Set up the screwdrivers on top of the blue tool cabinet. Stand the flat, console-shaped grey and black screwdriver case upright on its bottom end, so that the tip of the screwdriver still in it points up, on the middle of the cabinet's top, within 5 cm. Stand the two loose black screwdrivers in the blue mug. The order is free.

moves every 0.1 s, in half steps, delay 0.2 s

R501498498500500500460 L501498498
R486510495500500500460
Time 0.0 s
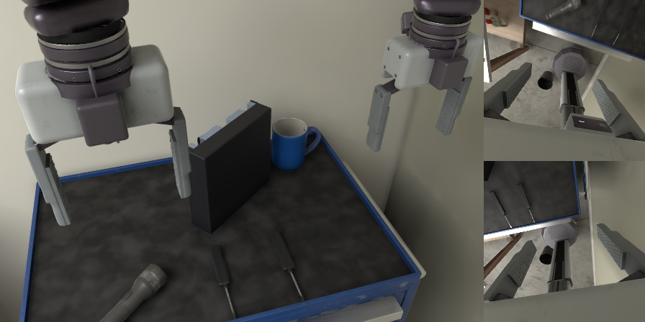C538 R559595378500600500595500531104e610516342 L472577329500600500595500531104e450506270

R466526494500500500460
R442546491500500500460
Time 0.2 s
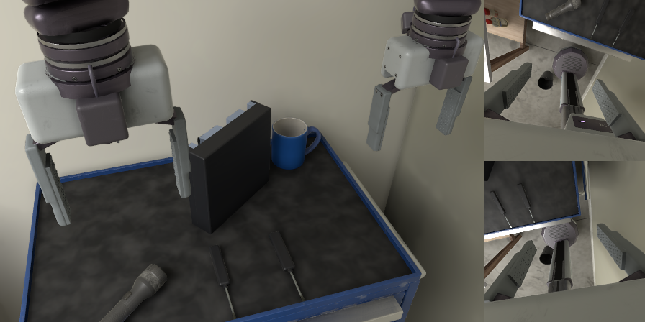C538 R558595378500600500595500531098e610516343 L472577329500600500595500531104e450506270

R426560491500500500460
R413570488
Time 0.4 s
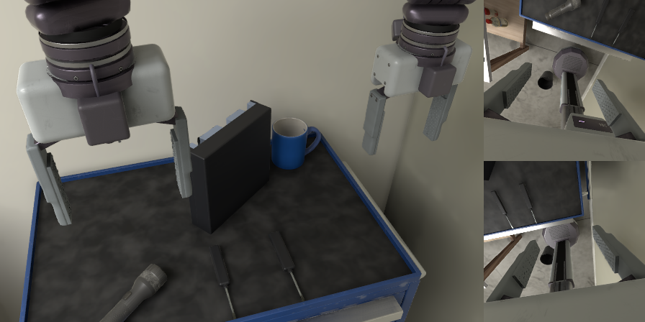C538 R553600378500600500595500531081e606518346 L472577329500600500595500531104e450506270

R408572487e420536535
R410574486
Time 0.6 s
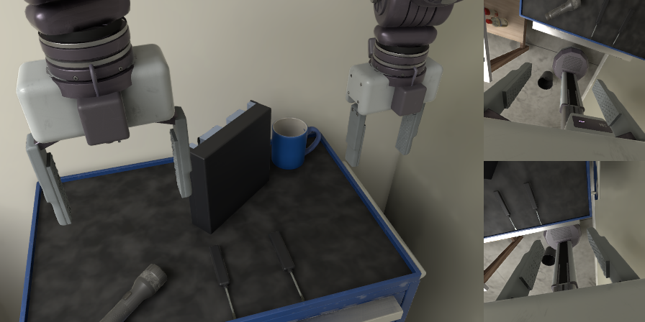C538 R544607377500600500595500531063e599522350 L472577329500600500595500531104e450506270

R410574486e417560538
R411574488e418584544
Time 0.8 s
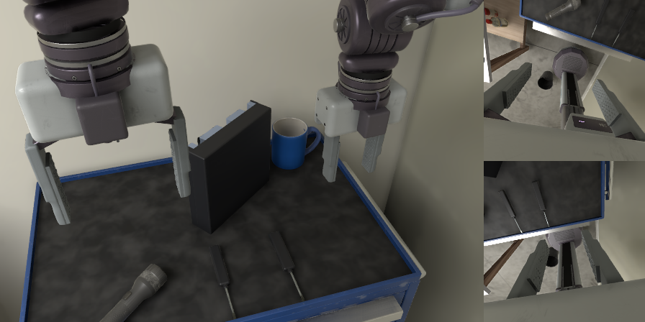C538 R535615376501600500595499531050e590526353 L471577329500600500595500531104e450506270

R413576488e416588536
R413578490e413584523
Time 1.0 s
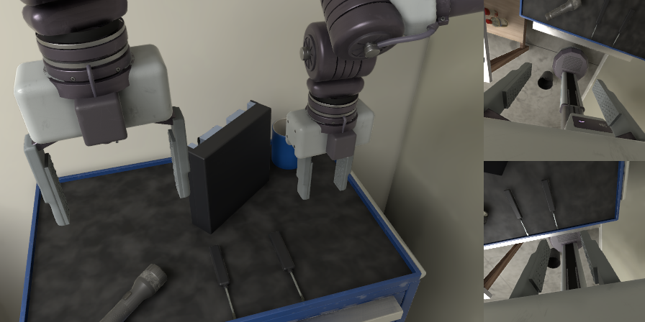C538 R525623374500600500595500531050e582534358 L471577329500600500595500531104e450506270

R413578490e410574509
R415578487
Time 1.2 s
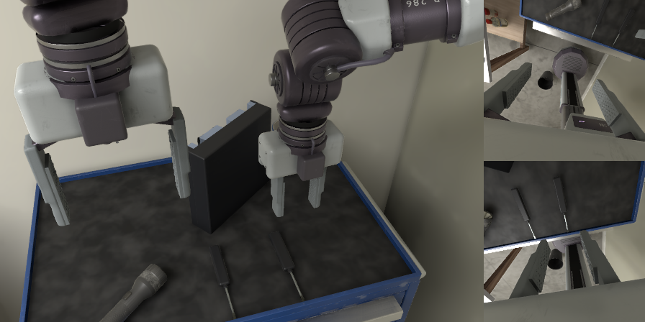C538 R514633373500600499595500531050e573542360 L472577329500600500595500531104e450506270

R417580487
R423578489
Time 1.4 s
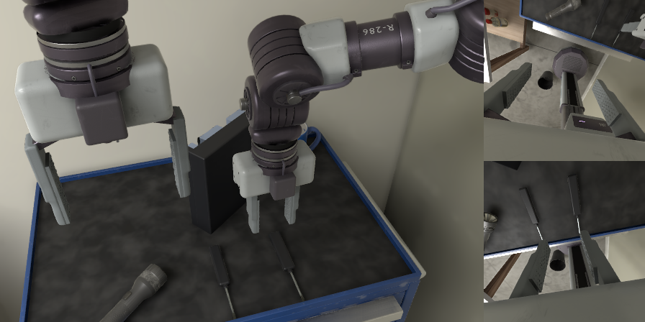C538 R507639373500600499595500531050e563549360 L471577329500600500595500531104e450506269

R437574492
R452562495
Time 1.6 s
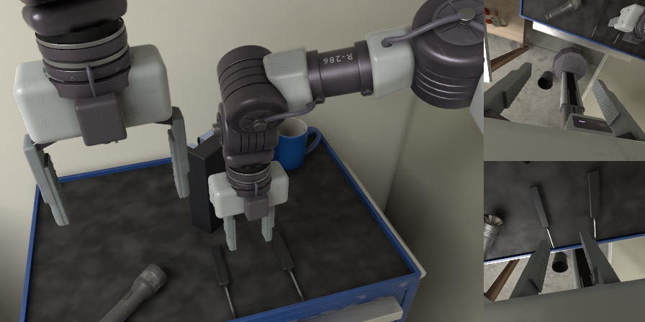C538 R498648371501600499595500531050e554556358 L471577329500600500595500531104e450506269

R469550497
R485530499
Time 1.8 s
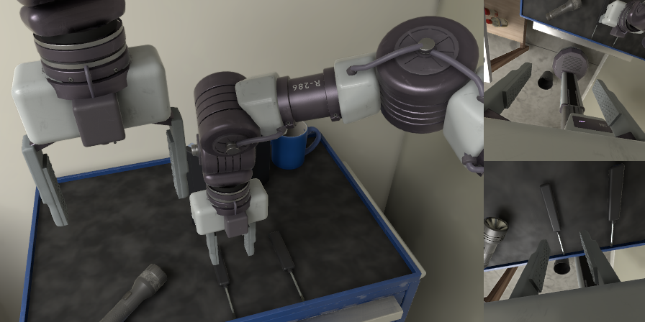C538 R492655371501600499595500531050e548562356 L471577329500600500595500531104e450506269

hold
R502500500
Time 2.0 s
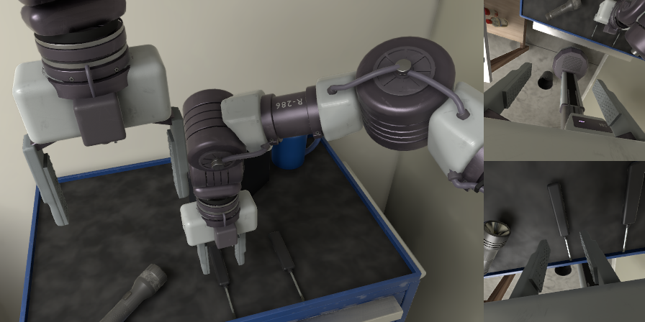C538 R490659371500600500595500531050e545565355 L471577329500600500595500531104e450506270

hold
hold
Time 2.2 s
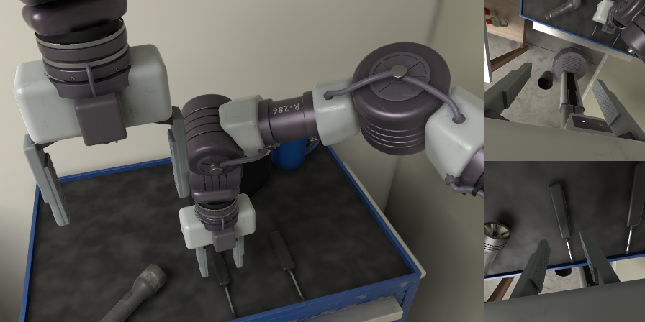C538 R490659371500600500595500531050e545565355 L471577329500600500595500531104e450506270

R504498499
R504498499500500500484
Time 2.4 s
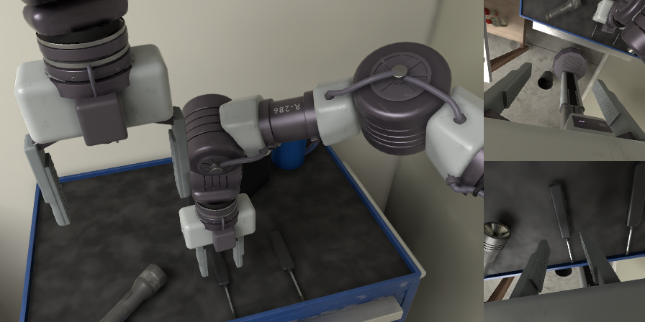C538 R490659371500600500595500531050e545565355 L471577329500600500595500531104e450506270

R502508510500502500500
R498522525500504500500
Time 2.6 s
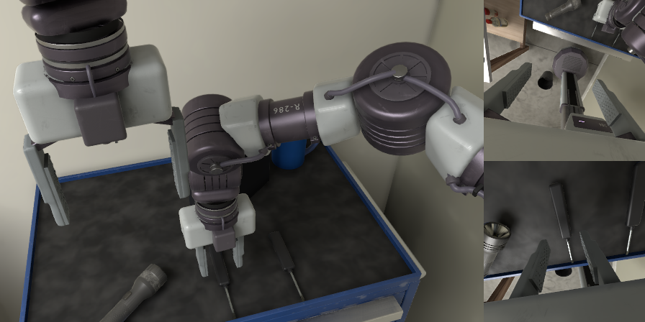C538 R490659371500600500595500531049e545565355 L471577329500600500595500531104e450506270

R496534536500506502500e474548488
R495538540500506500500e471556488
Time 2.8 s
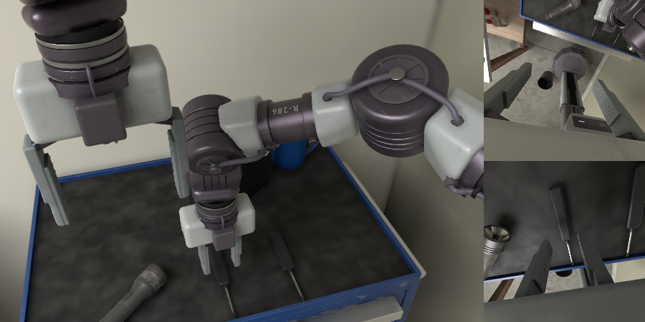C538 R489661373500600500596500530034e544567354 L471577329500600500595500531104e450506270

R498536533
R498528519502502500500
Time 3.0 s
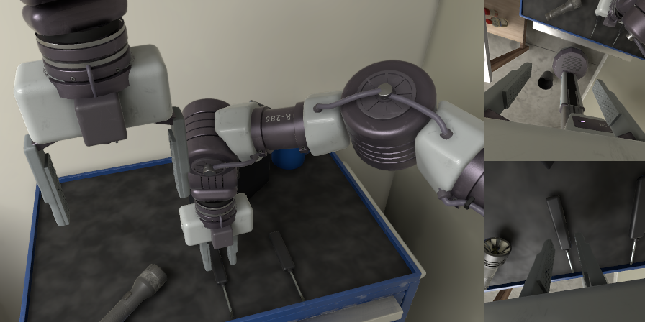C538 R488666379500600499596500527034e541573353 L471577329500600500595500531104e450506270

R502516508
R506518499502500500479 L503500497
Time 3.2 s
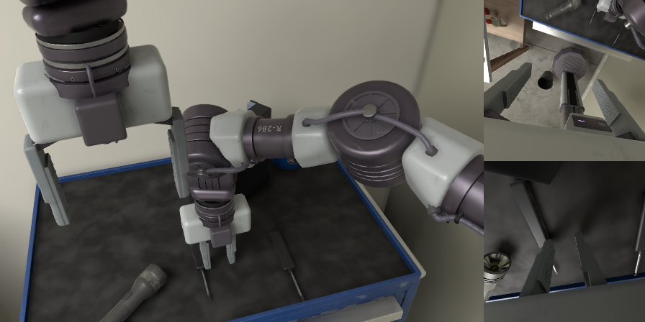C538 R488667381500600500596500527033e539576352 L471577329500600500595500531104e450506269

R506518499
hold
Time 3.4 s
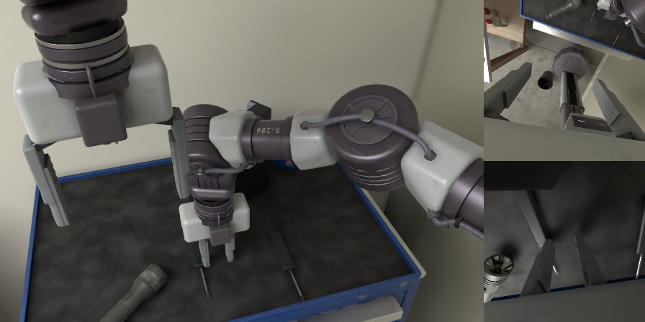C538 R488668381499600501596501527033e539576352 L472577328500600500595500531104e450506269

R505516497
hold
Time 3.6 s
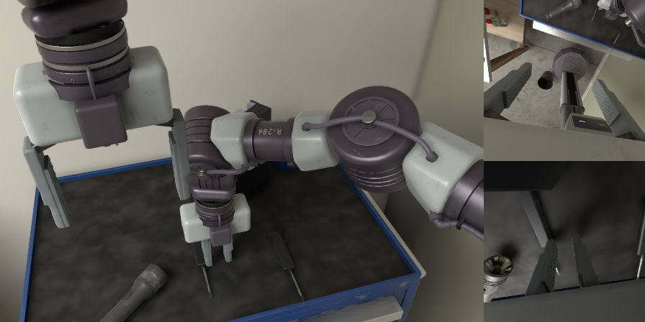C538 R487668381499600500596501527013e539577352 L471577329500600500595500531104e450506270

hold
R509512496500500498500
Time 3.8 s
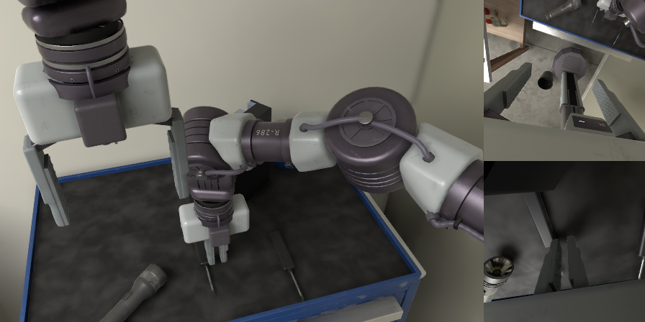C538 R487668381499600501596501527012e539577352 L471577329500600500595500531104e450506270

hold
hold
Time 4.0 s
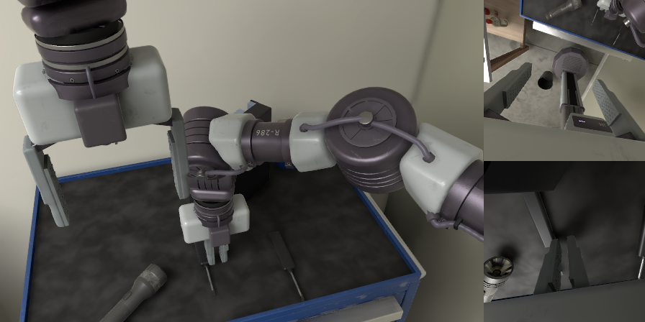C538 R487668381499600501596501527012e539577352 L471577328500600500595500531104e450506270

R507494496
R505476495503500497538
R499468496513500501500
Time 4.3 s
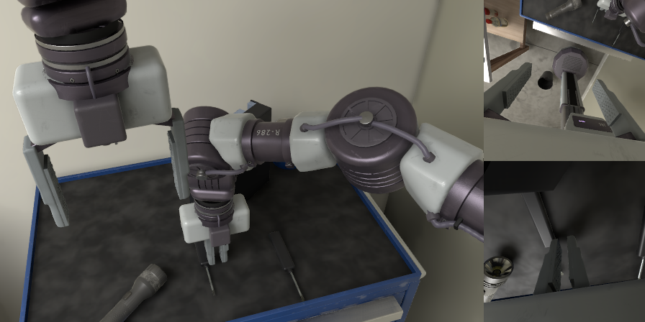C538 R487668381499600500596501527012e539576352 L471577328500600500595500531104e450506270

R495470495520500506500
R491478496524500507500
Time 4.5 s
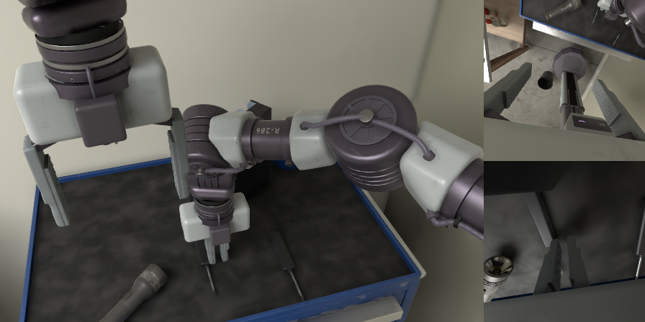C538 R487666381500600502596500527015e540574353 L471577329500600500595500531104e450506270

R489482496526500506500 L505498497
R487484499526500506500
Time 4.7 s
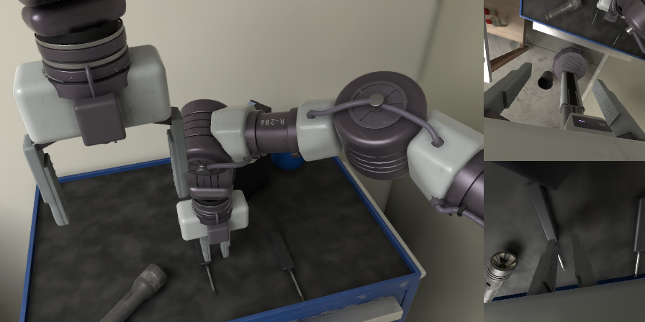C538 R486663381497599510596500527031e543571354 L471577329500600500595500531104e450506269

R487486499524500507500e503504503
R489488498520498506500e506520507
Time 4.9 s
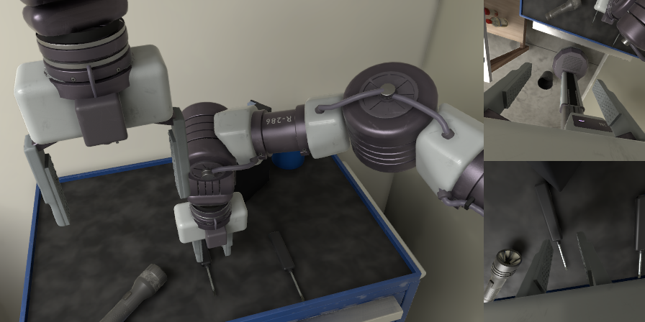C538 R484661381495598522596499527050e543570354 L472577329500600500595500531104e450506269

R494490499515498505500e504532507
R498492500
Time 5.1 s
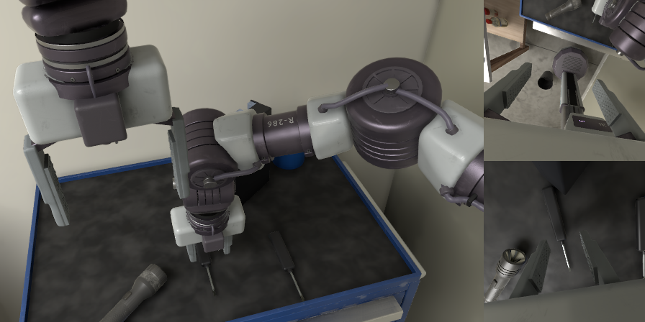C538 R483660381493596528596499527050e544571355 L471577329500600500595500531104e450506270

R502496500504500501500
hold
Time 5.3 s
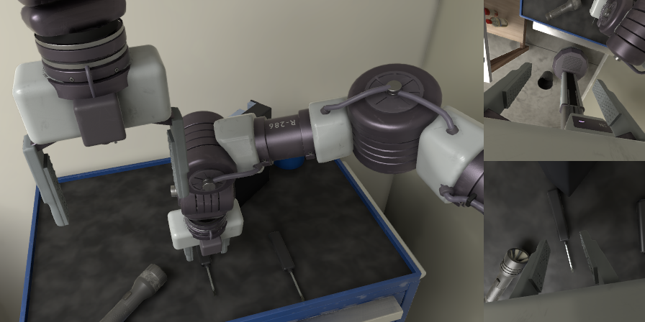C538 R482660381492594532596499527050e544573356 L471577329500600500595500531104e450506270

hold
hold
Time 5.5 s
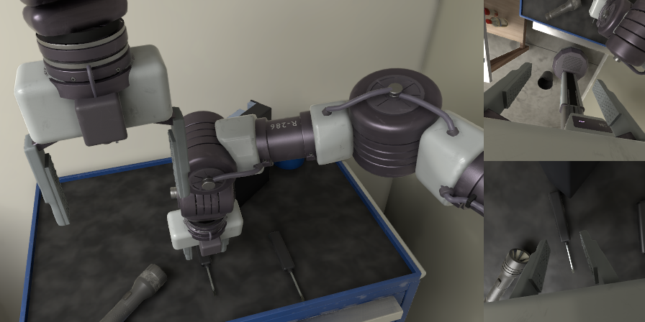C538 R482659381492594533596499527050e544573356 L471577329500600500595500531104e450506270

R503498497
R502500500500500500484
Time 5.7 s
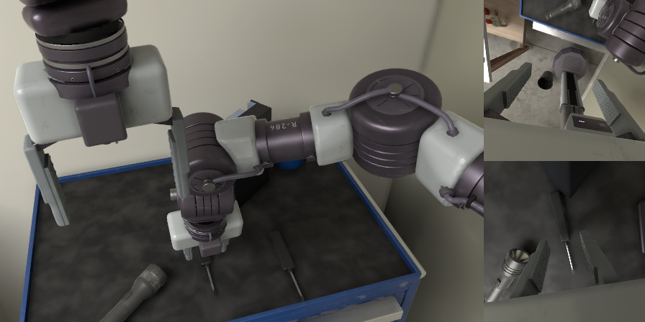C538 R482659381492594533596499527050e544573356 L471577329500600500595500531104e450506270

R499510515
R495522530500500502500
R491530539
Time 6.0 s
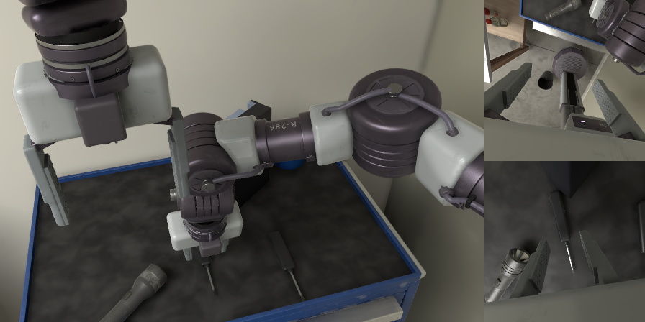C538 R482660381492594533596499527049e544574356 L471577329500600500595500531104e450506270

R490530537
R494526526500500502500
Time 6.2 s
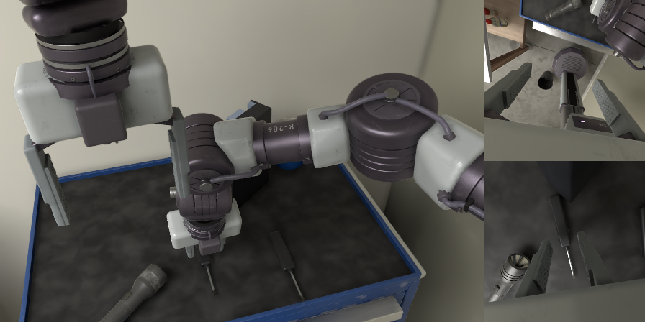C538 R481663385491594533596499527034e543577355 L471577329500600500595500531104e450506270

R499518513
R501510504e497524497
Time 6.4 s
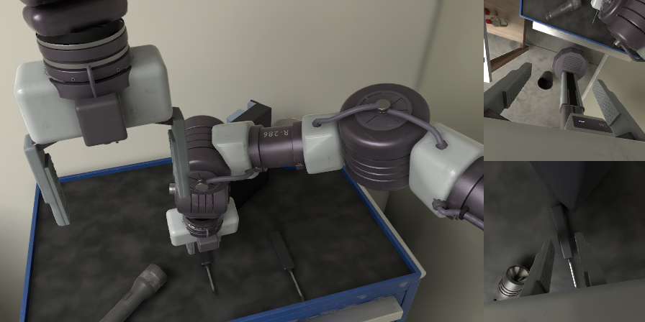C538 R480666389491594533596499527034e541579354 L471577329500600500595500531104e450506270

R504504499
hold
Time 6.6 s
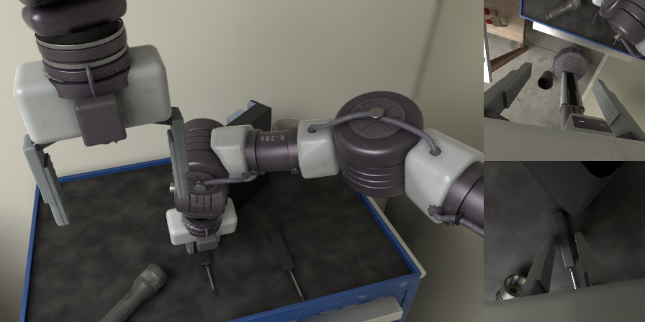C538 R479668390491594533596500527034e541581354 L471577329500600500595500531104e450506270

hold
hold
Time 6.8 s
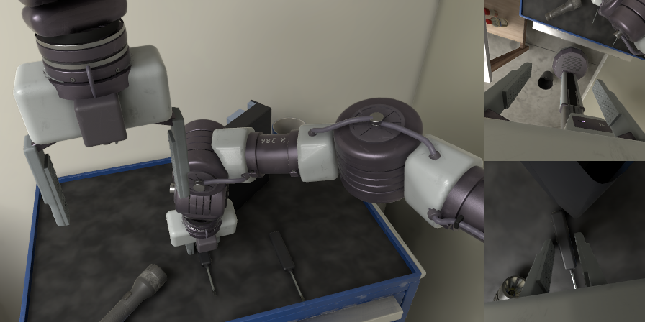C538 R480668390491594533596500527034e542582354 L471577329500600500595500531104e450506270

R501498498500500500478
R501500498
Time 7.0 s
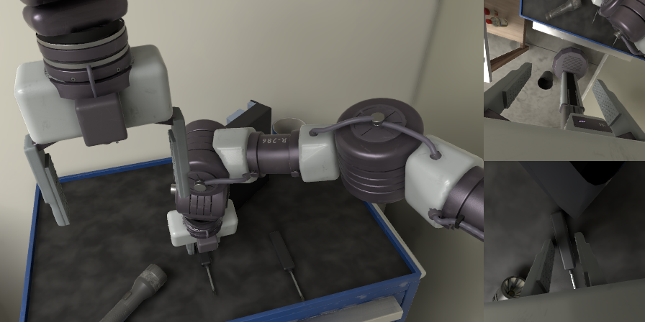C538 R480668391491594533596500527034e542582354 L471577329500600500595500531104e450506270

hold
hold
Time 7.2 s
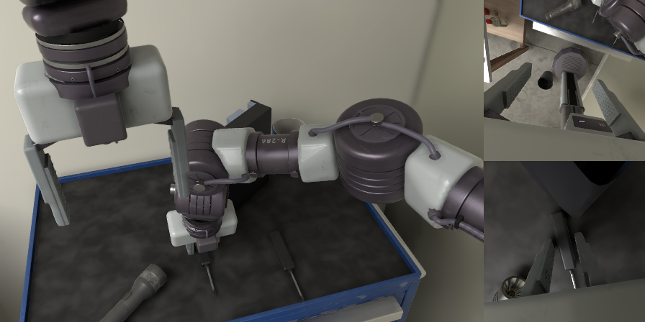C538 R479669390491594533596500527024e541582354 L471577329500600500595500531104e450506270

hold
hold
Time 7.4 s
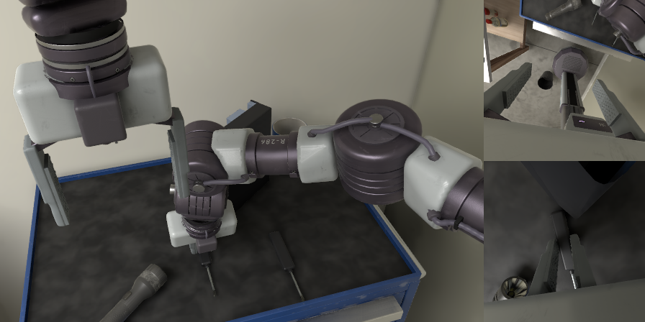C538 R479669390491594533596500527020e541582354 L471577329500600500595500531104e450506270

hold
R503498497500500500490
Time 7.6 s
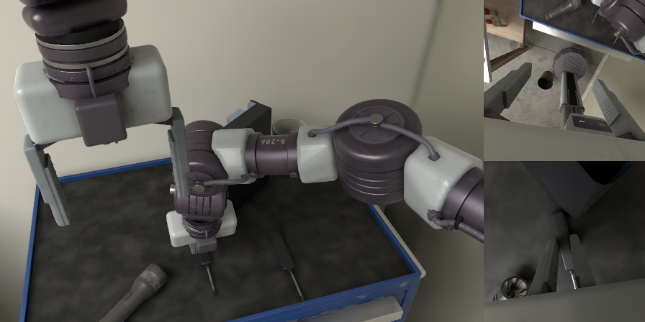C538 R479669390491594533596500527020e541582354 L471577329500600500595500531104e450506270

hold
hold
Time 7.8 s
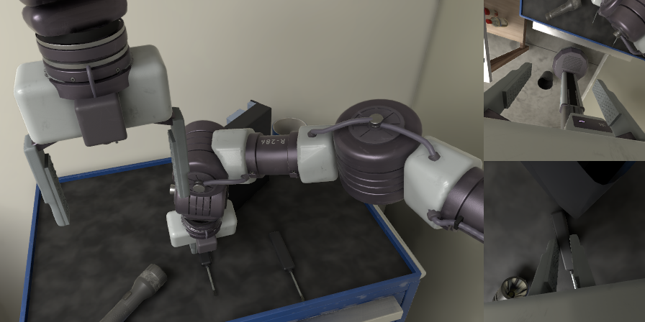C538 R479669390491594533596500527019e541582354 L471577329500600500595500531104e450506270

hold
hold
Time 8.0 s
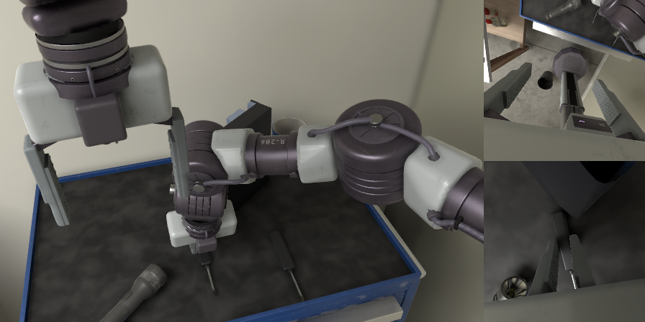C538 R479669390491594533596500527019e541582354 L471577329500600500595500531104e450506270

hold
R504496499
R507496496
R507496496
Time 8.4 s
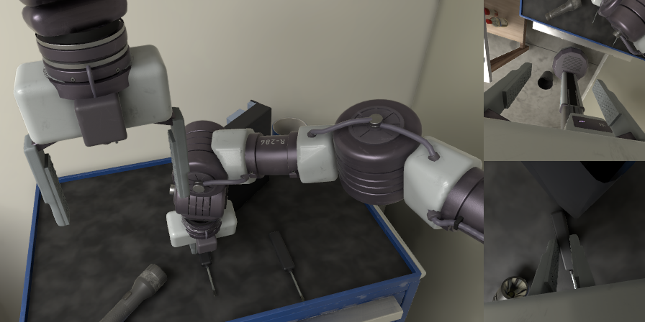C538 R479669390491594533596500527019e541582354 L471577329500600500595500531104e450506270

hold
hold
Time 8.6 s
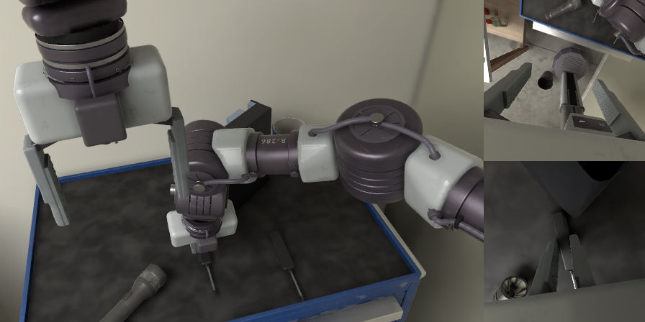C538 R480668390491594533596500527019e542582354 L471577329500600500595500531104e450506270

R517486484496490499500
R534472469493476497500
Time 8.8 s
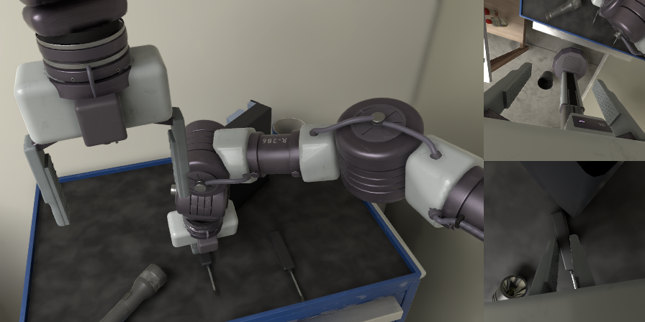C538 R480668390491594533596500528019e542582354 L471577329500600500595500531104e450506270

R557452464493466497500
R575440470495464497500
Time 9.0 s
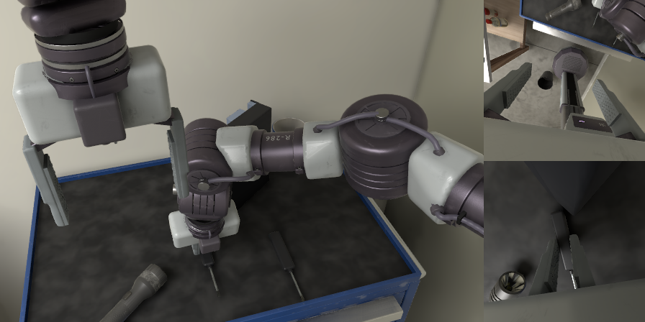C538 R483665386489595530593500538019e547580358 L471577329500600500595500531104e450506270

R585426496502470501500
R590422526510480508500
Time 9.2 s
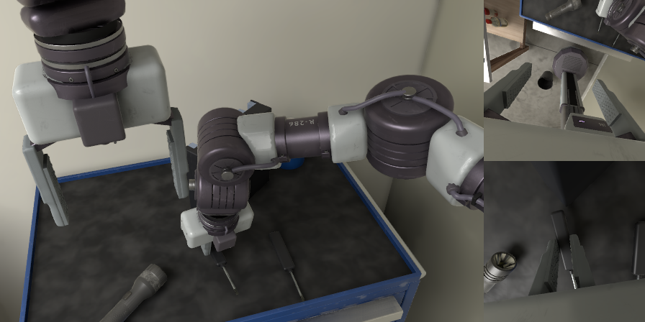C538 R489660384486595527589499546019e556575363 L471577329500600500595500531104e450506270

R587422553518494514500e620456531
R583424571523504517500e618462521
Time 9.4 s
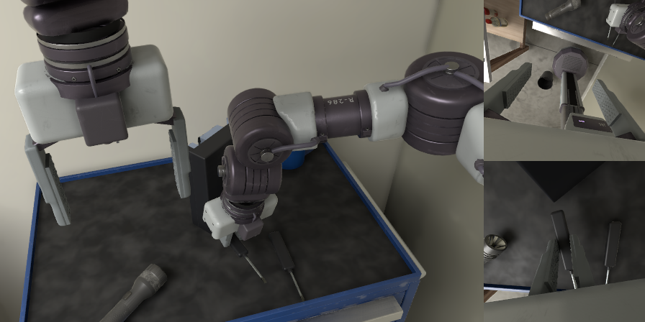C538 R500651388480593531584500554019e568571367 L472577329500600500595500531104e450506270

R576428585525510521500e610474513
R569430593530512522500e609488507
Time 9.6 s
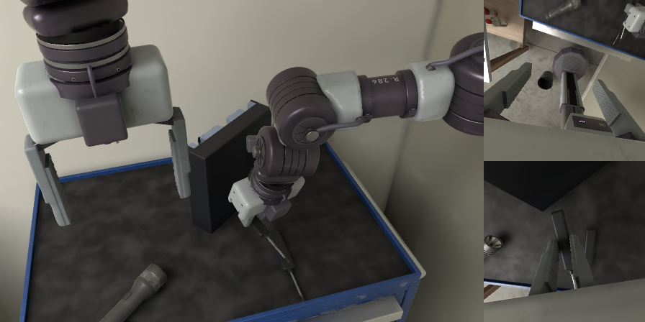C538 R506645394476590537585501552019e581566370 L472577329500600500595500531104e450506269

R565432602532516523500e597496502
R560436605535518525500e586504498
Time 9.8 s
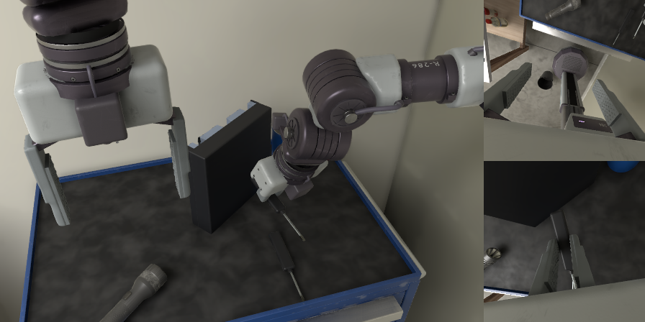C538 R513638403471584547587503549019e592564370 L471577329500600500595500531104e450506270

R555438610539520524500
R552436615540520523500
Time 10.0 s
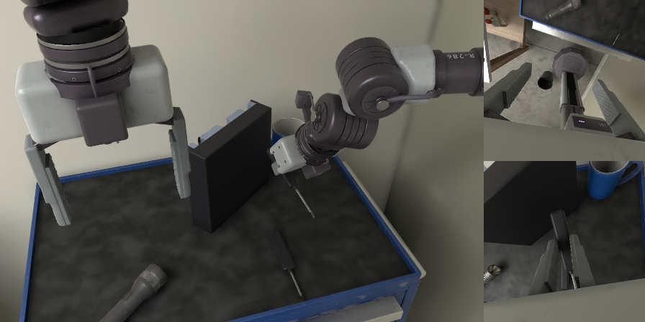C538 R521630417467572561590505542019e601564370 L472577329500600500595500531104e450506270

R547440618543520525500
R539442620545518524500e548536495
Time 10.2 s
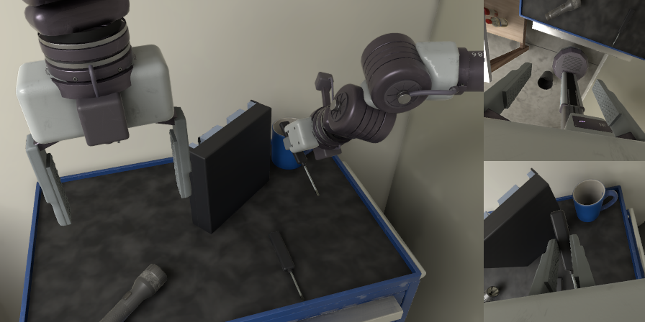C538 R526623430467560573593507537019e609566370 L472577329500600500595500531104e450506270

R530446625549516523500e529540499
R517450623549510523500e509538502
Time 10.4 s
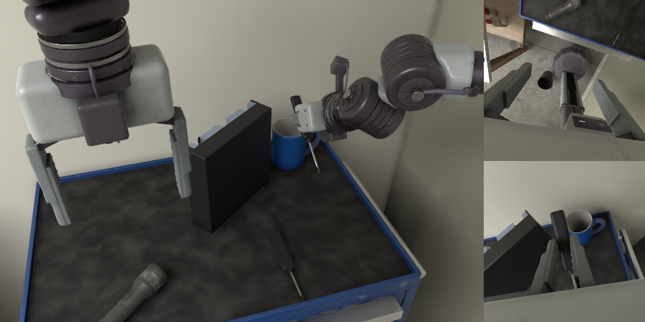C538 R529619439467549581594509533019e614570369 L472577329500600500595500531104e450506270

R496462614547502524500e483544506
R478470600546492522500e456548513
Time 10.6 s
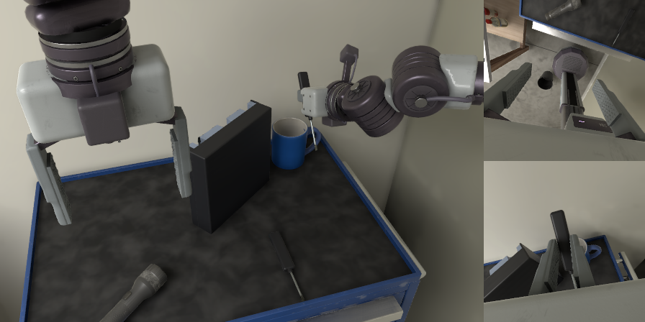C538 R532613456468528590595512530019e615573369 L472577329500600500595500531104e450506270

R465482570537486518500e445550511
R463490542528484512500e447544509
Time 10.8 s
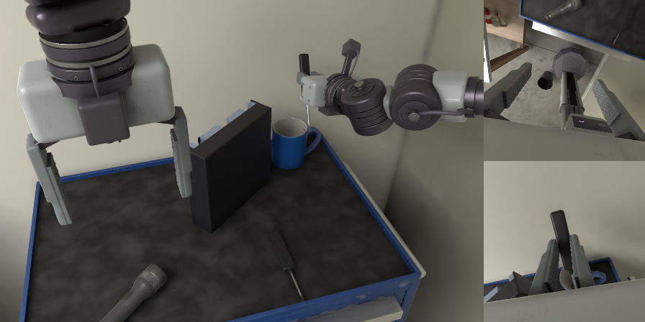C538 R529611466463512592593514535019e612577370 L472577329500600500595500531104e450506270

R473496515514488507500
R485496499
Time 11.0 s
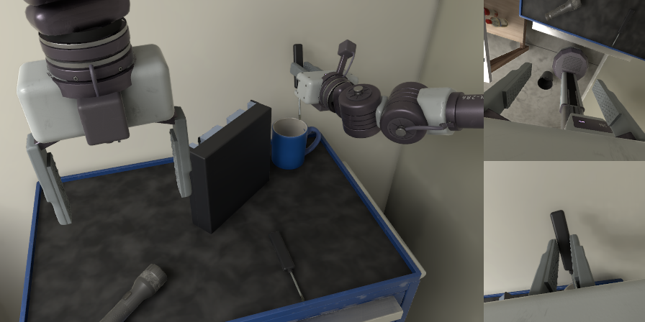C538 R526611470458504591590514541019e607582371 L472577329500600500595500531104e450506270

hold
hold
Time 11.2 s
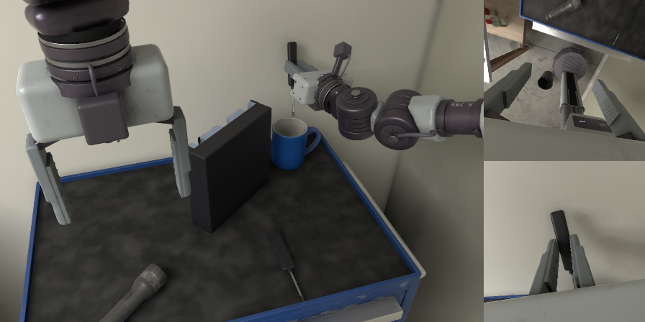C538 R525610470457503590590515542019e606583371 L472577329500600500595500531104e450506269

hold
hold
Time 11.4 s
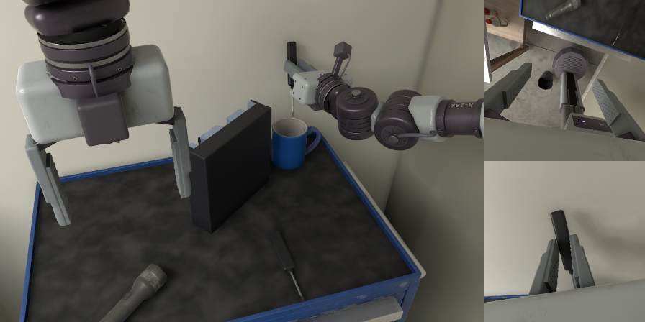C538 R525610470457503590589515542019e606583371 L472577329500600500595500531104e450506269

hold
R497500497
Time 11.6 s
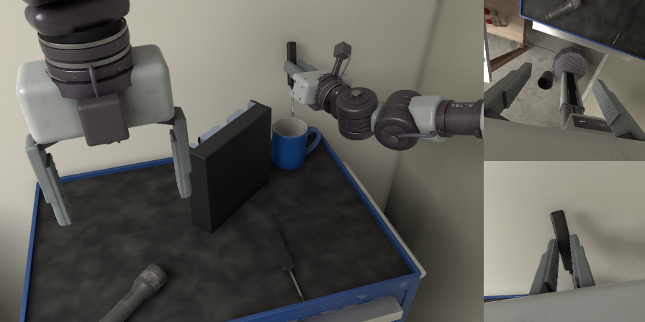C538 R525610470457503590589515542019e605583371 L472577329500600500595500531104e450506269

R495500497
hold
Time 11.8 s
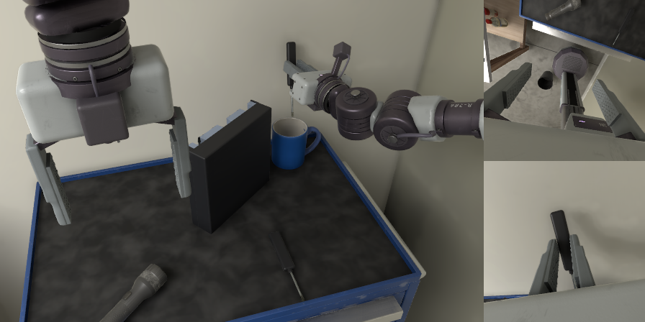C538 R524611470457503590589515542019e605583371 L472577329500600500595500531104e450506270

R499498496
hold
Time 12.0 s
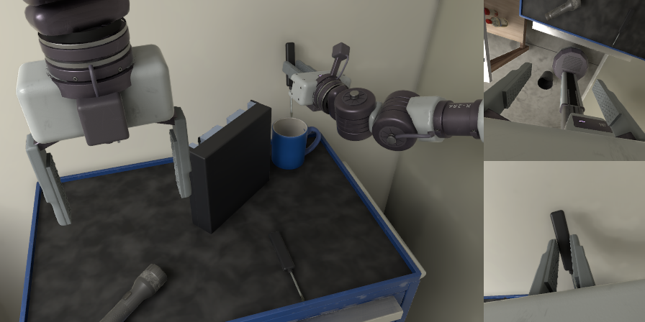C538 R524611470457503590589515542019e605583371 L472577329500600500595500531104e450506269

hold
R502518491
R501538487
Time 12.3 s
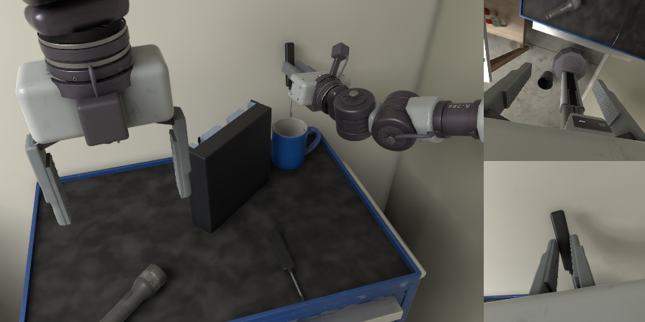C538 R524611470457503590589515542019e605583371 L472577329500600500595500531104e450506269

R502558483502500500500
R502564481e483544498
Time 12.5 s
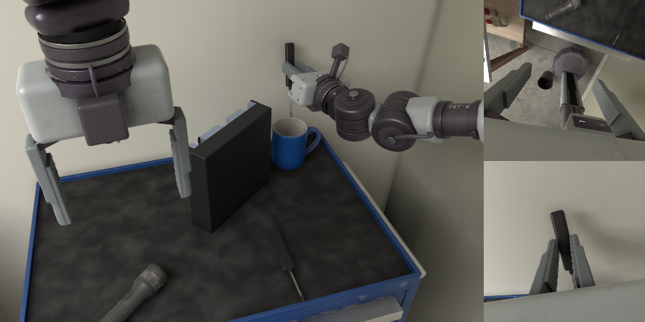C538 R524614469457503590589515542019e605586371 L472577329500600500595500531104e450506269

R501570479e481544496
R502566481e479546497
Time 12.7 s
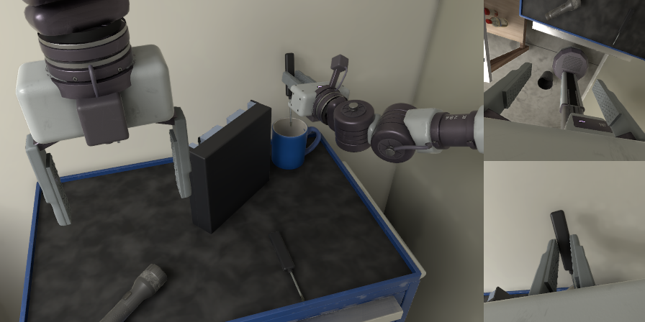C538 R524620467457503590589514542019e604590371 L472577329500600500595500531104e450506270

R502558481e484540493
R503546485e483536496
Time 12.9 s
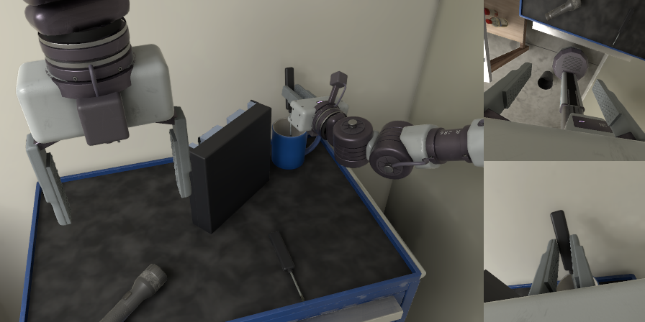C538 R524627466457502590589514542019e602594370 L472577329500600500595500531104e450506269

R501532487
R502524491
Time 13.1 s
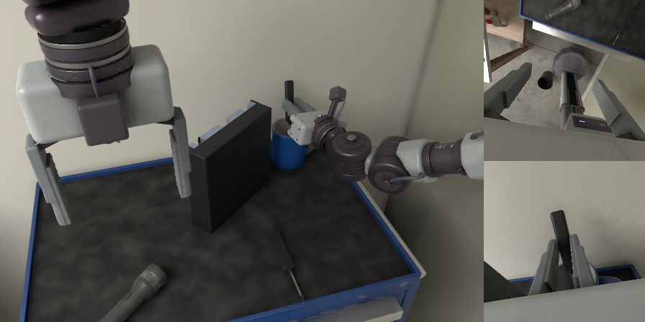C538 R524634464457502590589514542019e601597370 L472577329500600500595500531104e450506269

R501510496
R501502496502500500518
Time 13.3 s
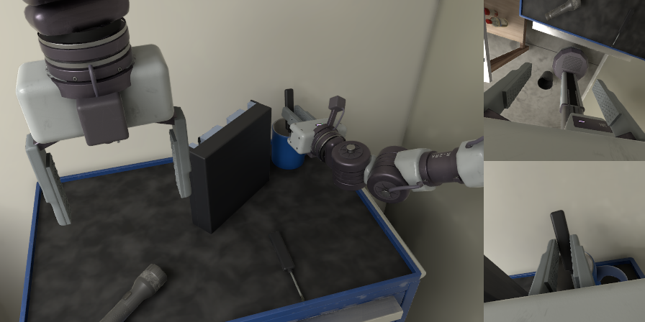C538 R524637463457502590589514542019e601599370 L472577329500600500595500531104e450506269

R501498496
hold
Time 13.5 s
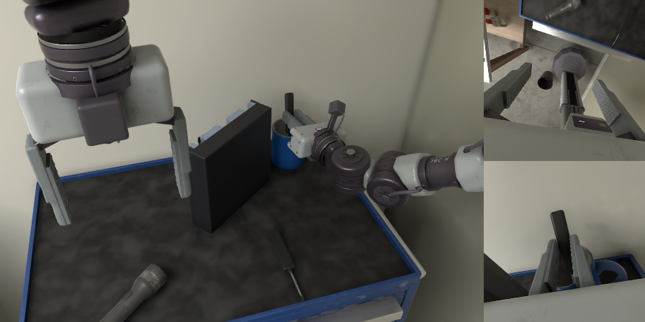C538 R524638463457502590589514542019e600600369 L472577329500600500595500531104e450506269

hold
R500500498
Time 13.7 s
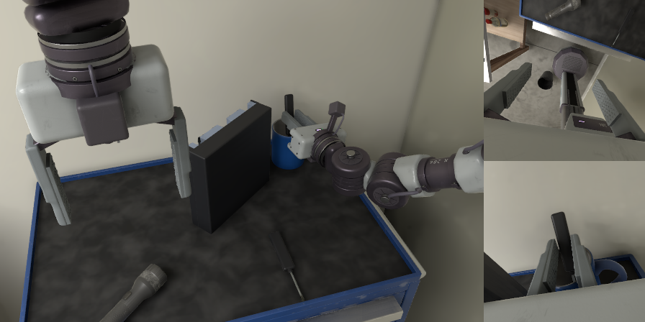C538 R524638463457502590589514542029e600600369 L472577329500600500595500531104e450506269

hold
hold
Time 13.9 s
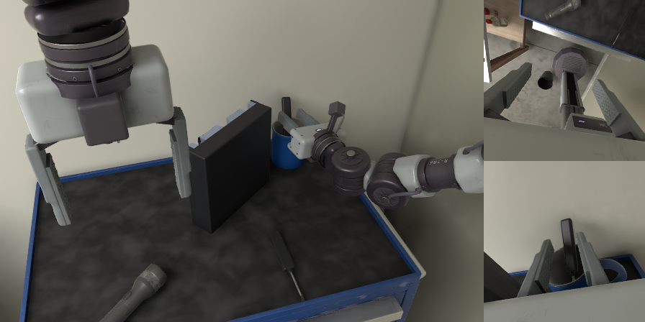C538 R524638463457502590590514542037e600600369 L472577329500600500595500531104e450506270

hold
hold
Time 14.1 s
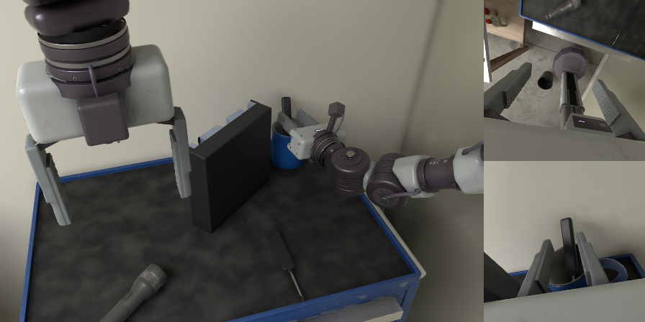C538 R524638463457502590589514542037e600600369 L472577329500600500595500531104e450506270

hold
R503494497
R505494497
hold
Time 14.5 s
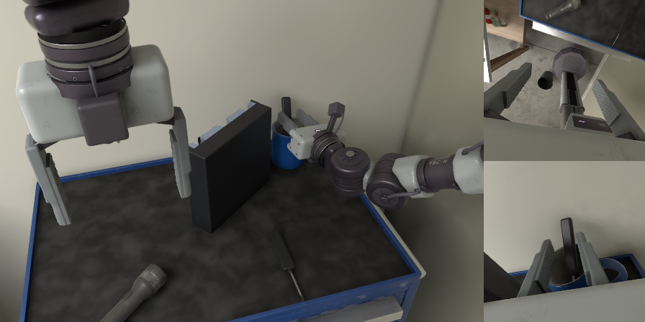C538 R524638463457502590589514542037e600600369 L472577329500600500595500531104e450506270

hold
hold
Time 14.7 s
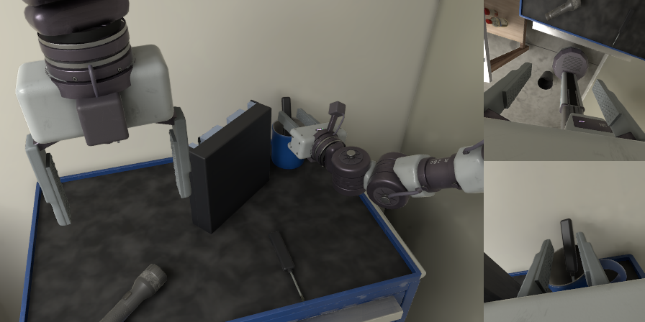C538 R525637463457502590590514542037e601600369 L472577329500600500595500531104e450506270

R506490480488500495500
R512482462477502489500
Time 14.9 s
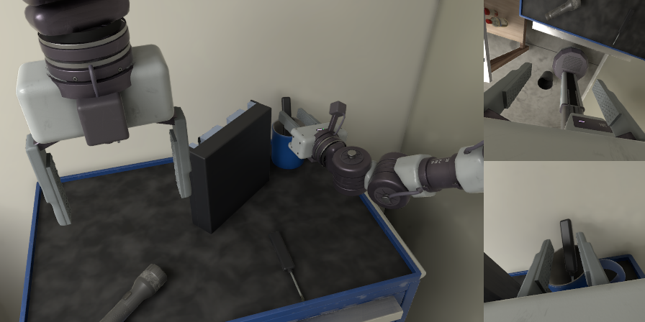C538 R525637463457502590590514542037e601600369 L472577329500600500595500531104e450506270

R517472442465504484500e561416504
R516474428458502479513e557414499
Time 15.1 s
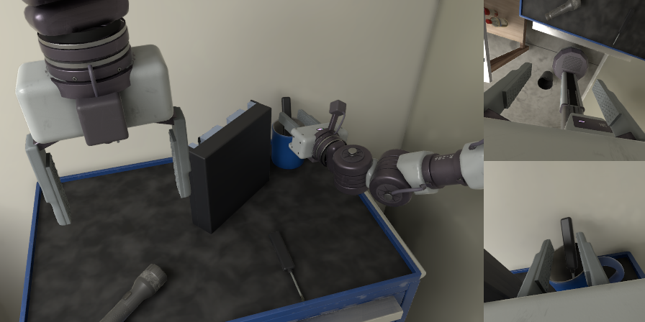C538 R526636460458510590590514541037e606594370 L471577329500600500595500531104e450506270

R514474419456500478500e539414499
R513486415453500476500e514428497
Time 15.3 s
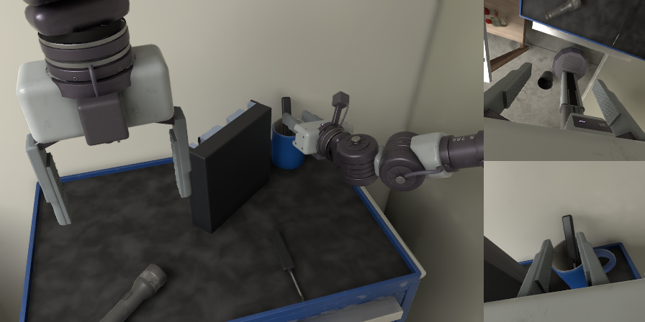C538 R527634453460526588592513538037e612585370 L472577329500600500595500531104e450506269

R510494411451502475500e484436502
R507504400446502474500e462438503
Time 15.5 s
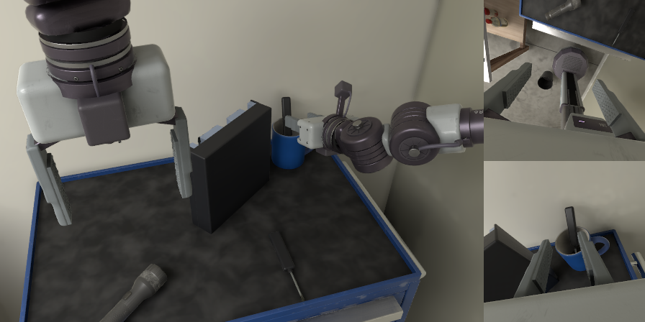C538 R528632444462542582592512537050e615578369 L472577329500600500595500531104e450506270

R502512388442502473500e443438503
R502522380438502472500e431448504
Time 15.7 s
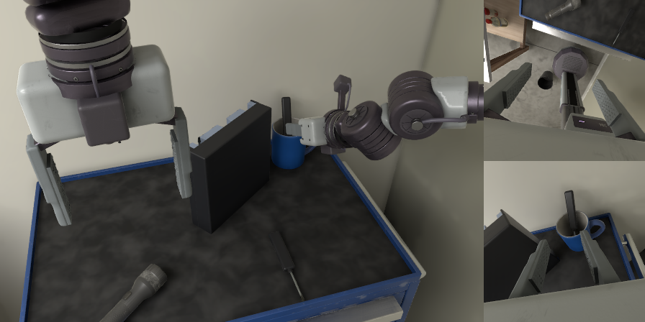C538 R529632435466559573593510535050e612572370 L472577329500600500595500531104e450506270

R497530375438500472500e422448500
R492540372438500472500
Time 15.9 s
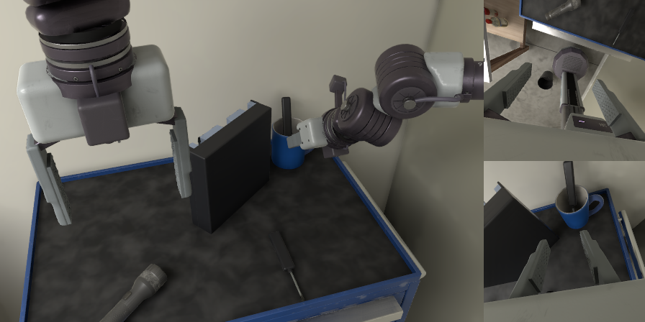C538 R529634423473576560594508533050e607566370 L472577329500600500595500531104e450506270

R488546373438500472500e411480498
R481552375436500474500e402484494
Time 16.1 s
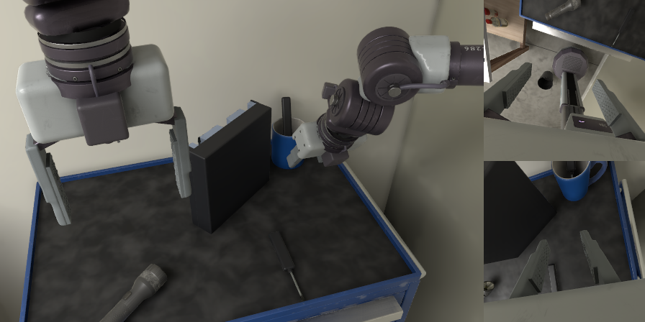C538 R528639410481589542595506532050e599562370 L472577329500600500595500531104e450506270

R478558380438500474500e395490490
R472560391441500477500e388502486
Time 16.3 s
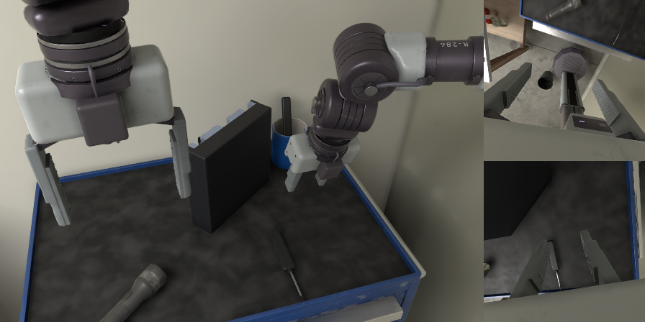C538 R526644398489597521595504531050e590560369 L472577329500600500595500531104e450506270

R470556408448502479500e393520484
R475546436459504485500
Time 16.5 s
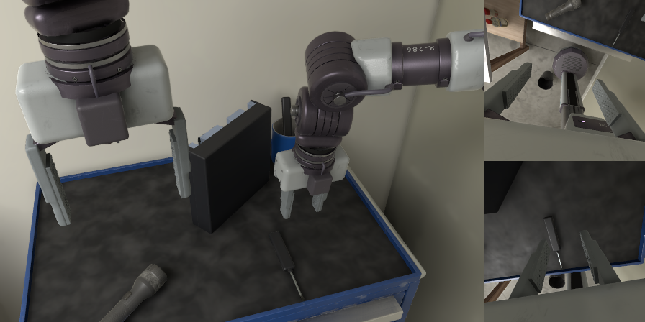C538 R523652385499600496595502530050e580560368 L472577329500600500595500531104e450506270

R482534459473504490500
R493516481
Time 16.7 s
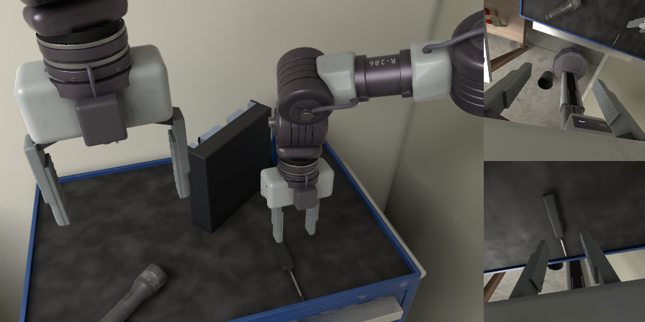C538 R520655380504599486596501528050e570563367 L471577329500600500595500531104e450506270

R500506492496500499500
hold
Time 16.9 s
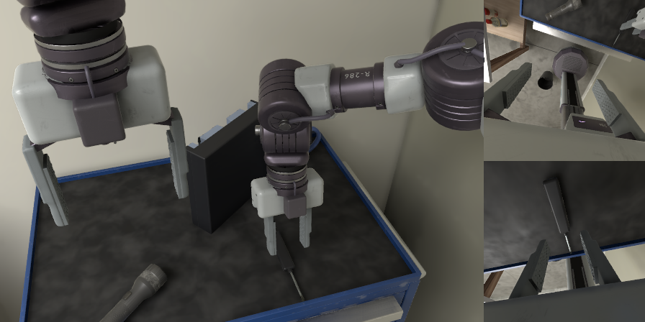C538 R519658378505598480596500528050e566565366 L471577329500600500595500531104e450506270

hold
hold
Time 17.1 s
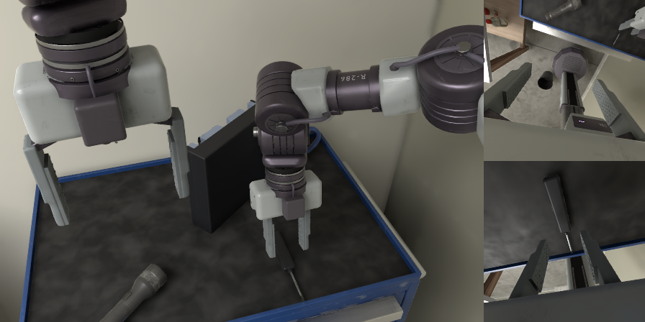C538 R519658378505598480596500528050e566565366 L472577329500600500595500531104e450506270

hold
hold
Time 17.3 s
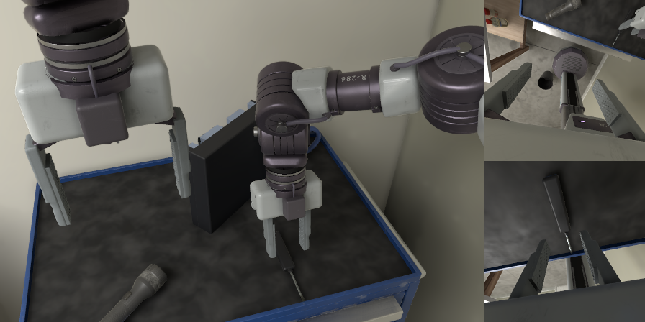C538 R519658378505598480596500528050e566565366 L472577329500600500595500531104e450506270

R504500499
hold
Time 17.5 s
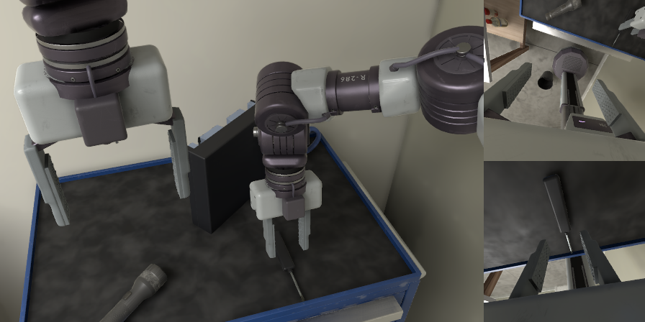C538 R519658378505598480596500528050e566565366 L471577329500600500595500531104e450506270

hold
hold
R499514515500502500484
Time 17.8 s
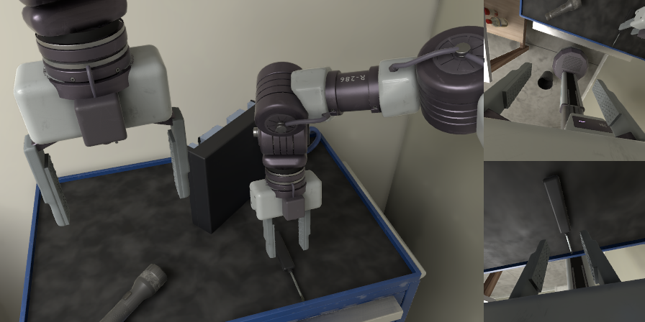C538 R519658378505598480596500528050e566566366 L471577329500600500595500531104e450506270

R497530531
R493540539502502500500
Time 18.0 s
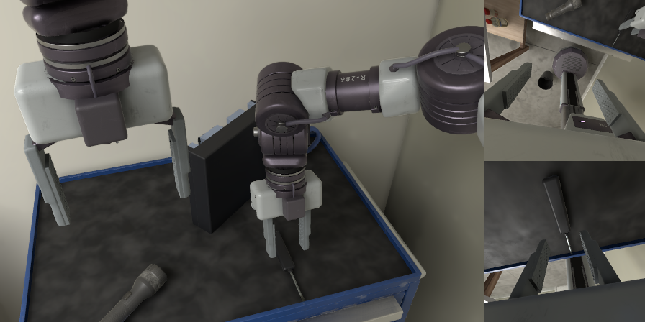C538 R519658378505598480596500528050e565566366 L471577329500600500595500531104e450506270

R493538539502502501500
R496534528
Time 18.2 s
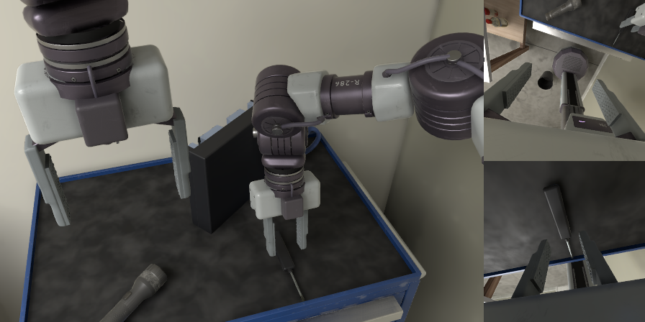C538 R518663383506598480596500527034e561570364 L471577329500600500595500531104e450506270

R501524514
R503514503
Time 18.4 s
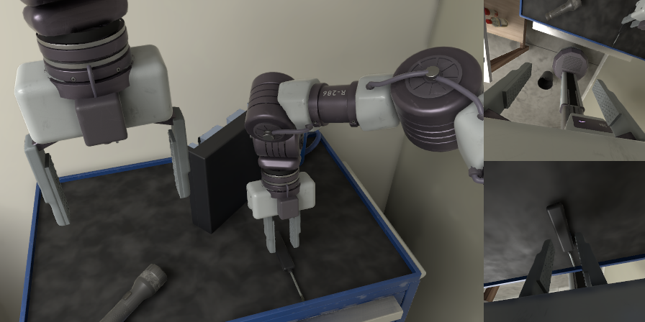C538 R517667387505598480597501526034e558573363 L471577329500600500595500531104e450506270

R502504500
hold
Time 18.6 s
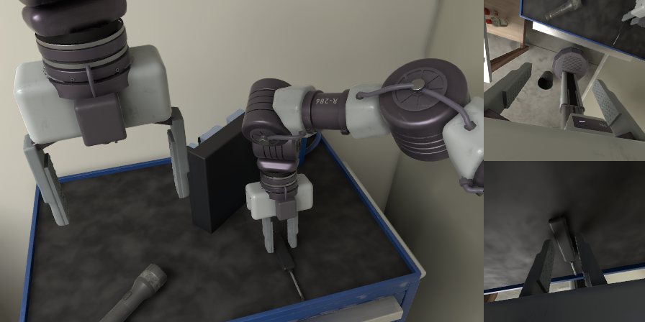C538 R517669388505598480597500526034e557575363 L471577329500600500595500531104e450506270

R503500497
R503500497500500500478
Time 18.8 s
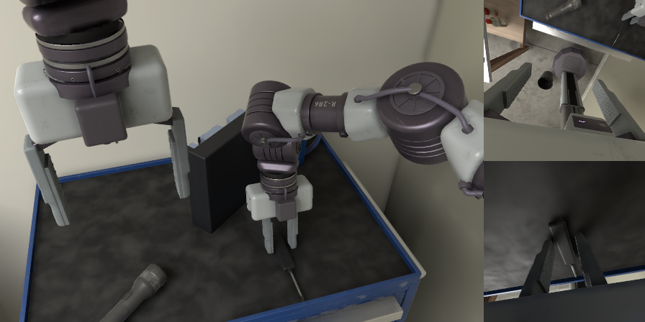C538 R517669388505598480597501526034e556575363 L472577329500600500595500531104e450506270

hold
hold
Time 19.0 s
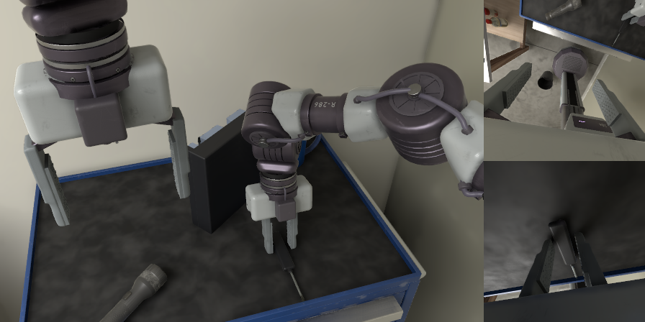C538 R517669388505598480597501526033e556575363 L471577329500600500595500531104e450506270

hold
hold
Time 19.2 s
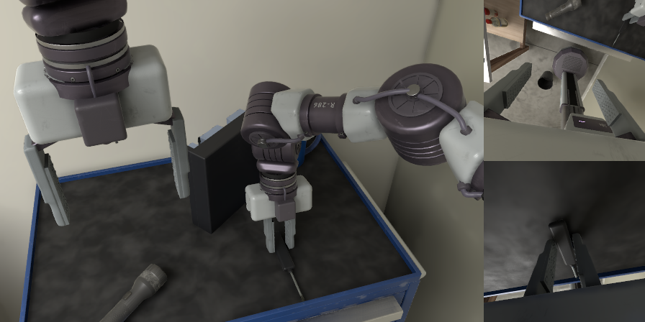C538 R517669388505598480597500526022e556575363 L471577329500600500595500531104e450506270

hold
hold
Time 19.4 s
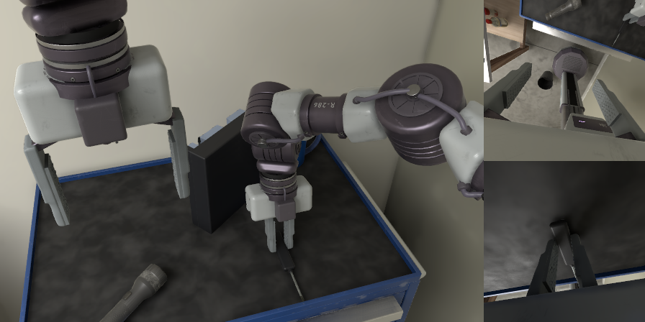C538 R517669388505598480597500526022e556575363 L471577329500600500595500531104e450506270

hold
hold
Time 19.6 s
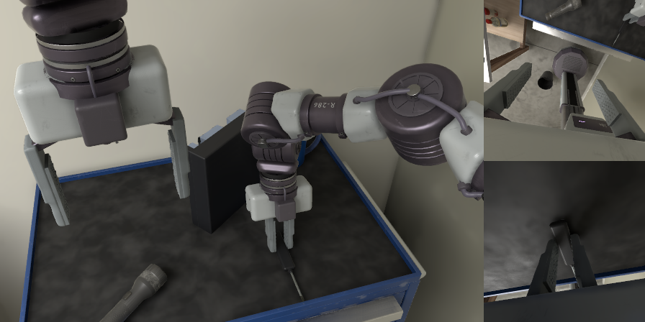C538 R517669388505598480597500526022e556575363 L471577329500600500595500531104e450506270

hold
hold
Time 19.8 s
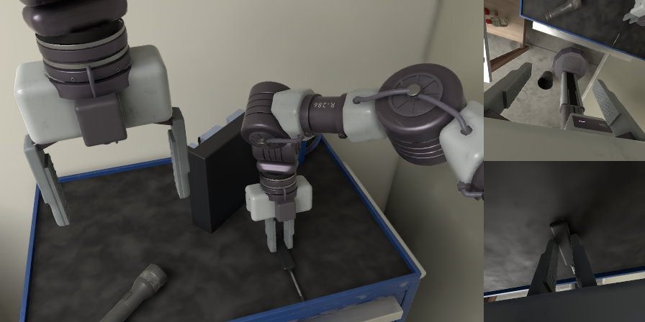C538 R517669388505598480597500526021e556575363 L471577329500600500595500531104e450506270

hold
R505498497
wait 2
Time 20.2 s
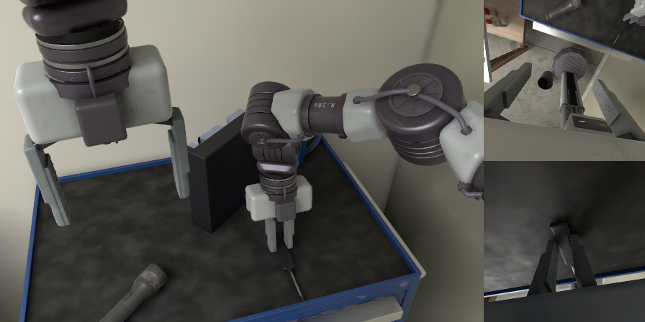C538 R517669388505598480597500526021e556575363 L471577329500600500595500531104e450506270

hold
R510480506507490503500
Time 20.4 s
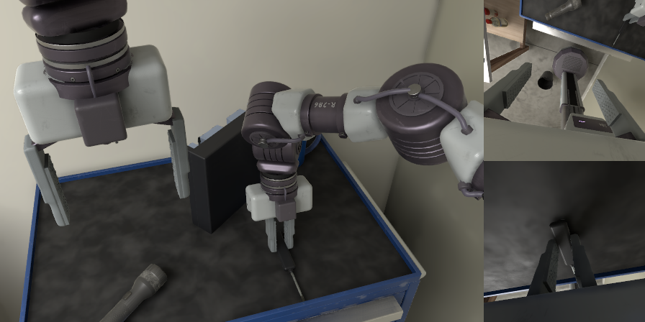C538 R517669388505598480597500526021e556575363 L471577329500600500595500531104e450506270

R517458521515478505500
R524434540524468507500
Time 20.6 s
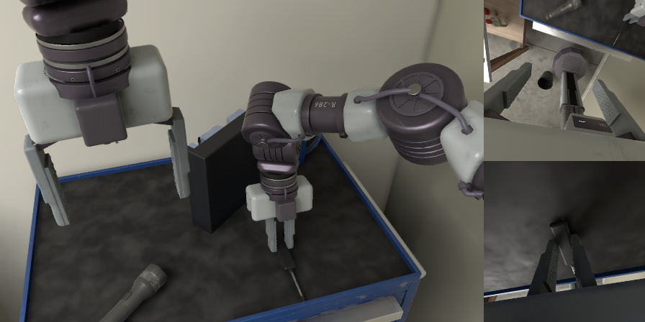C538 R518668388505598482596500528021e558574363 L471577329500600500595500531104e450506270

R527422551528460512500e558424509
R523410564533454517500
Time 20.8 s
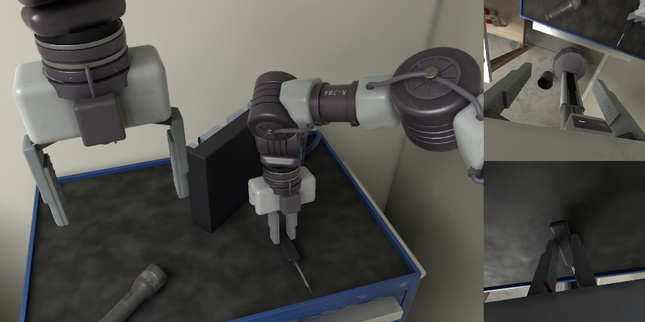C538 R520662392504599490592500539021e563568365 L471577329500600500595500531104e450506270

R521406571536454520500
R517404578537456524500
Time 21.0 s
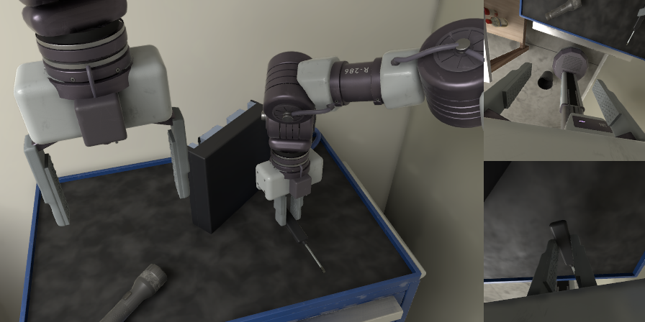C538 R522653399499600502585500553021e571559366 L471577329500600500595500531104e450506270

R514404583536456529500
R507408583532458531500
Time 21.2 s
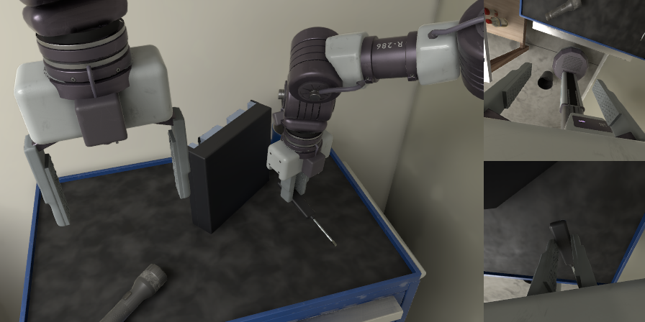C538 R523643407490598514575498566021e581552366 L471577329500600500595500531104e450506270

R502408586531458536500e588482498
R494412588530460538500
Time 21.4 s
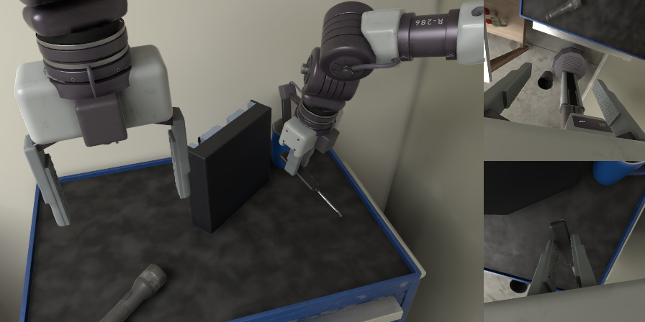C538 R524631418473593524561497579021e591549366 L472577329500600500595500531104e450506270

R489412591529462543500
R481422593527466545500
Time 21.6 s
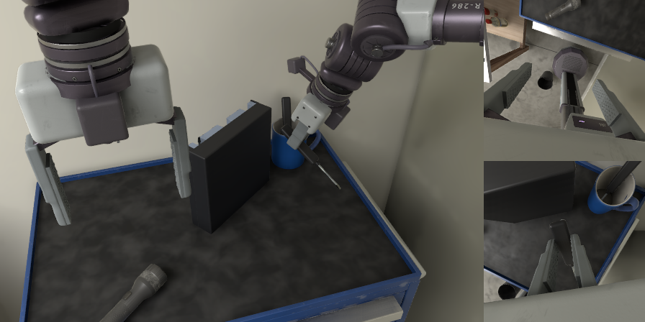C538 R524624425460587528552497585021e599548365 L472577329500600500595500531104e450506270

R476430596525470545500
R466450592520478542500
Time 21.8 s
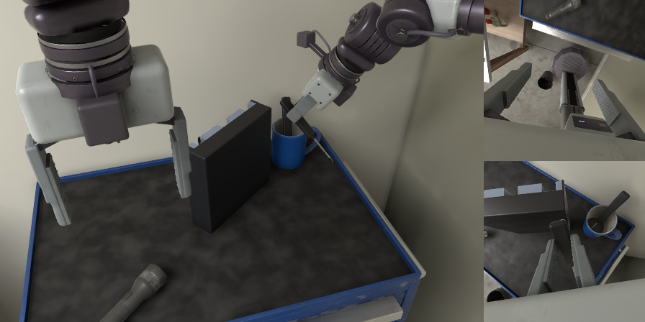C538 R521614438440574530539495592021e604551366 L472577329500600500595500531104e450506270

R460472583517486535500
R459494561512494526500
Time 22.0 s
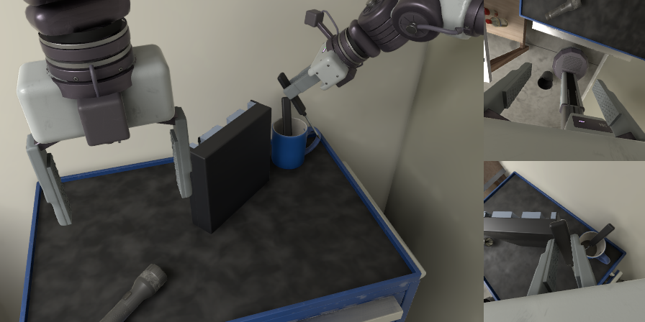C538 R519610445431566529534494594021e603557368 L472577329500600500595500531104e450506270

R464504537508500517500
R479506515
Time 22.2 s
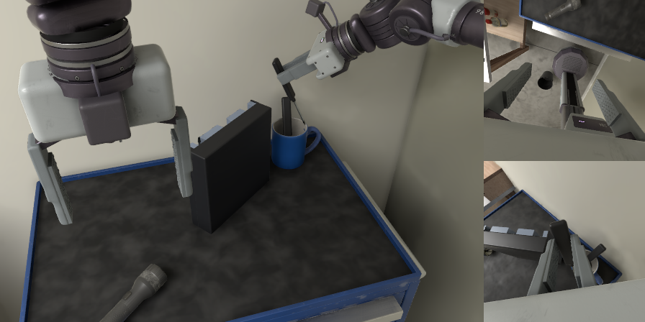C538 R515609453424557530532493595021e598564370 L472577329500600500595500531104e450506270

R492502500501502504500
hold
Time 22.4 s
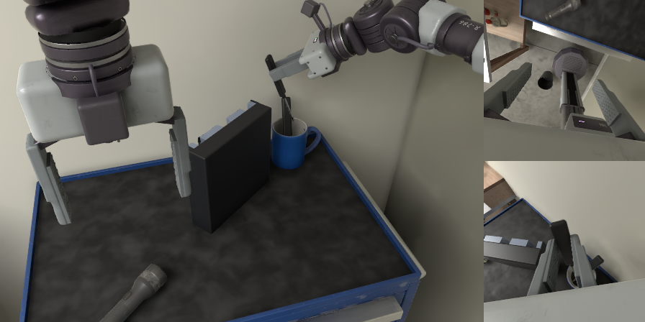C538 R512610455422554531533493594021e595567371 L472577329500600500595500531104e450506269

hold
hold
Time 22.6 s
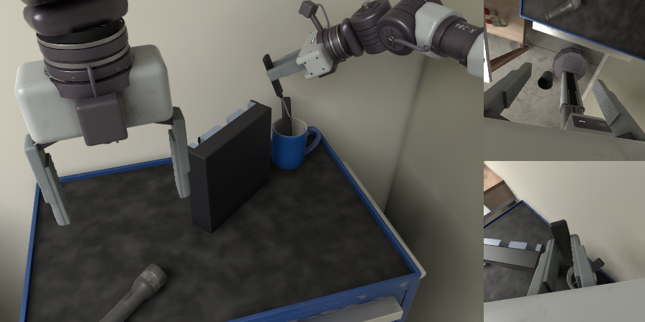C538 R512610455422554532533493594021e595567371 L472577329500600500595500531104e450506269

hold
hold
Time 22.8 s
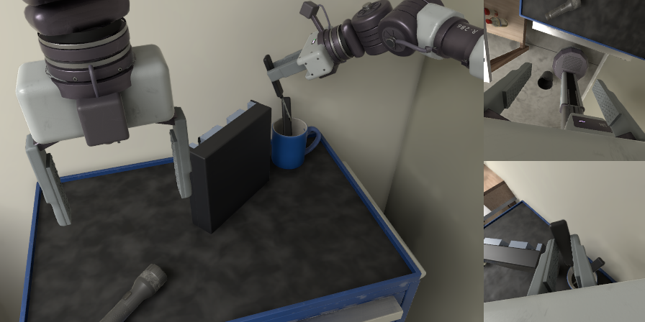C538 R512610455422554532533493594021e595567371 L472577329500600500595500531104e450506269

R497498497
R497498497
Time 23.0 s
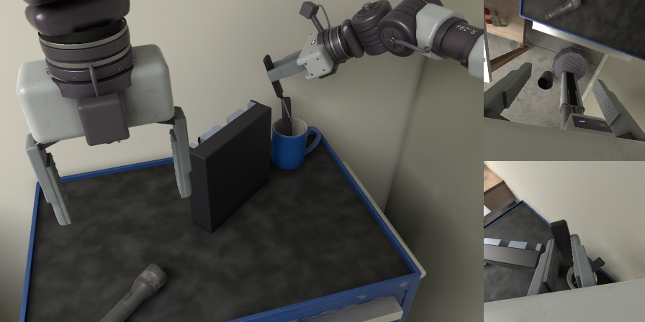C538 R512610455422554532533493594021e595567371 L472577329500600500595500531104e450506270

hold
hold
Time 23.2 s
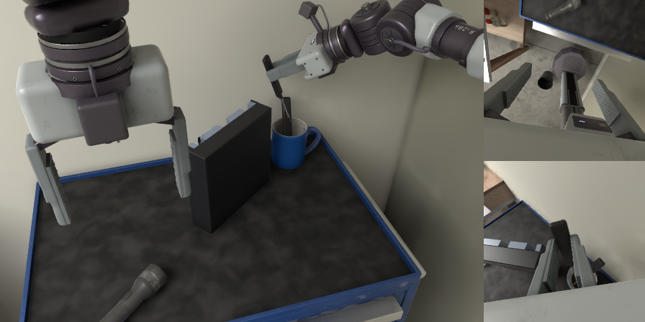C538 R512610456422554532533493594021e594567371 L472577329500600500595500531104e450506270

R505516495
R509538494
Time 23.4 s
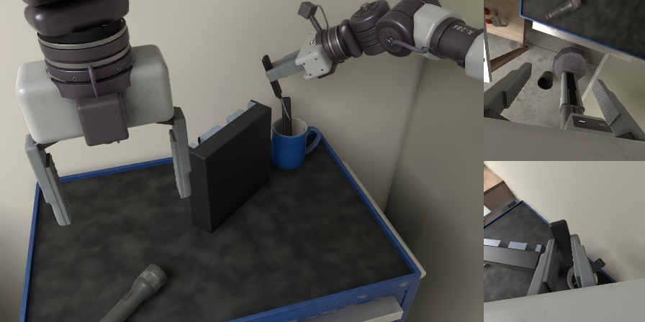C538 R511611456422554532533493594021e594567371 L472577329500600500595500531104e450506270

R515558492
R517564494
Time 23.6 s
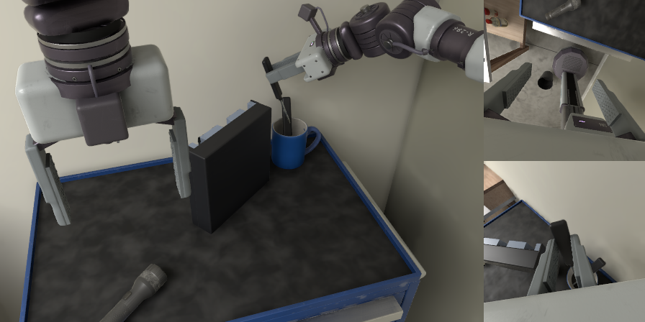C538 R512614455422554532533493594021e595570371 L472577329500600500595500531104e450506270

R519570493
R517566494
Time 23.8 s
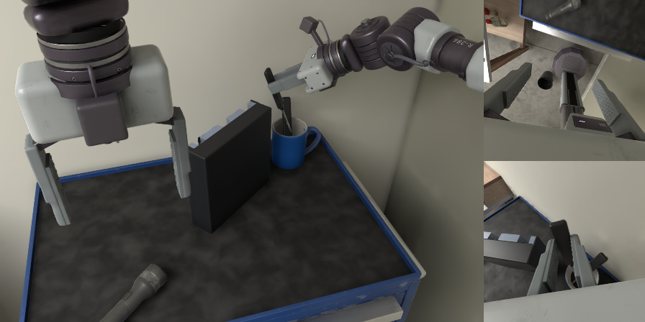C538 R514623455422554532533493594021e597573371 L472577329500600500595500531104e450506270

R515556494
R511546493
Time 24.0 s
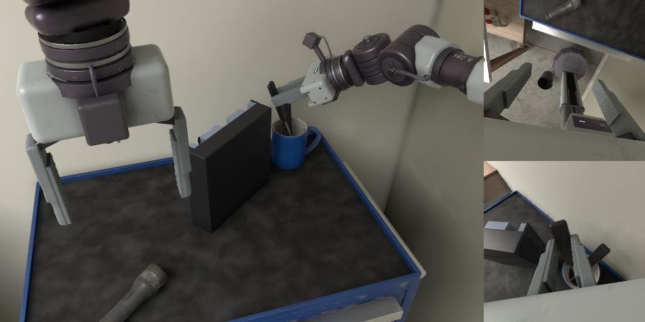C538 R515628455422554532533493594021e598578372 L472577329500600500595500531104e450506270

R507532494
R507522494
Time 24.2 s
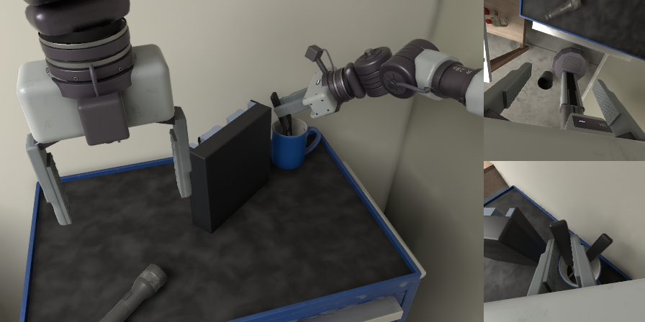C538 R517635455422554531533493594021e598581372 L472577329500600500595500531104e450506270

R505510497
R503504495500500500516
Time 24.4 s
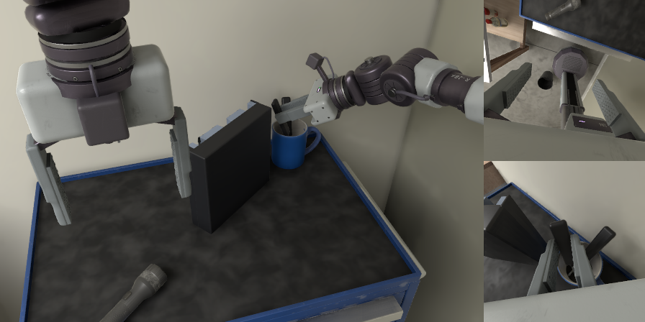C538 R517636455422554532533493594021e599583372 L472577329500600500595500531104e450506270

hold
hold
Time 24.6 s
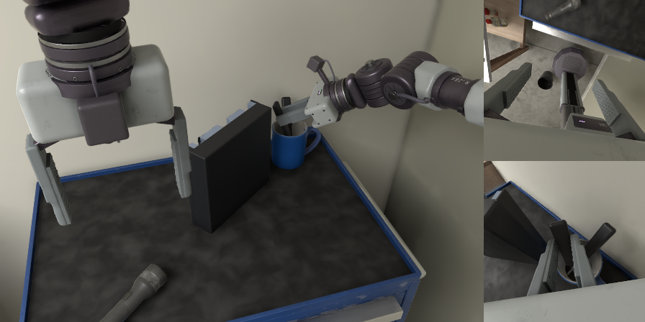C538 R517637455422554532533493594023e599583372 L472577329500600500595500531104e450506270

hold
hold
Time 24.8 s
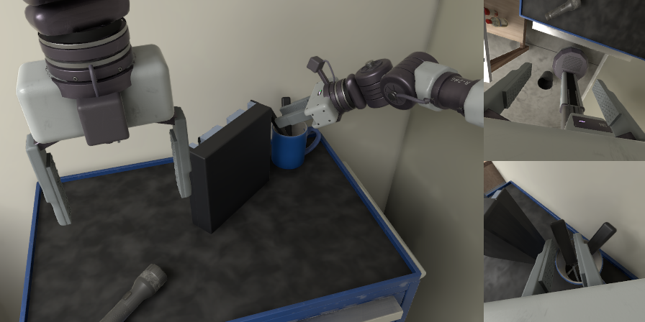C538 R517637454422554532533493594038e599583372 L472577329500600500595500531104e450506270

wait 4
R503496495
hold
hold
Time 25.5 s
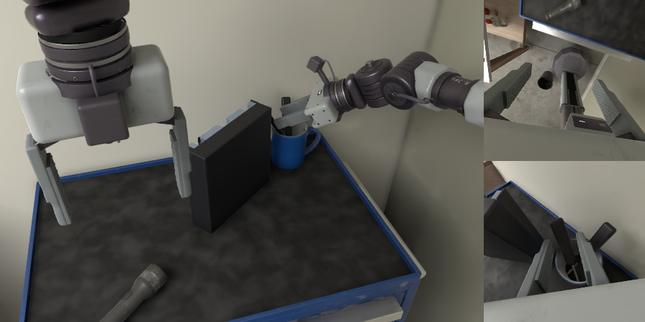C538 R517637454422554531533493594037e599583372 L472577329500600500595500531104e450506270

hold
R518486488499498496500 L506508523500500500491
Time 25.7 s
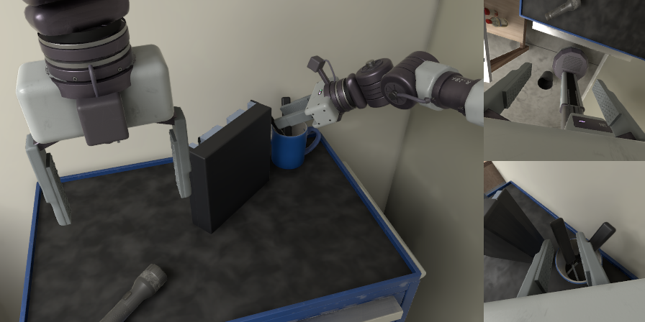C538 R518637454422554532533493594037e599583372 L472577329500600500595500531104e450506270

R535470482498496492500e525460500 L513518554
R550458478496494482500 L520528584500502500500
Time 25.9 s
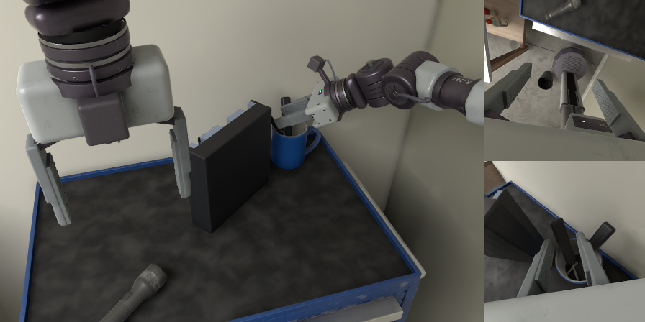C538 R518637454422554531533493594037e600582372 L472577329500600500595500531104e450506271

R552460477492490473540 L524532601502504501500
R548458478491488469540 L522536612509516502500e544518592
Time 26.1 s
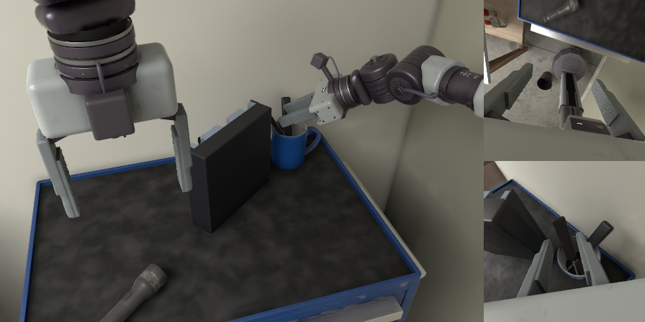C538 R522633452424557530531493595037e604575371 L473580336500600499595500531095e454507279

R542460478490486467540 L521540616513526503500e543522586
R534464478492486467540 L521540616517534502500e536532584
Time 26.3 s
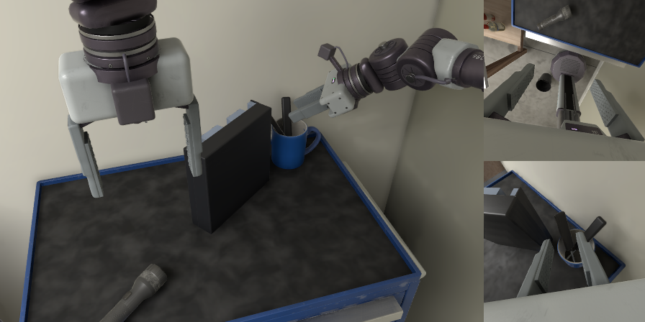C538 R528629450429565525527493596041e603568370 L476583348500600500596500529095e458509288

R526470481492488467540 L522540618517536502500e529548586
R517484486493490471540 L521540616518536500500e530550581
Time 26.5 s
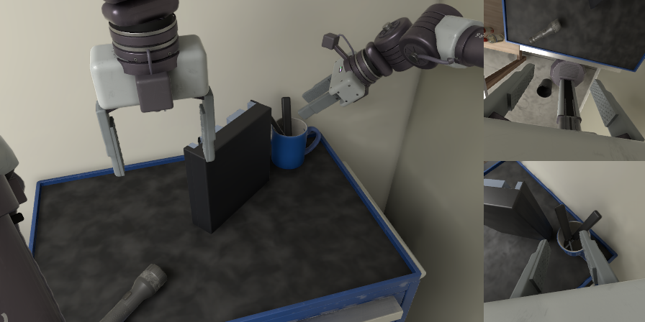C538 R533625449437576519520493598061e599562370 L479588363499600506599500515095e462512297

R510490489497492478534e425508497 L524542618518536500500e532556581
Re449514500 L526544619518538500500e533564579
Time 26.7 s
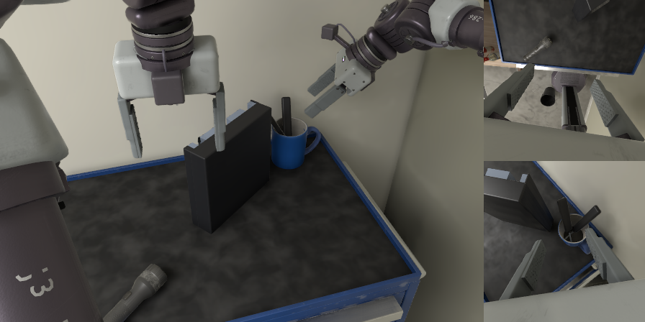C538 R535623448443581516517493598075e592559369 L481592372500600510600500506095e465516305

R500498492499498496500 L528544617518538498500
L529544614520540497500
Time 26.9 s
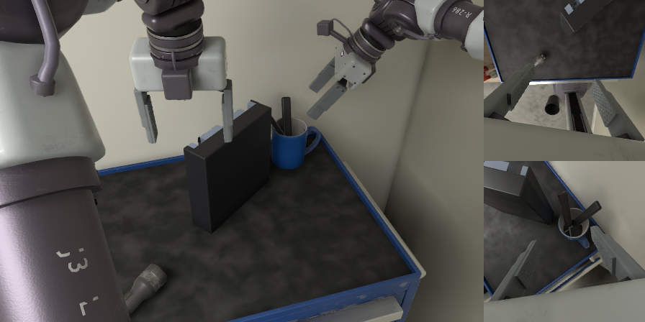C538 R535622447448585514514493599093e587560369 L483596385502599515600499493095e469522313

L528546610521544495500
L525548599523548493500
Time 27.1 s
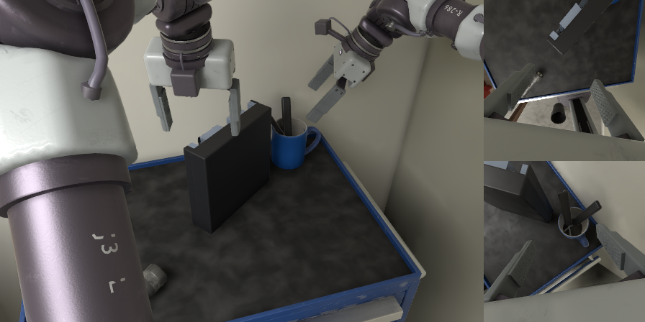C538 R535623447449585513514493599104e586560369 L487602400506597522597499476095e473529320

L520548586522550491500
L516540558520544491500
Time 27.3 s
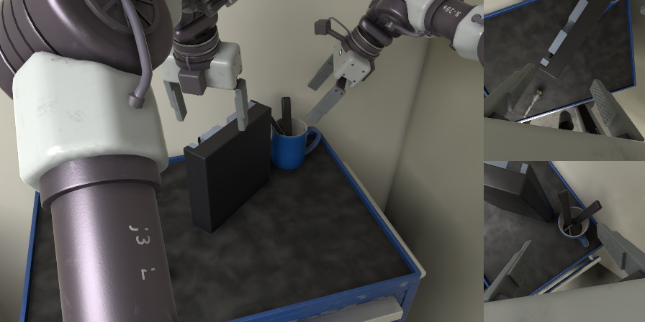C538 R535622447449585513514493599104e586560369 L489606408511596526593499464095e475536325

L510528533515534492500
L504512509509518496500
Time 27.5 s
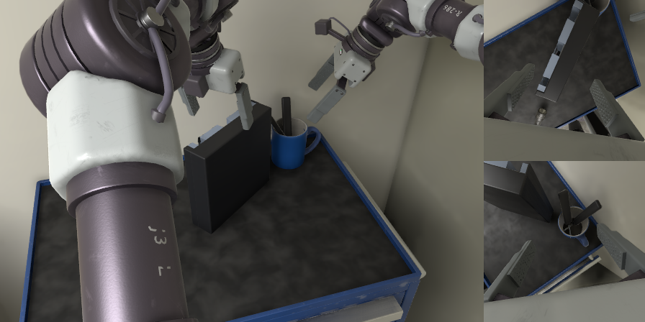C538 R535623448449585513514493599104e586560369 L492612418520593530584499445095e475542329

R502496491
hold
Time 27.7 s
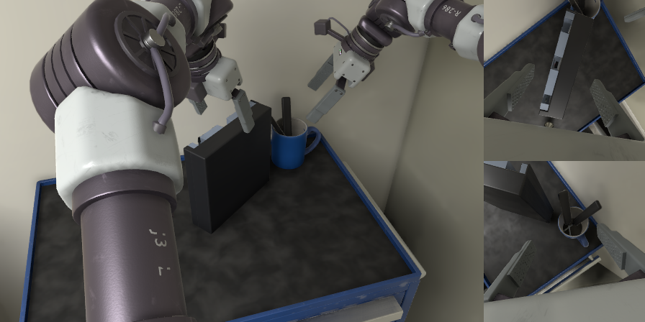C538 R535623448449585513514493599104e586560369 L492614420524592531580500439095e474545329

L499498496
hold
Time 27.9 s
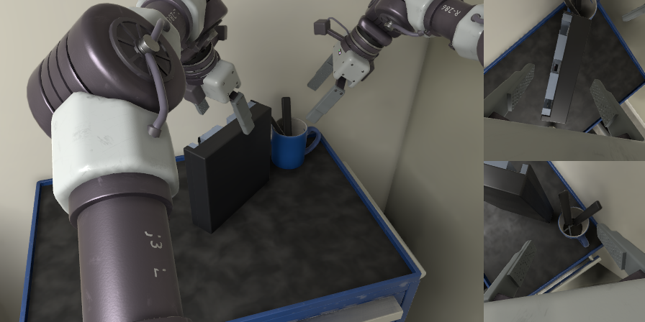C538 R535622447449585513514493599104e586560369 L493614420525592532579500439095e474544329

hold
hold
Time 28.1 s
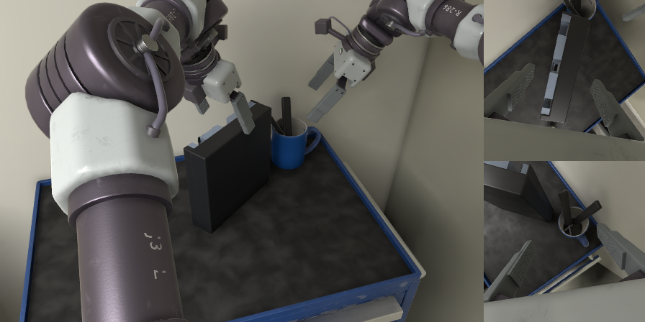C538 R535622447449585513514493599104e586560369 L493614420525591532579500439095e474545329

L498498492
R500498490 L498496490
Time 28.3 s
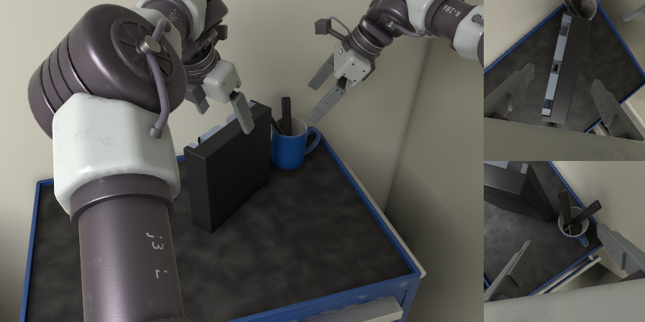C538 R535622448449585513514493599104e586560369 L492614420525592532579500439095e474545329

R499498488 L497496488
hold
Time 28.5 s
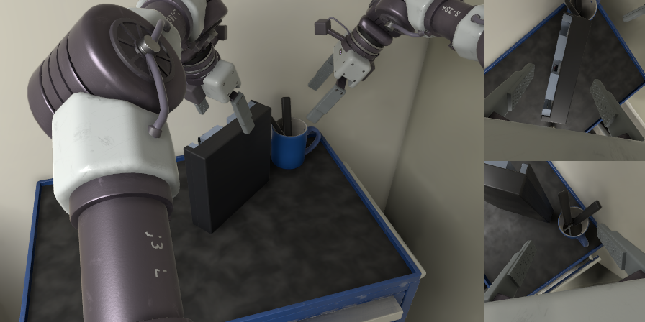C538 R535622448449585513514493599104e586560369 L492614420525592532579500439095e473544329

hold
R501500494
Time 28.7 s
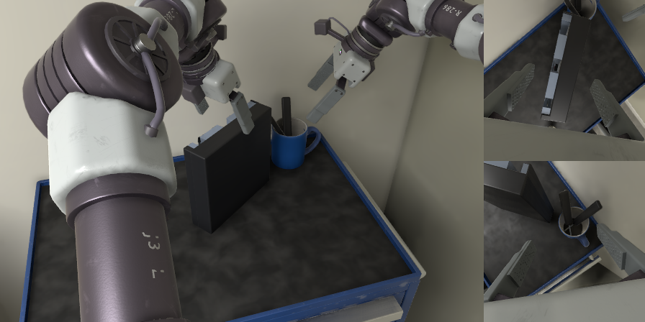C538 R535622447449585513514493599104e587559369 L492614419525591532579500439095e473544329

hold
L499504496500500500483
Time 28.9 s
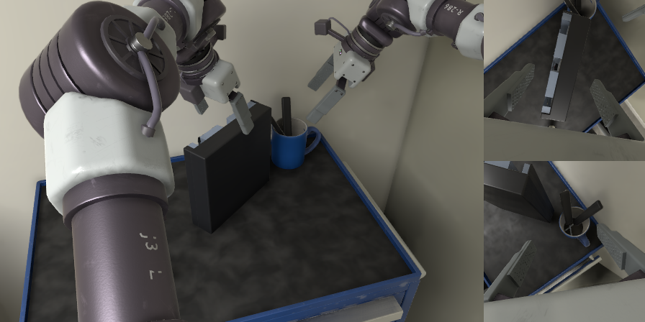C538 R535622447449585513514493599104e587559369 L492614419525591532579500439095e473544329

L499518494
L499534494
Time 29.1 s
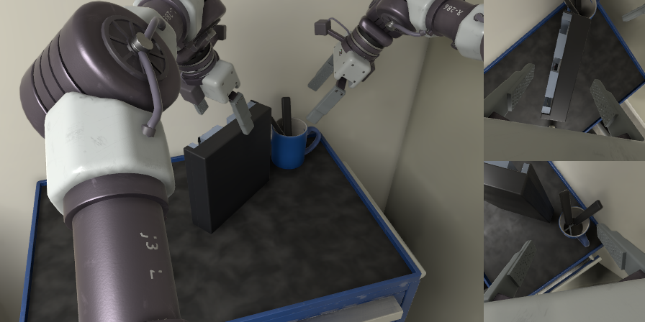C538 R535623447449585513514493599104e587559369 L492614419525591532579500439095e473544329

L497544495
L497548495501502498500
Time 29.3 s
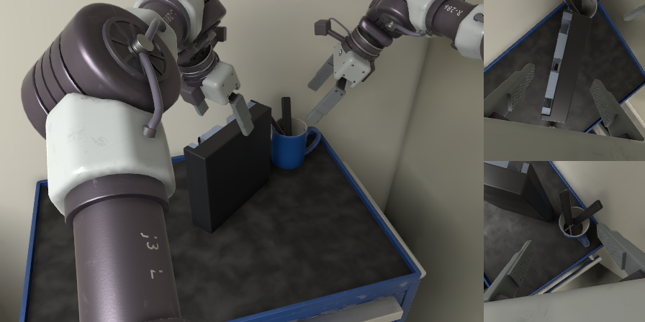C538 R535623447449585513514493599104e587559369 L492616419524592532579500439095e472546329

L497548495
L497542495
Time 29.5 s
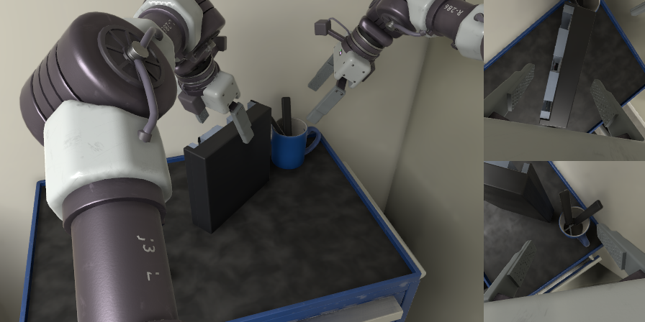C538 R535623447449585513514493599104e587559369 L492623419525591532579500438090e470548330

L499530494
L499520496
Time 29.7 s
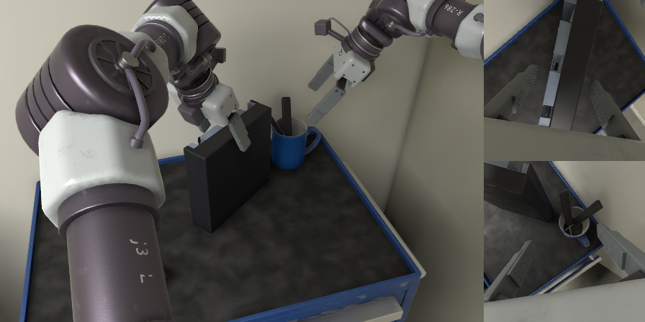C538 R535623447449585513514493599104e587559369 L492626419526591532578500438078e469551330

L501510496
hold
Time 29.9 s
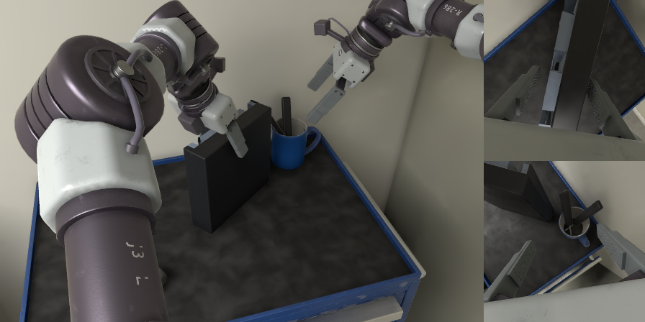C538 R535623447449585513514493599104e587559369 L491630419526591532578500438078e468552331

hold
L499498494500500500469
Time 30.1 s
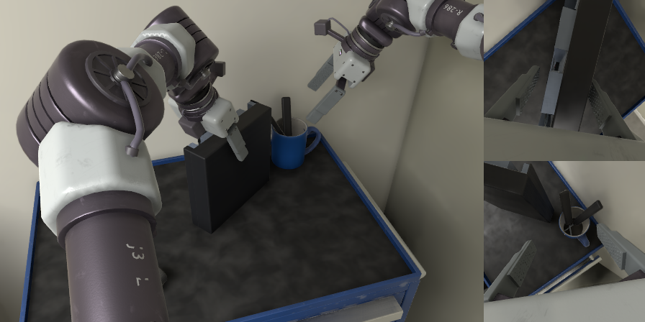C538 R535623447449585513514493599104e587559369 L492630419526591532578500438078e468553331

L499500494
hold
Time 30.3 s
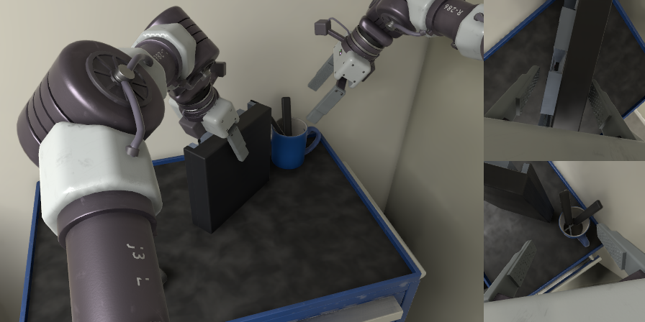C538 R535622447449585513514493599104e587559369 L492630419526591532578500438078e468553331

hold
hold
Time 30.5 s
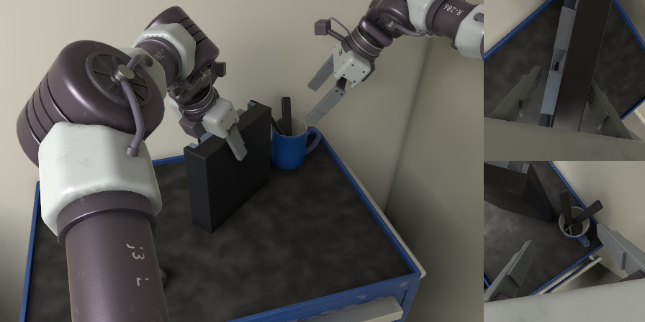C538 R535623447449585513514493599104e587559369 L492630419526591532578500438064e468553331

hold
hold
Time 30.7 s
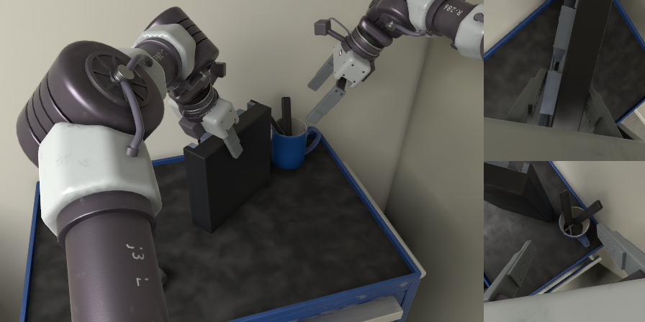C538 R535623447449585513514493599104e587559369 L492631419526591532578500438052e468553331

L499498496500500500494
hold
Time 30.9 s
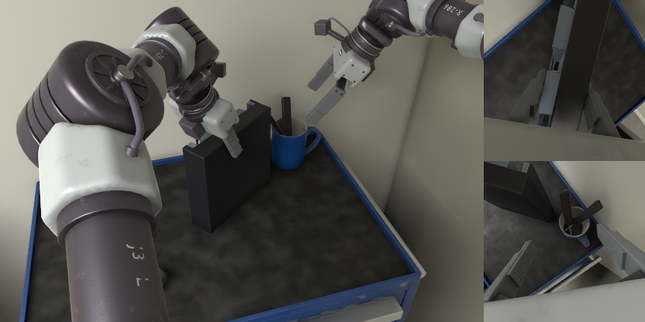C538 R535623447449585513514493599104e587559369 L492631419526591532578500438052e468553331

hold
hold
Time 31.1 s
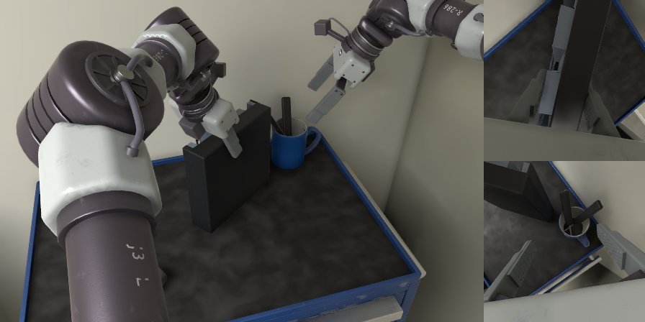C538 R535623447449585513514493599104e587559369 L492631419526591532578500438052e468553331

hold
hold
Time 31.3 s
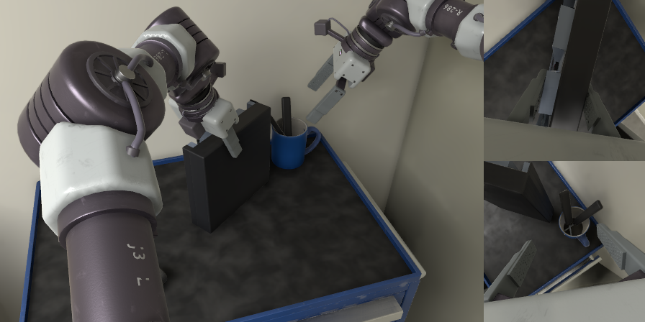C538 R535623447449585513514493599104e587559369 L492631419525591532578500438052e468553331

hold
L498496492
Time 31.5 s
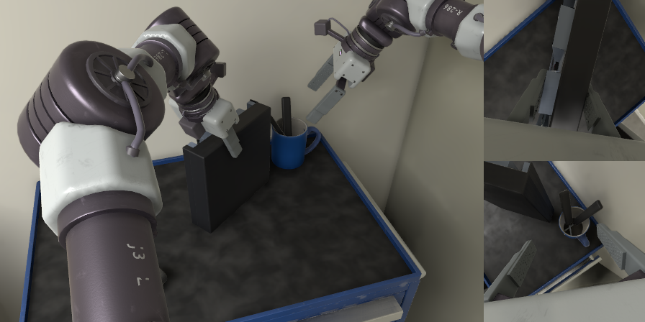C538 R535623447449585513514493599104e587559369 L492631419525591532578500438052e468553331

L495482487
L489466480
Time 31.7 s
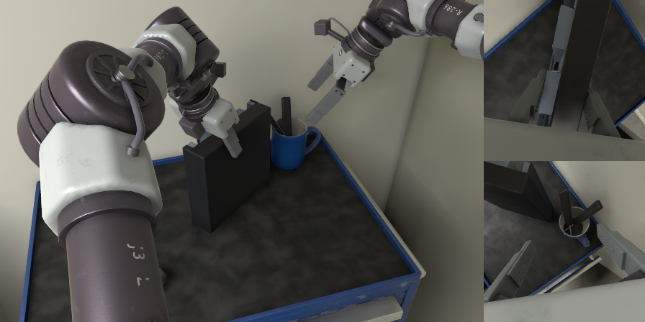C538 R535623447449585513514493599104e587559369 L492631419525591532578500438052e468553331

L477458462500498500500
L466464442
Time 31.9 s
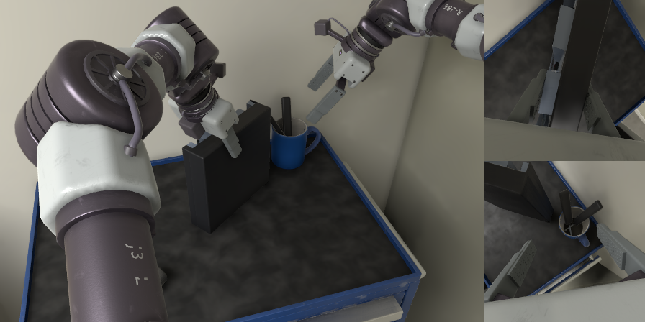C538 R535623447449585513514493599104e587559369 L491629418525591532578500438052e467551329

L457480432
L455494433
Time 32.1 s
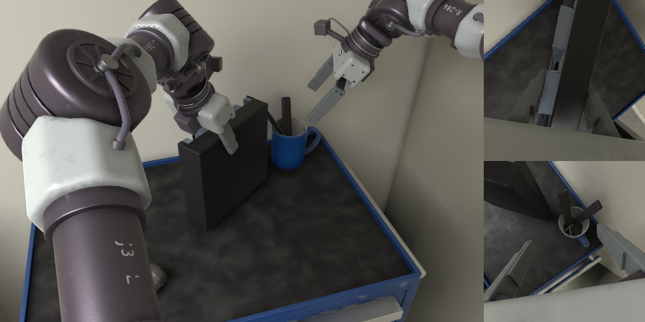C538 R535623447449585513514493599104e587559369 L488625415525592532579500439052e461546325

L465508447
L477510462
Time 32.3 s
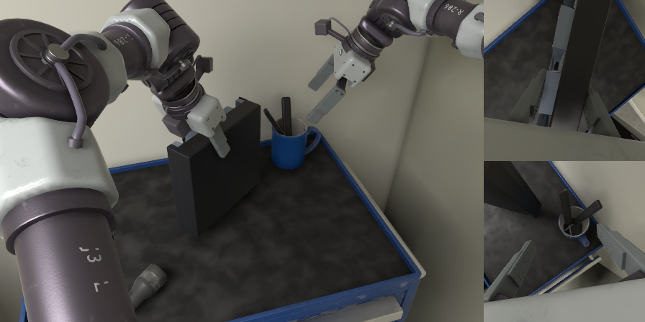C538 R535622447449585513514493599104e587559369 L483624406525591532579500439052e453544320

L491506480
hold
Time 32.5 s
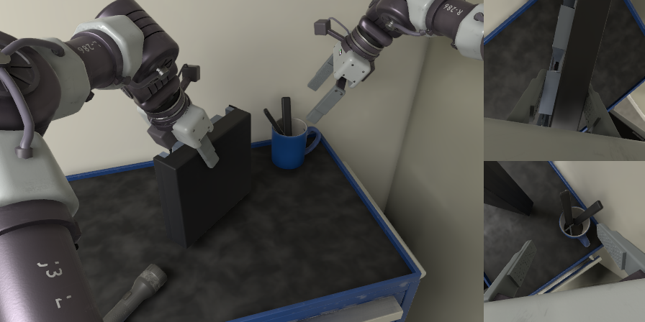C538 R535622447449585513514493599104e587559369 L480625403525591532579500439052e449544318

hold
hold
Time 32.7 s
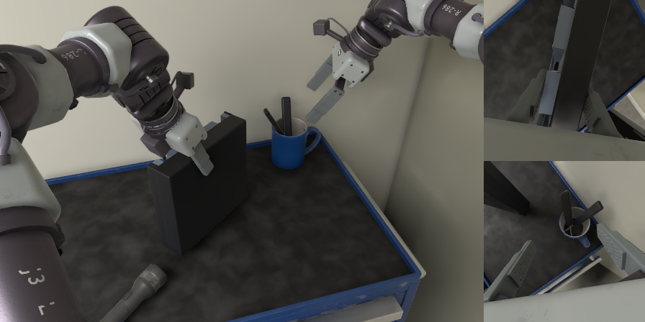C538 R535623447449585513514493599104e586559369 L479626402525592532579500439052e448544317

hold
hold
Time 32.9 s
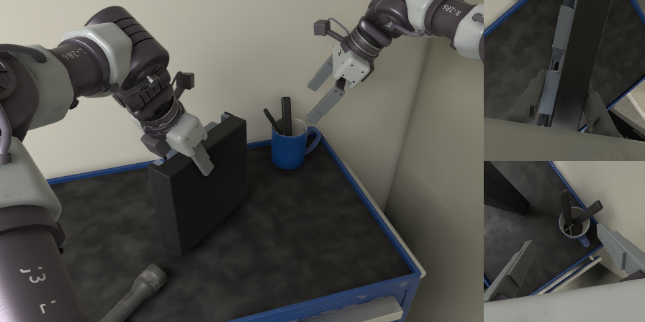C538 R535623447449585513514493599104e587559369 L480626402525592532579500439052e448544317

hold
L501496498
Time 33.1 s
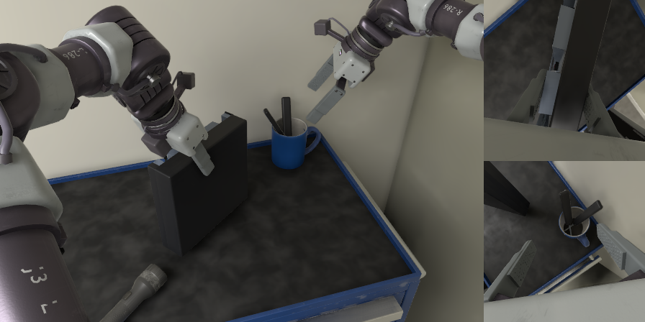C538 R535623447449585513514493599104e587559369 L480626402525592532579500439052e448544317

hold
L501496498
hold
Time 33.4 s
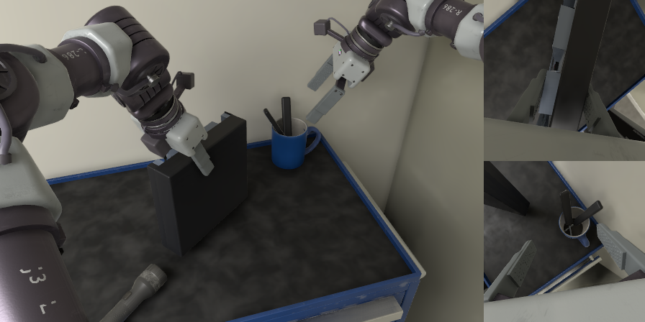C538 R535623447449585513514493599104e587559369 L480626402525592532579500439052e448544317

hold
L499506496
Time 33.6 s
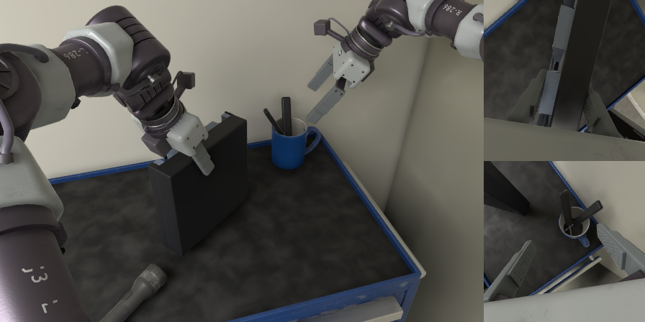C538 R535623447449585513514493599104e587559369 L480626402525592532579500439052e448544317

L499514494502498500500
L499518494
L499512496
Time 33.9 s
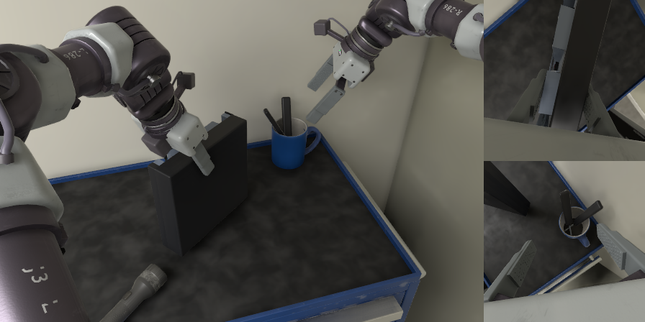C538 R535623447449585513514493599104e587559369 L480628402525591532579500439052e448546317

L501506496
L501504496500500500530
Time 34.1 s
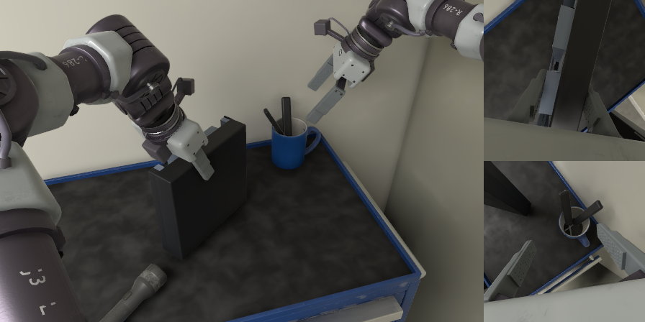C538 R535623447449585513514493599104e587559369 L479630402525591532579500439052e447547318

hold
hold
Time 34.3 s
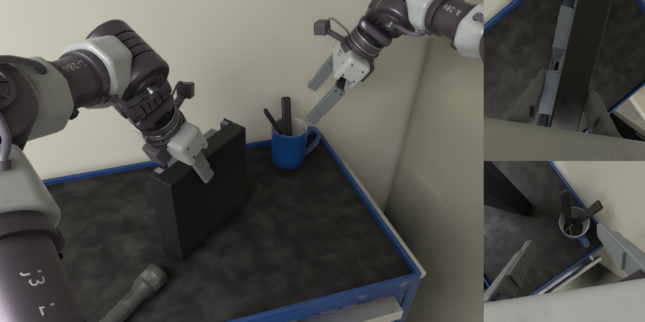C538 R535623447449585513514493599104e587559369 L479630402525591532579500439052e447547318

hold
hold
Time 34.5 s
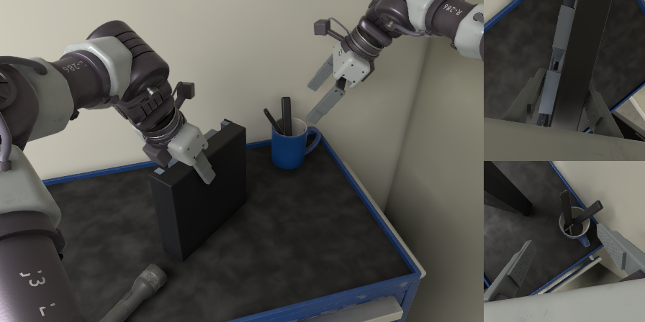C538 R535622447449585513514493599104e587559369 L479630402525591532579500439065e447547318

L500500498
hold
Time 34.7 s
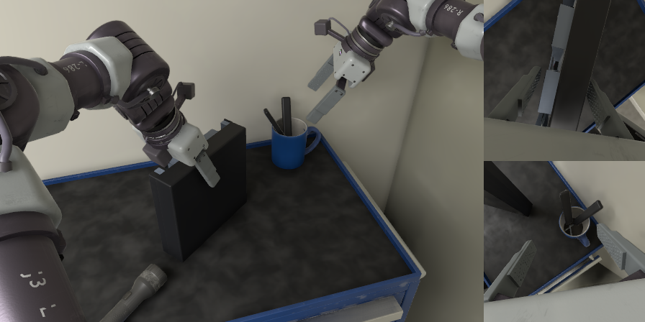C538 R535622447449585513514493599104e586560369 L479631402525591532579500439082e447547318

hold
hold
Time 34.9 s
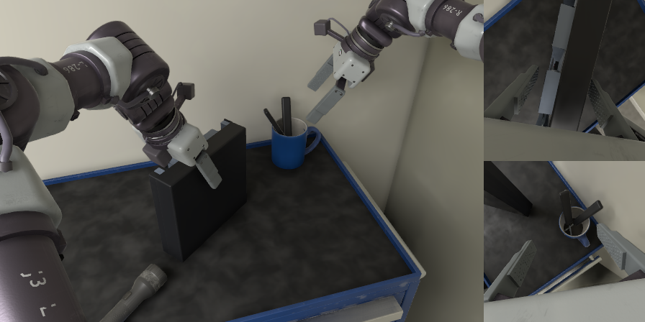C538 R535623447449585513514493599104e586560369 L479631402525591532579500439082e447547318

L499476494500500500522
L496450491e510472491
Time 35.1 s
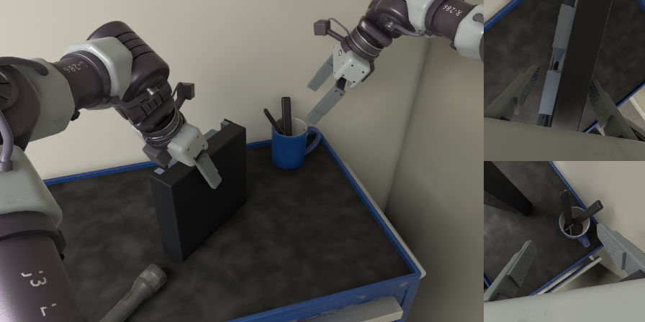C538 R535623447449585513514493599104e587560369 L479631402525591532579500439082e447547318

L493426487e510458483
L491418480
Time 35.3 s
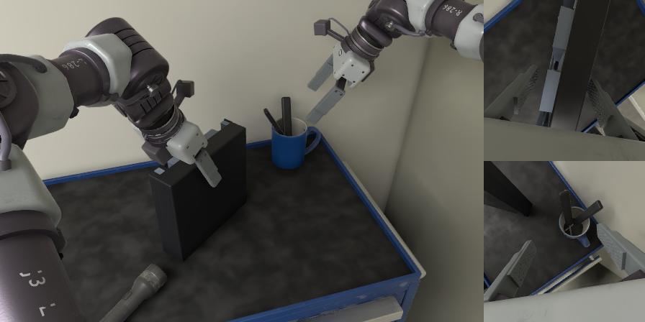C538 R535623447449585513514493599104e587560369 L479626401525591532579500439088e448544316

L486414477
L481420474
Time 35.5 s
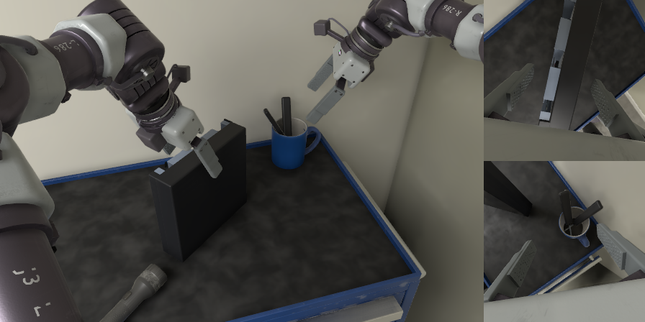C538 R535622447449585513514493599104e587559369 L478618400525591532579500439104e448539314

L484436477
L490452482
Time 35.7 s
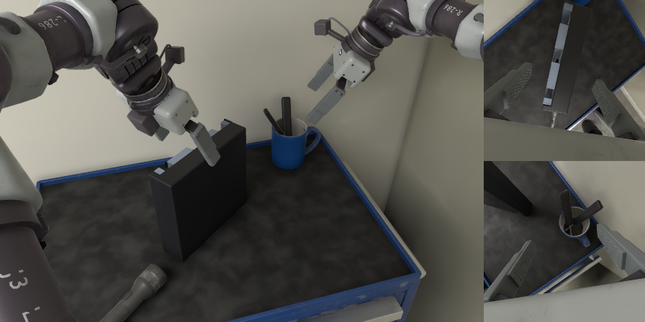C538 R535622447449585513514493599104e587560369 L476610397525591532579500439104e447535310

L496474491
L499490494
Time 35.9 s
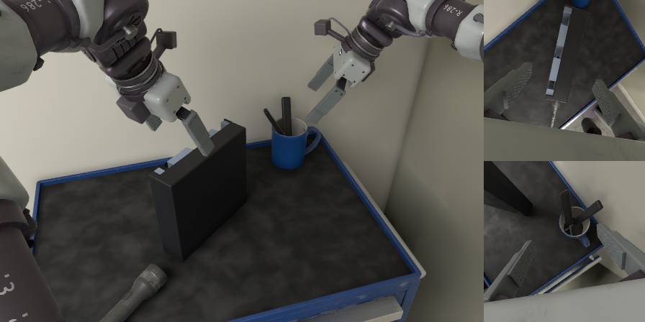C538 R535622447449585513514493599104e586560369 L475604396525591532579500439104e447532308

hold
hold
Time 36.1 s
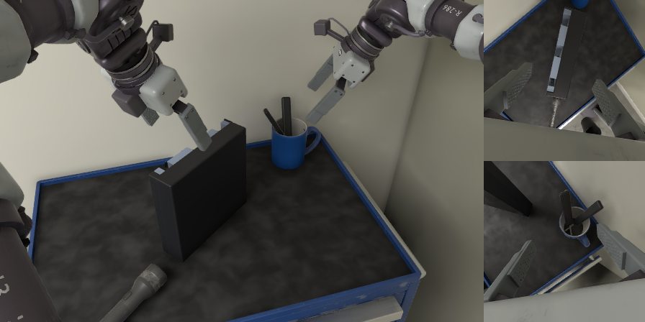C538 R535623447449585513514493599104e586560369 L475603395525591532579500439104e447532308

hold
hold
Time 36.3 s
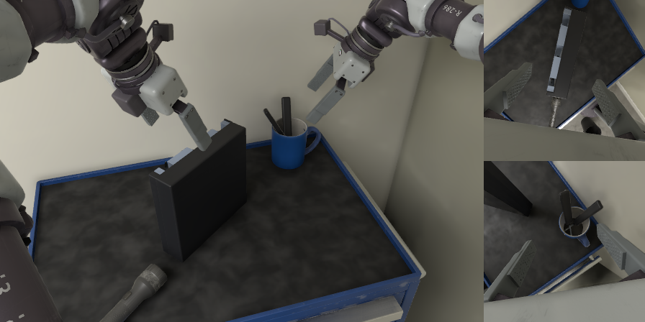C538 R535623447449585513514493599104e586560369 L475603396525591532579500439104e447532308

hold
hold
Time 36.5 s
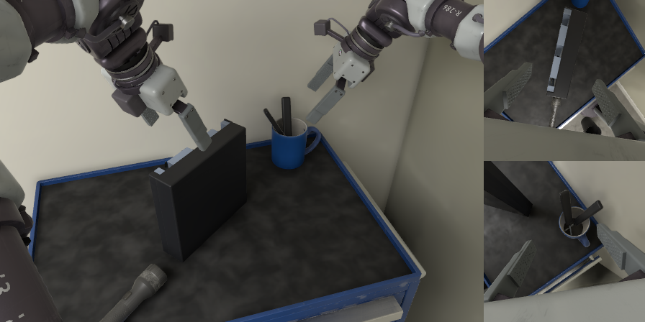C538 R535623447449585513514493599104e586560369 L475603395525591532579500439104e447532308

hold
hold
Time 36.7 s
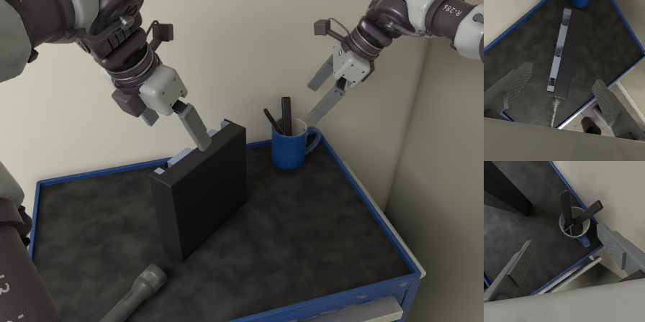C538 R535622447449585513514493599104e586560369 L475603395525591532579500439104e447532308

hold
hold
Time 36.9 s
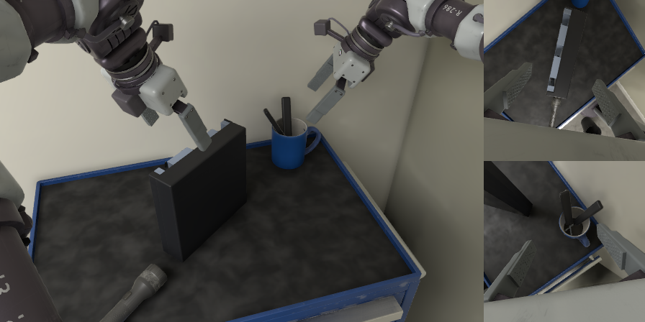C538 R535622447449585513514493599104e586560369 L475603395525591532579500439104e447532308

done
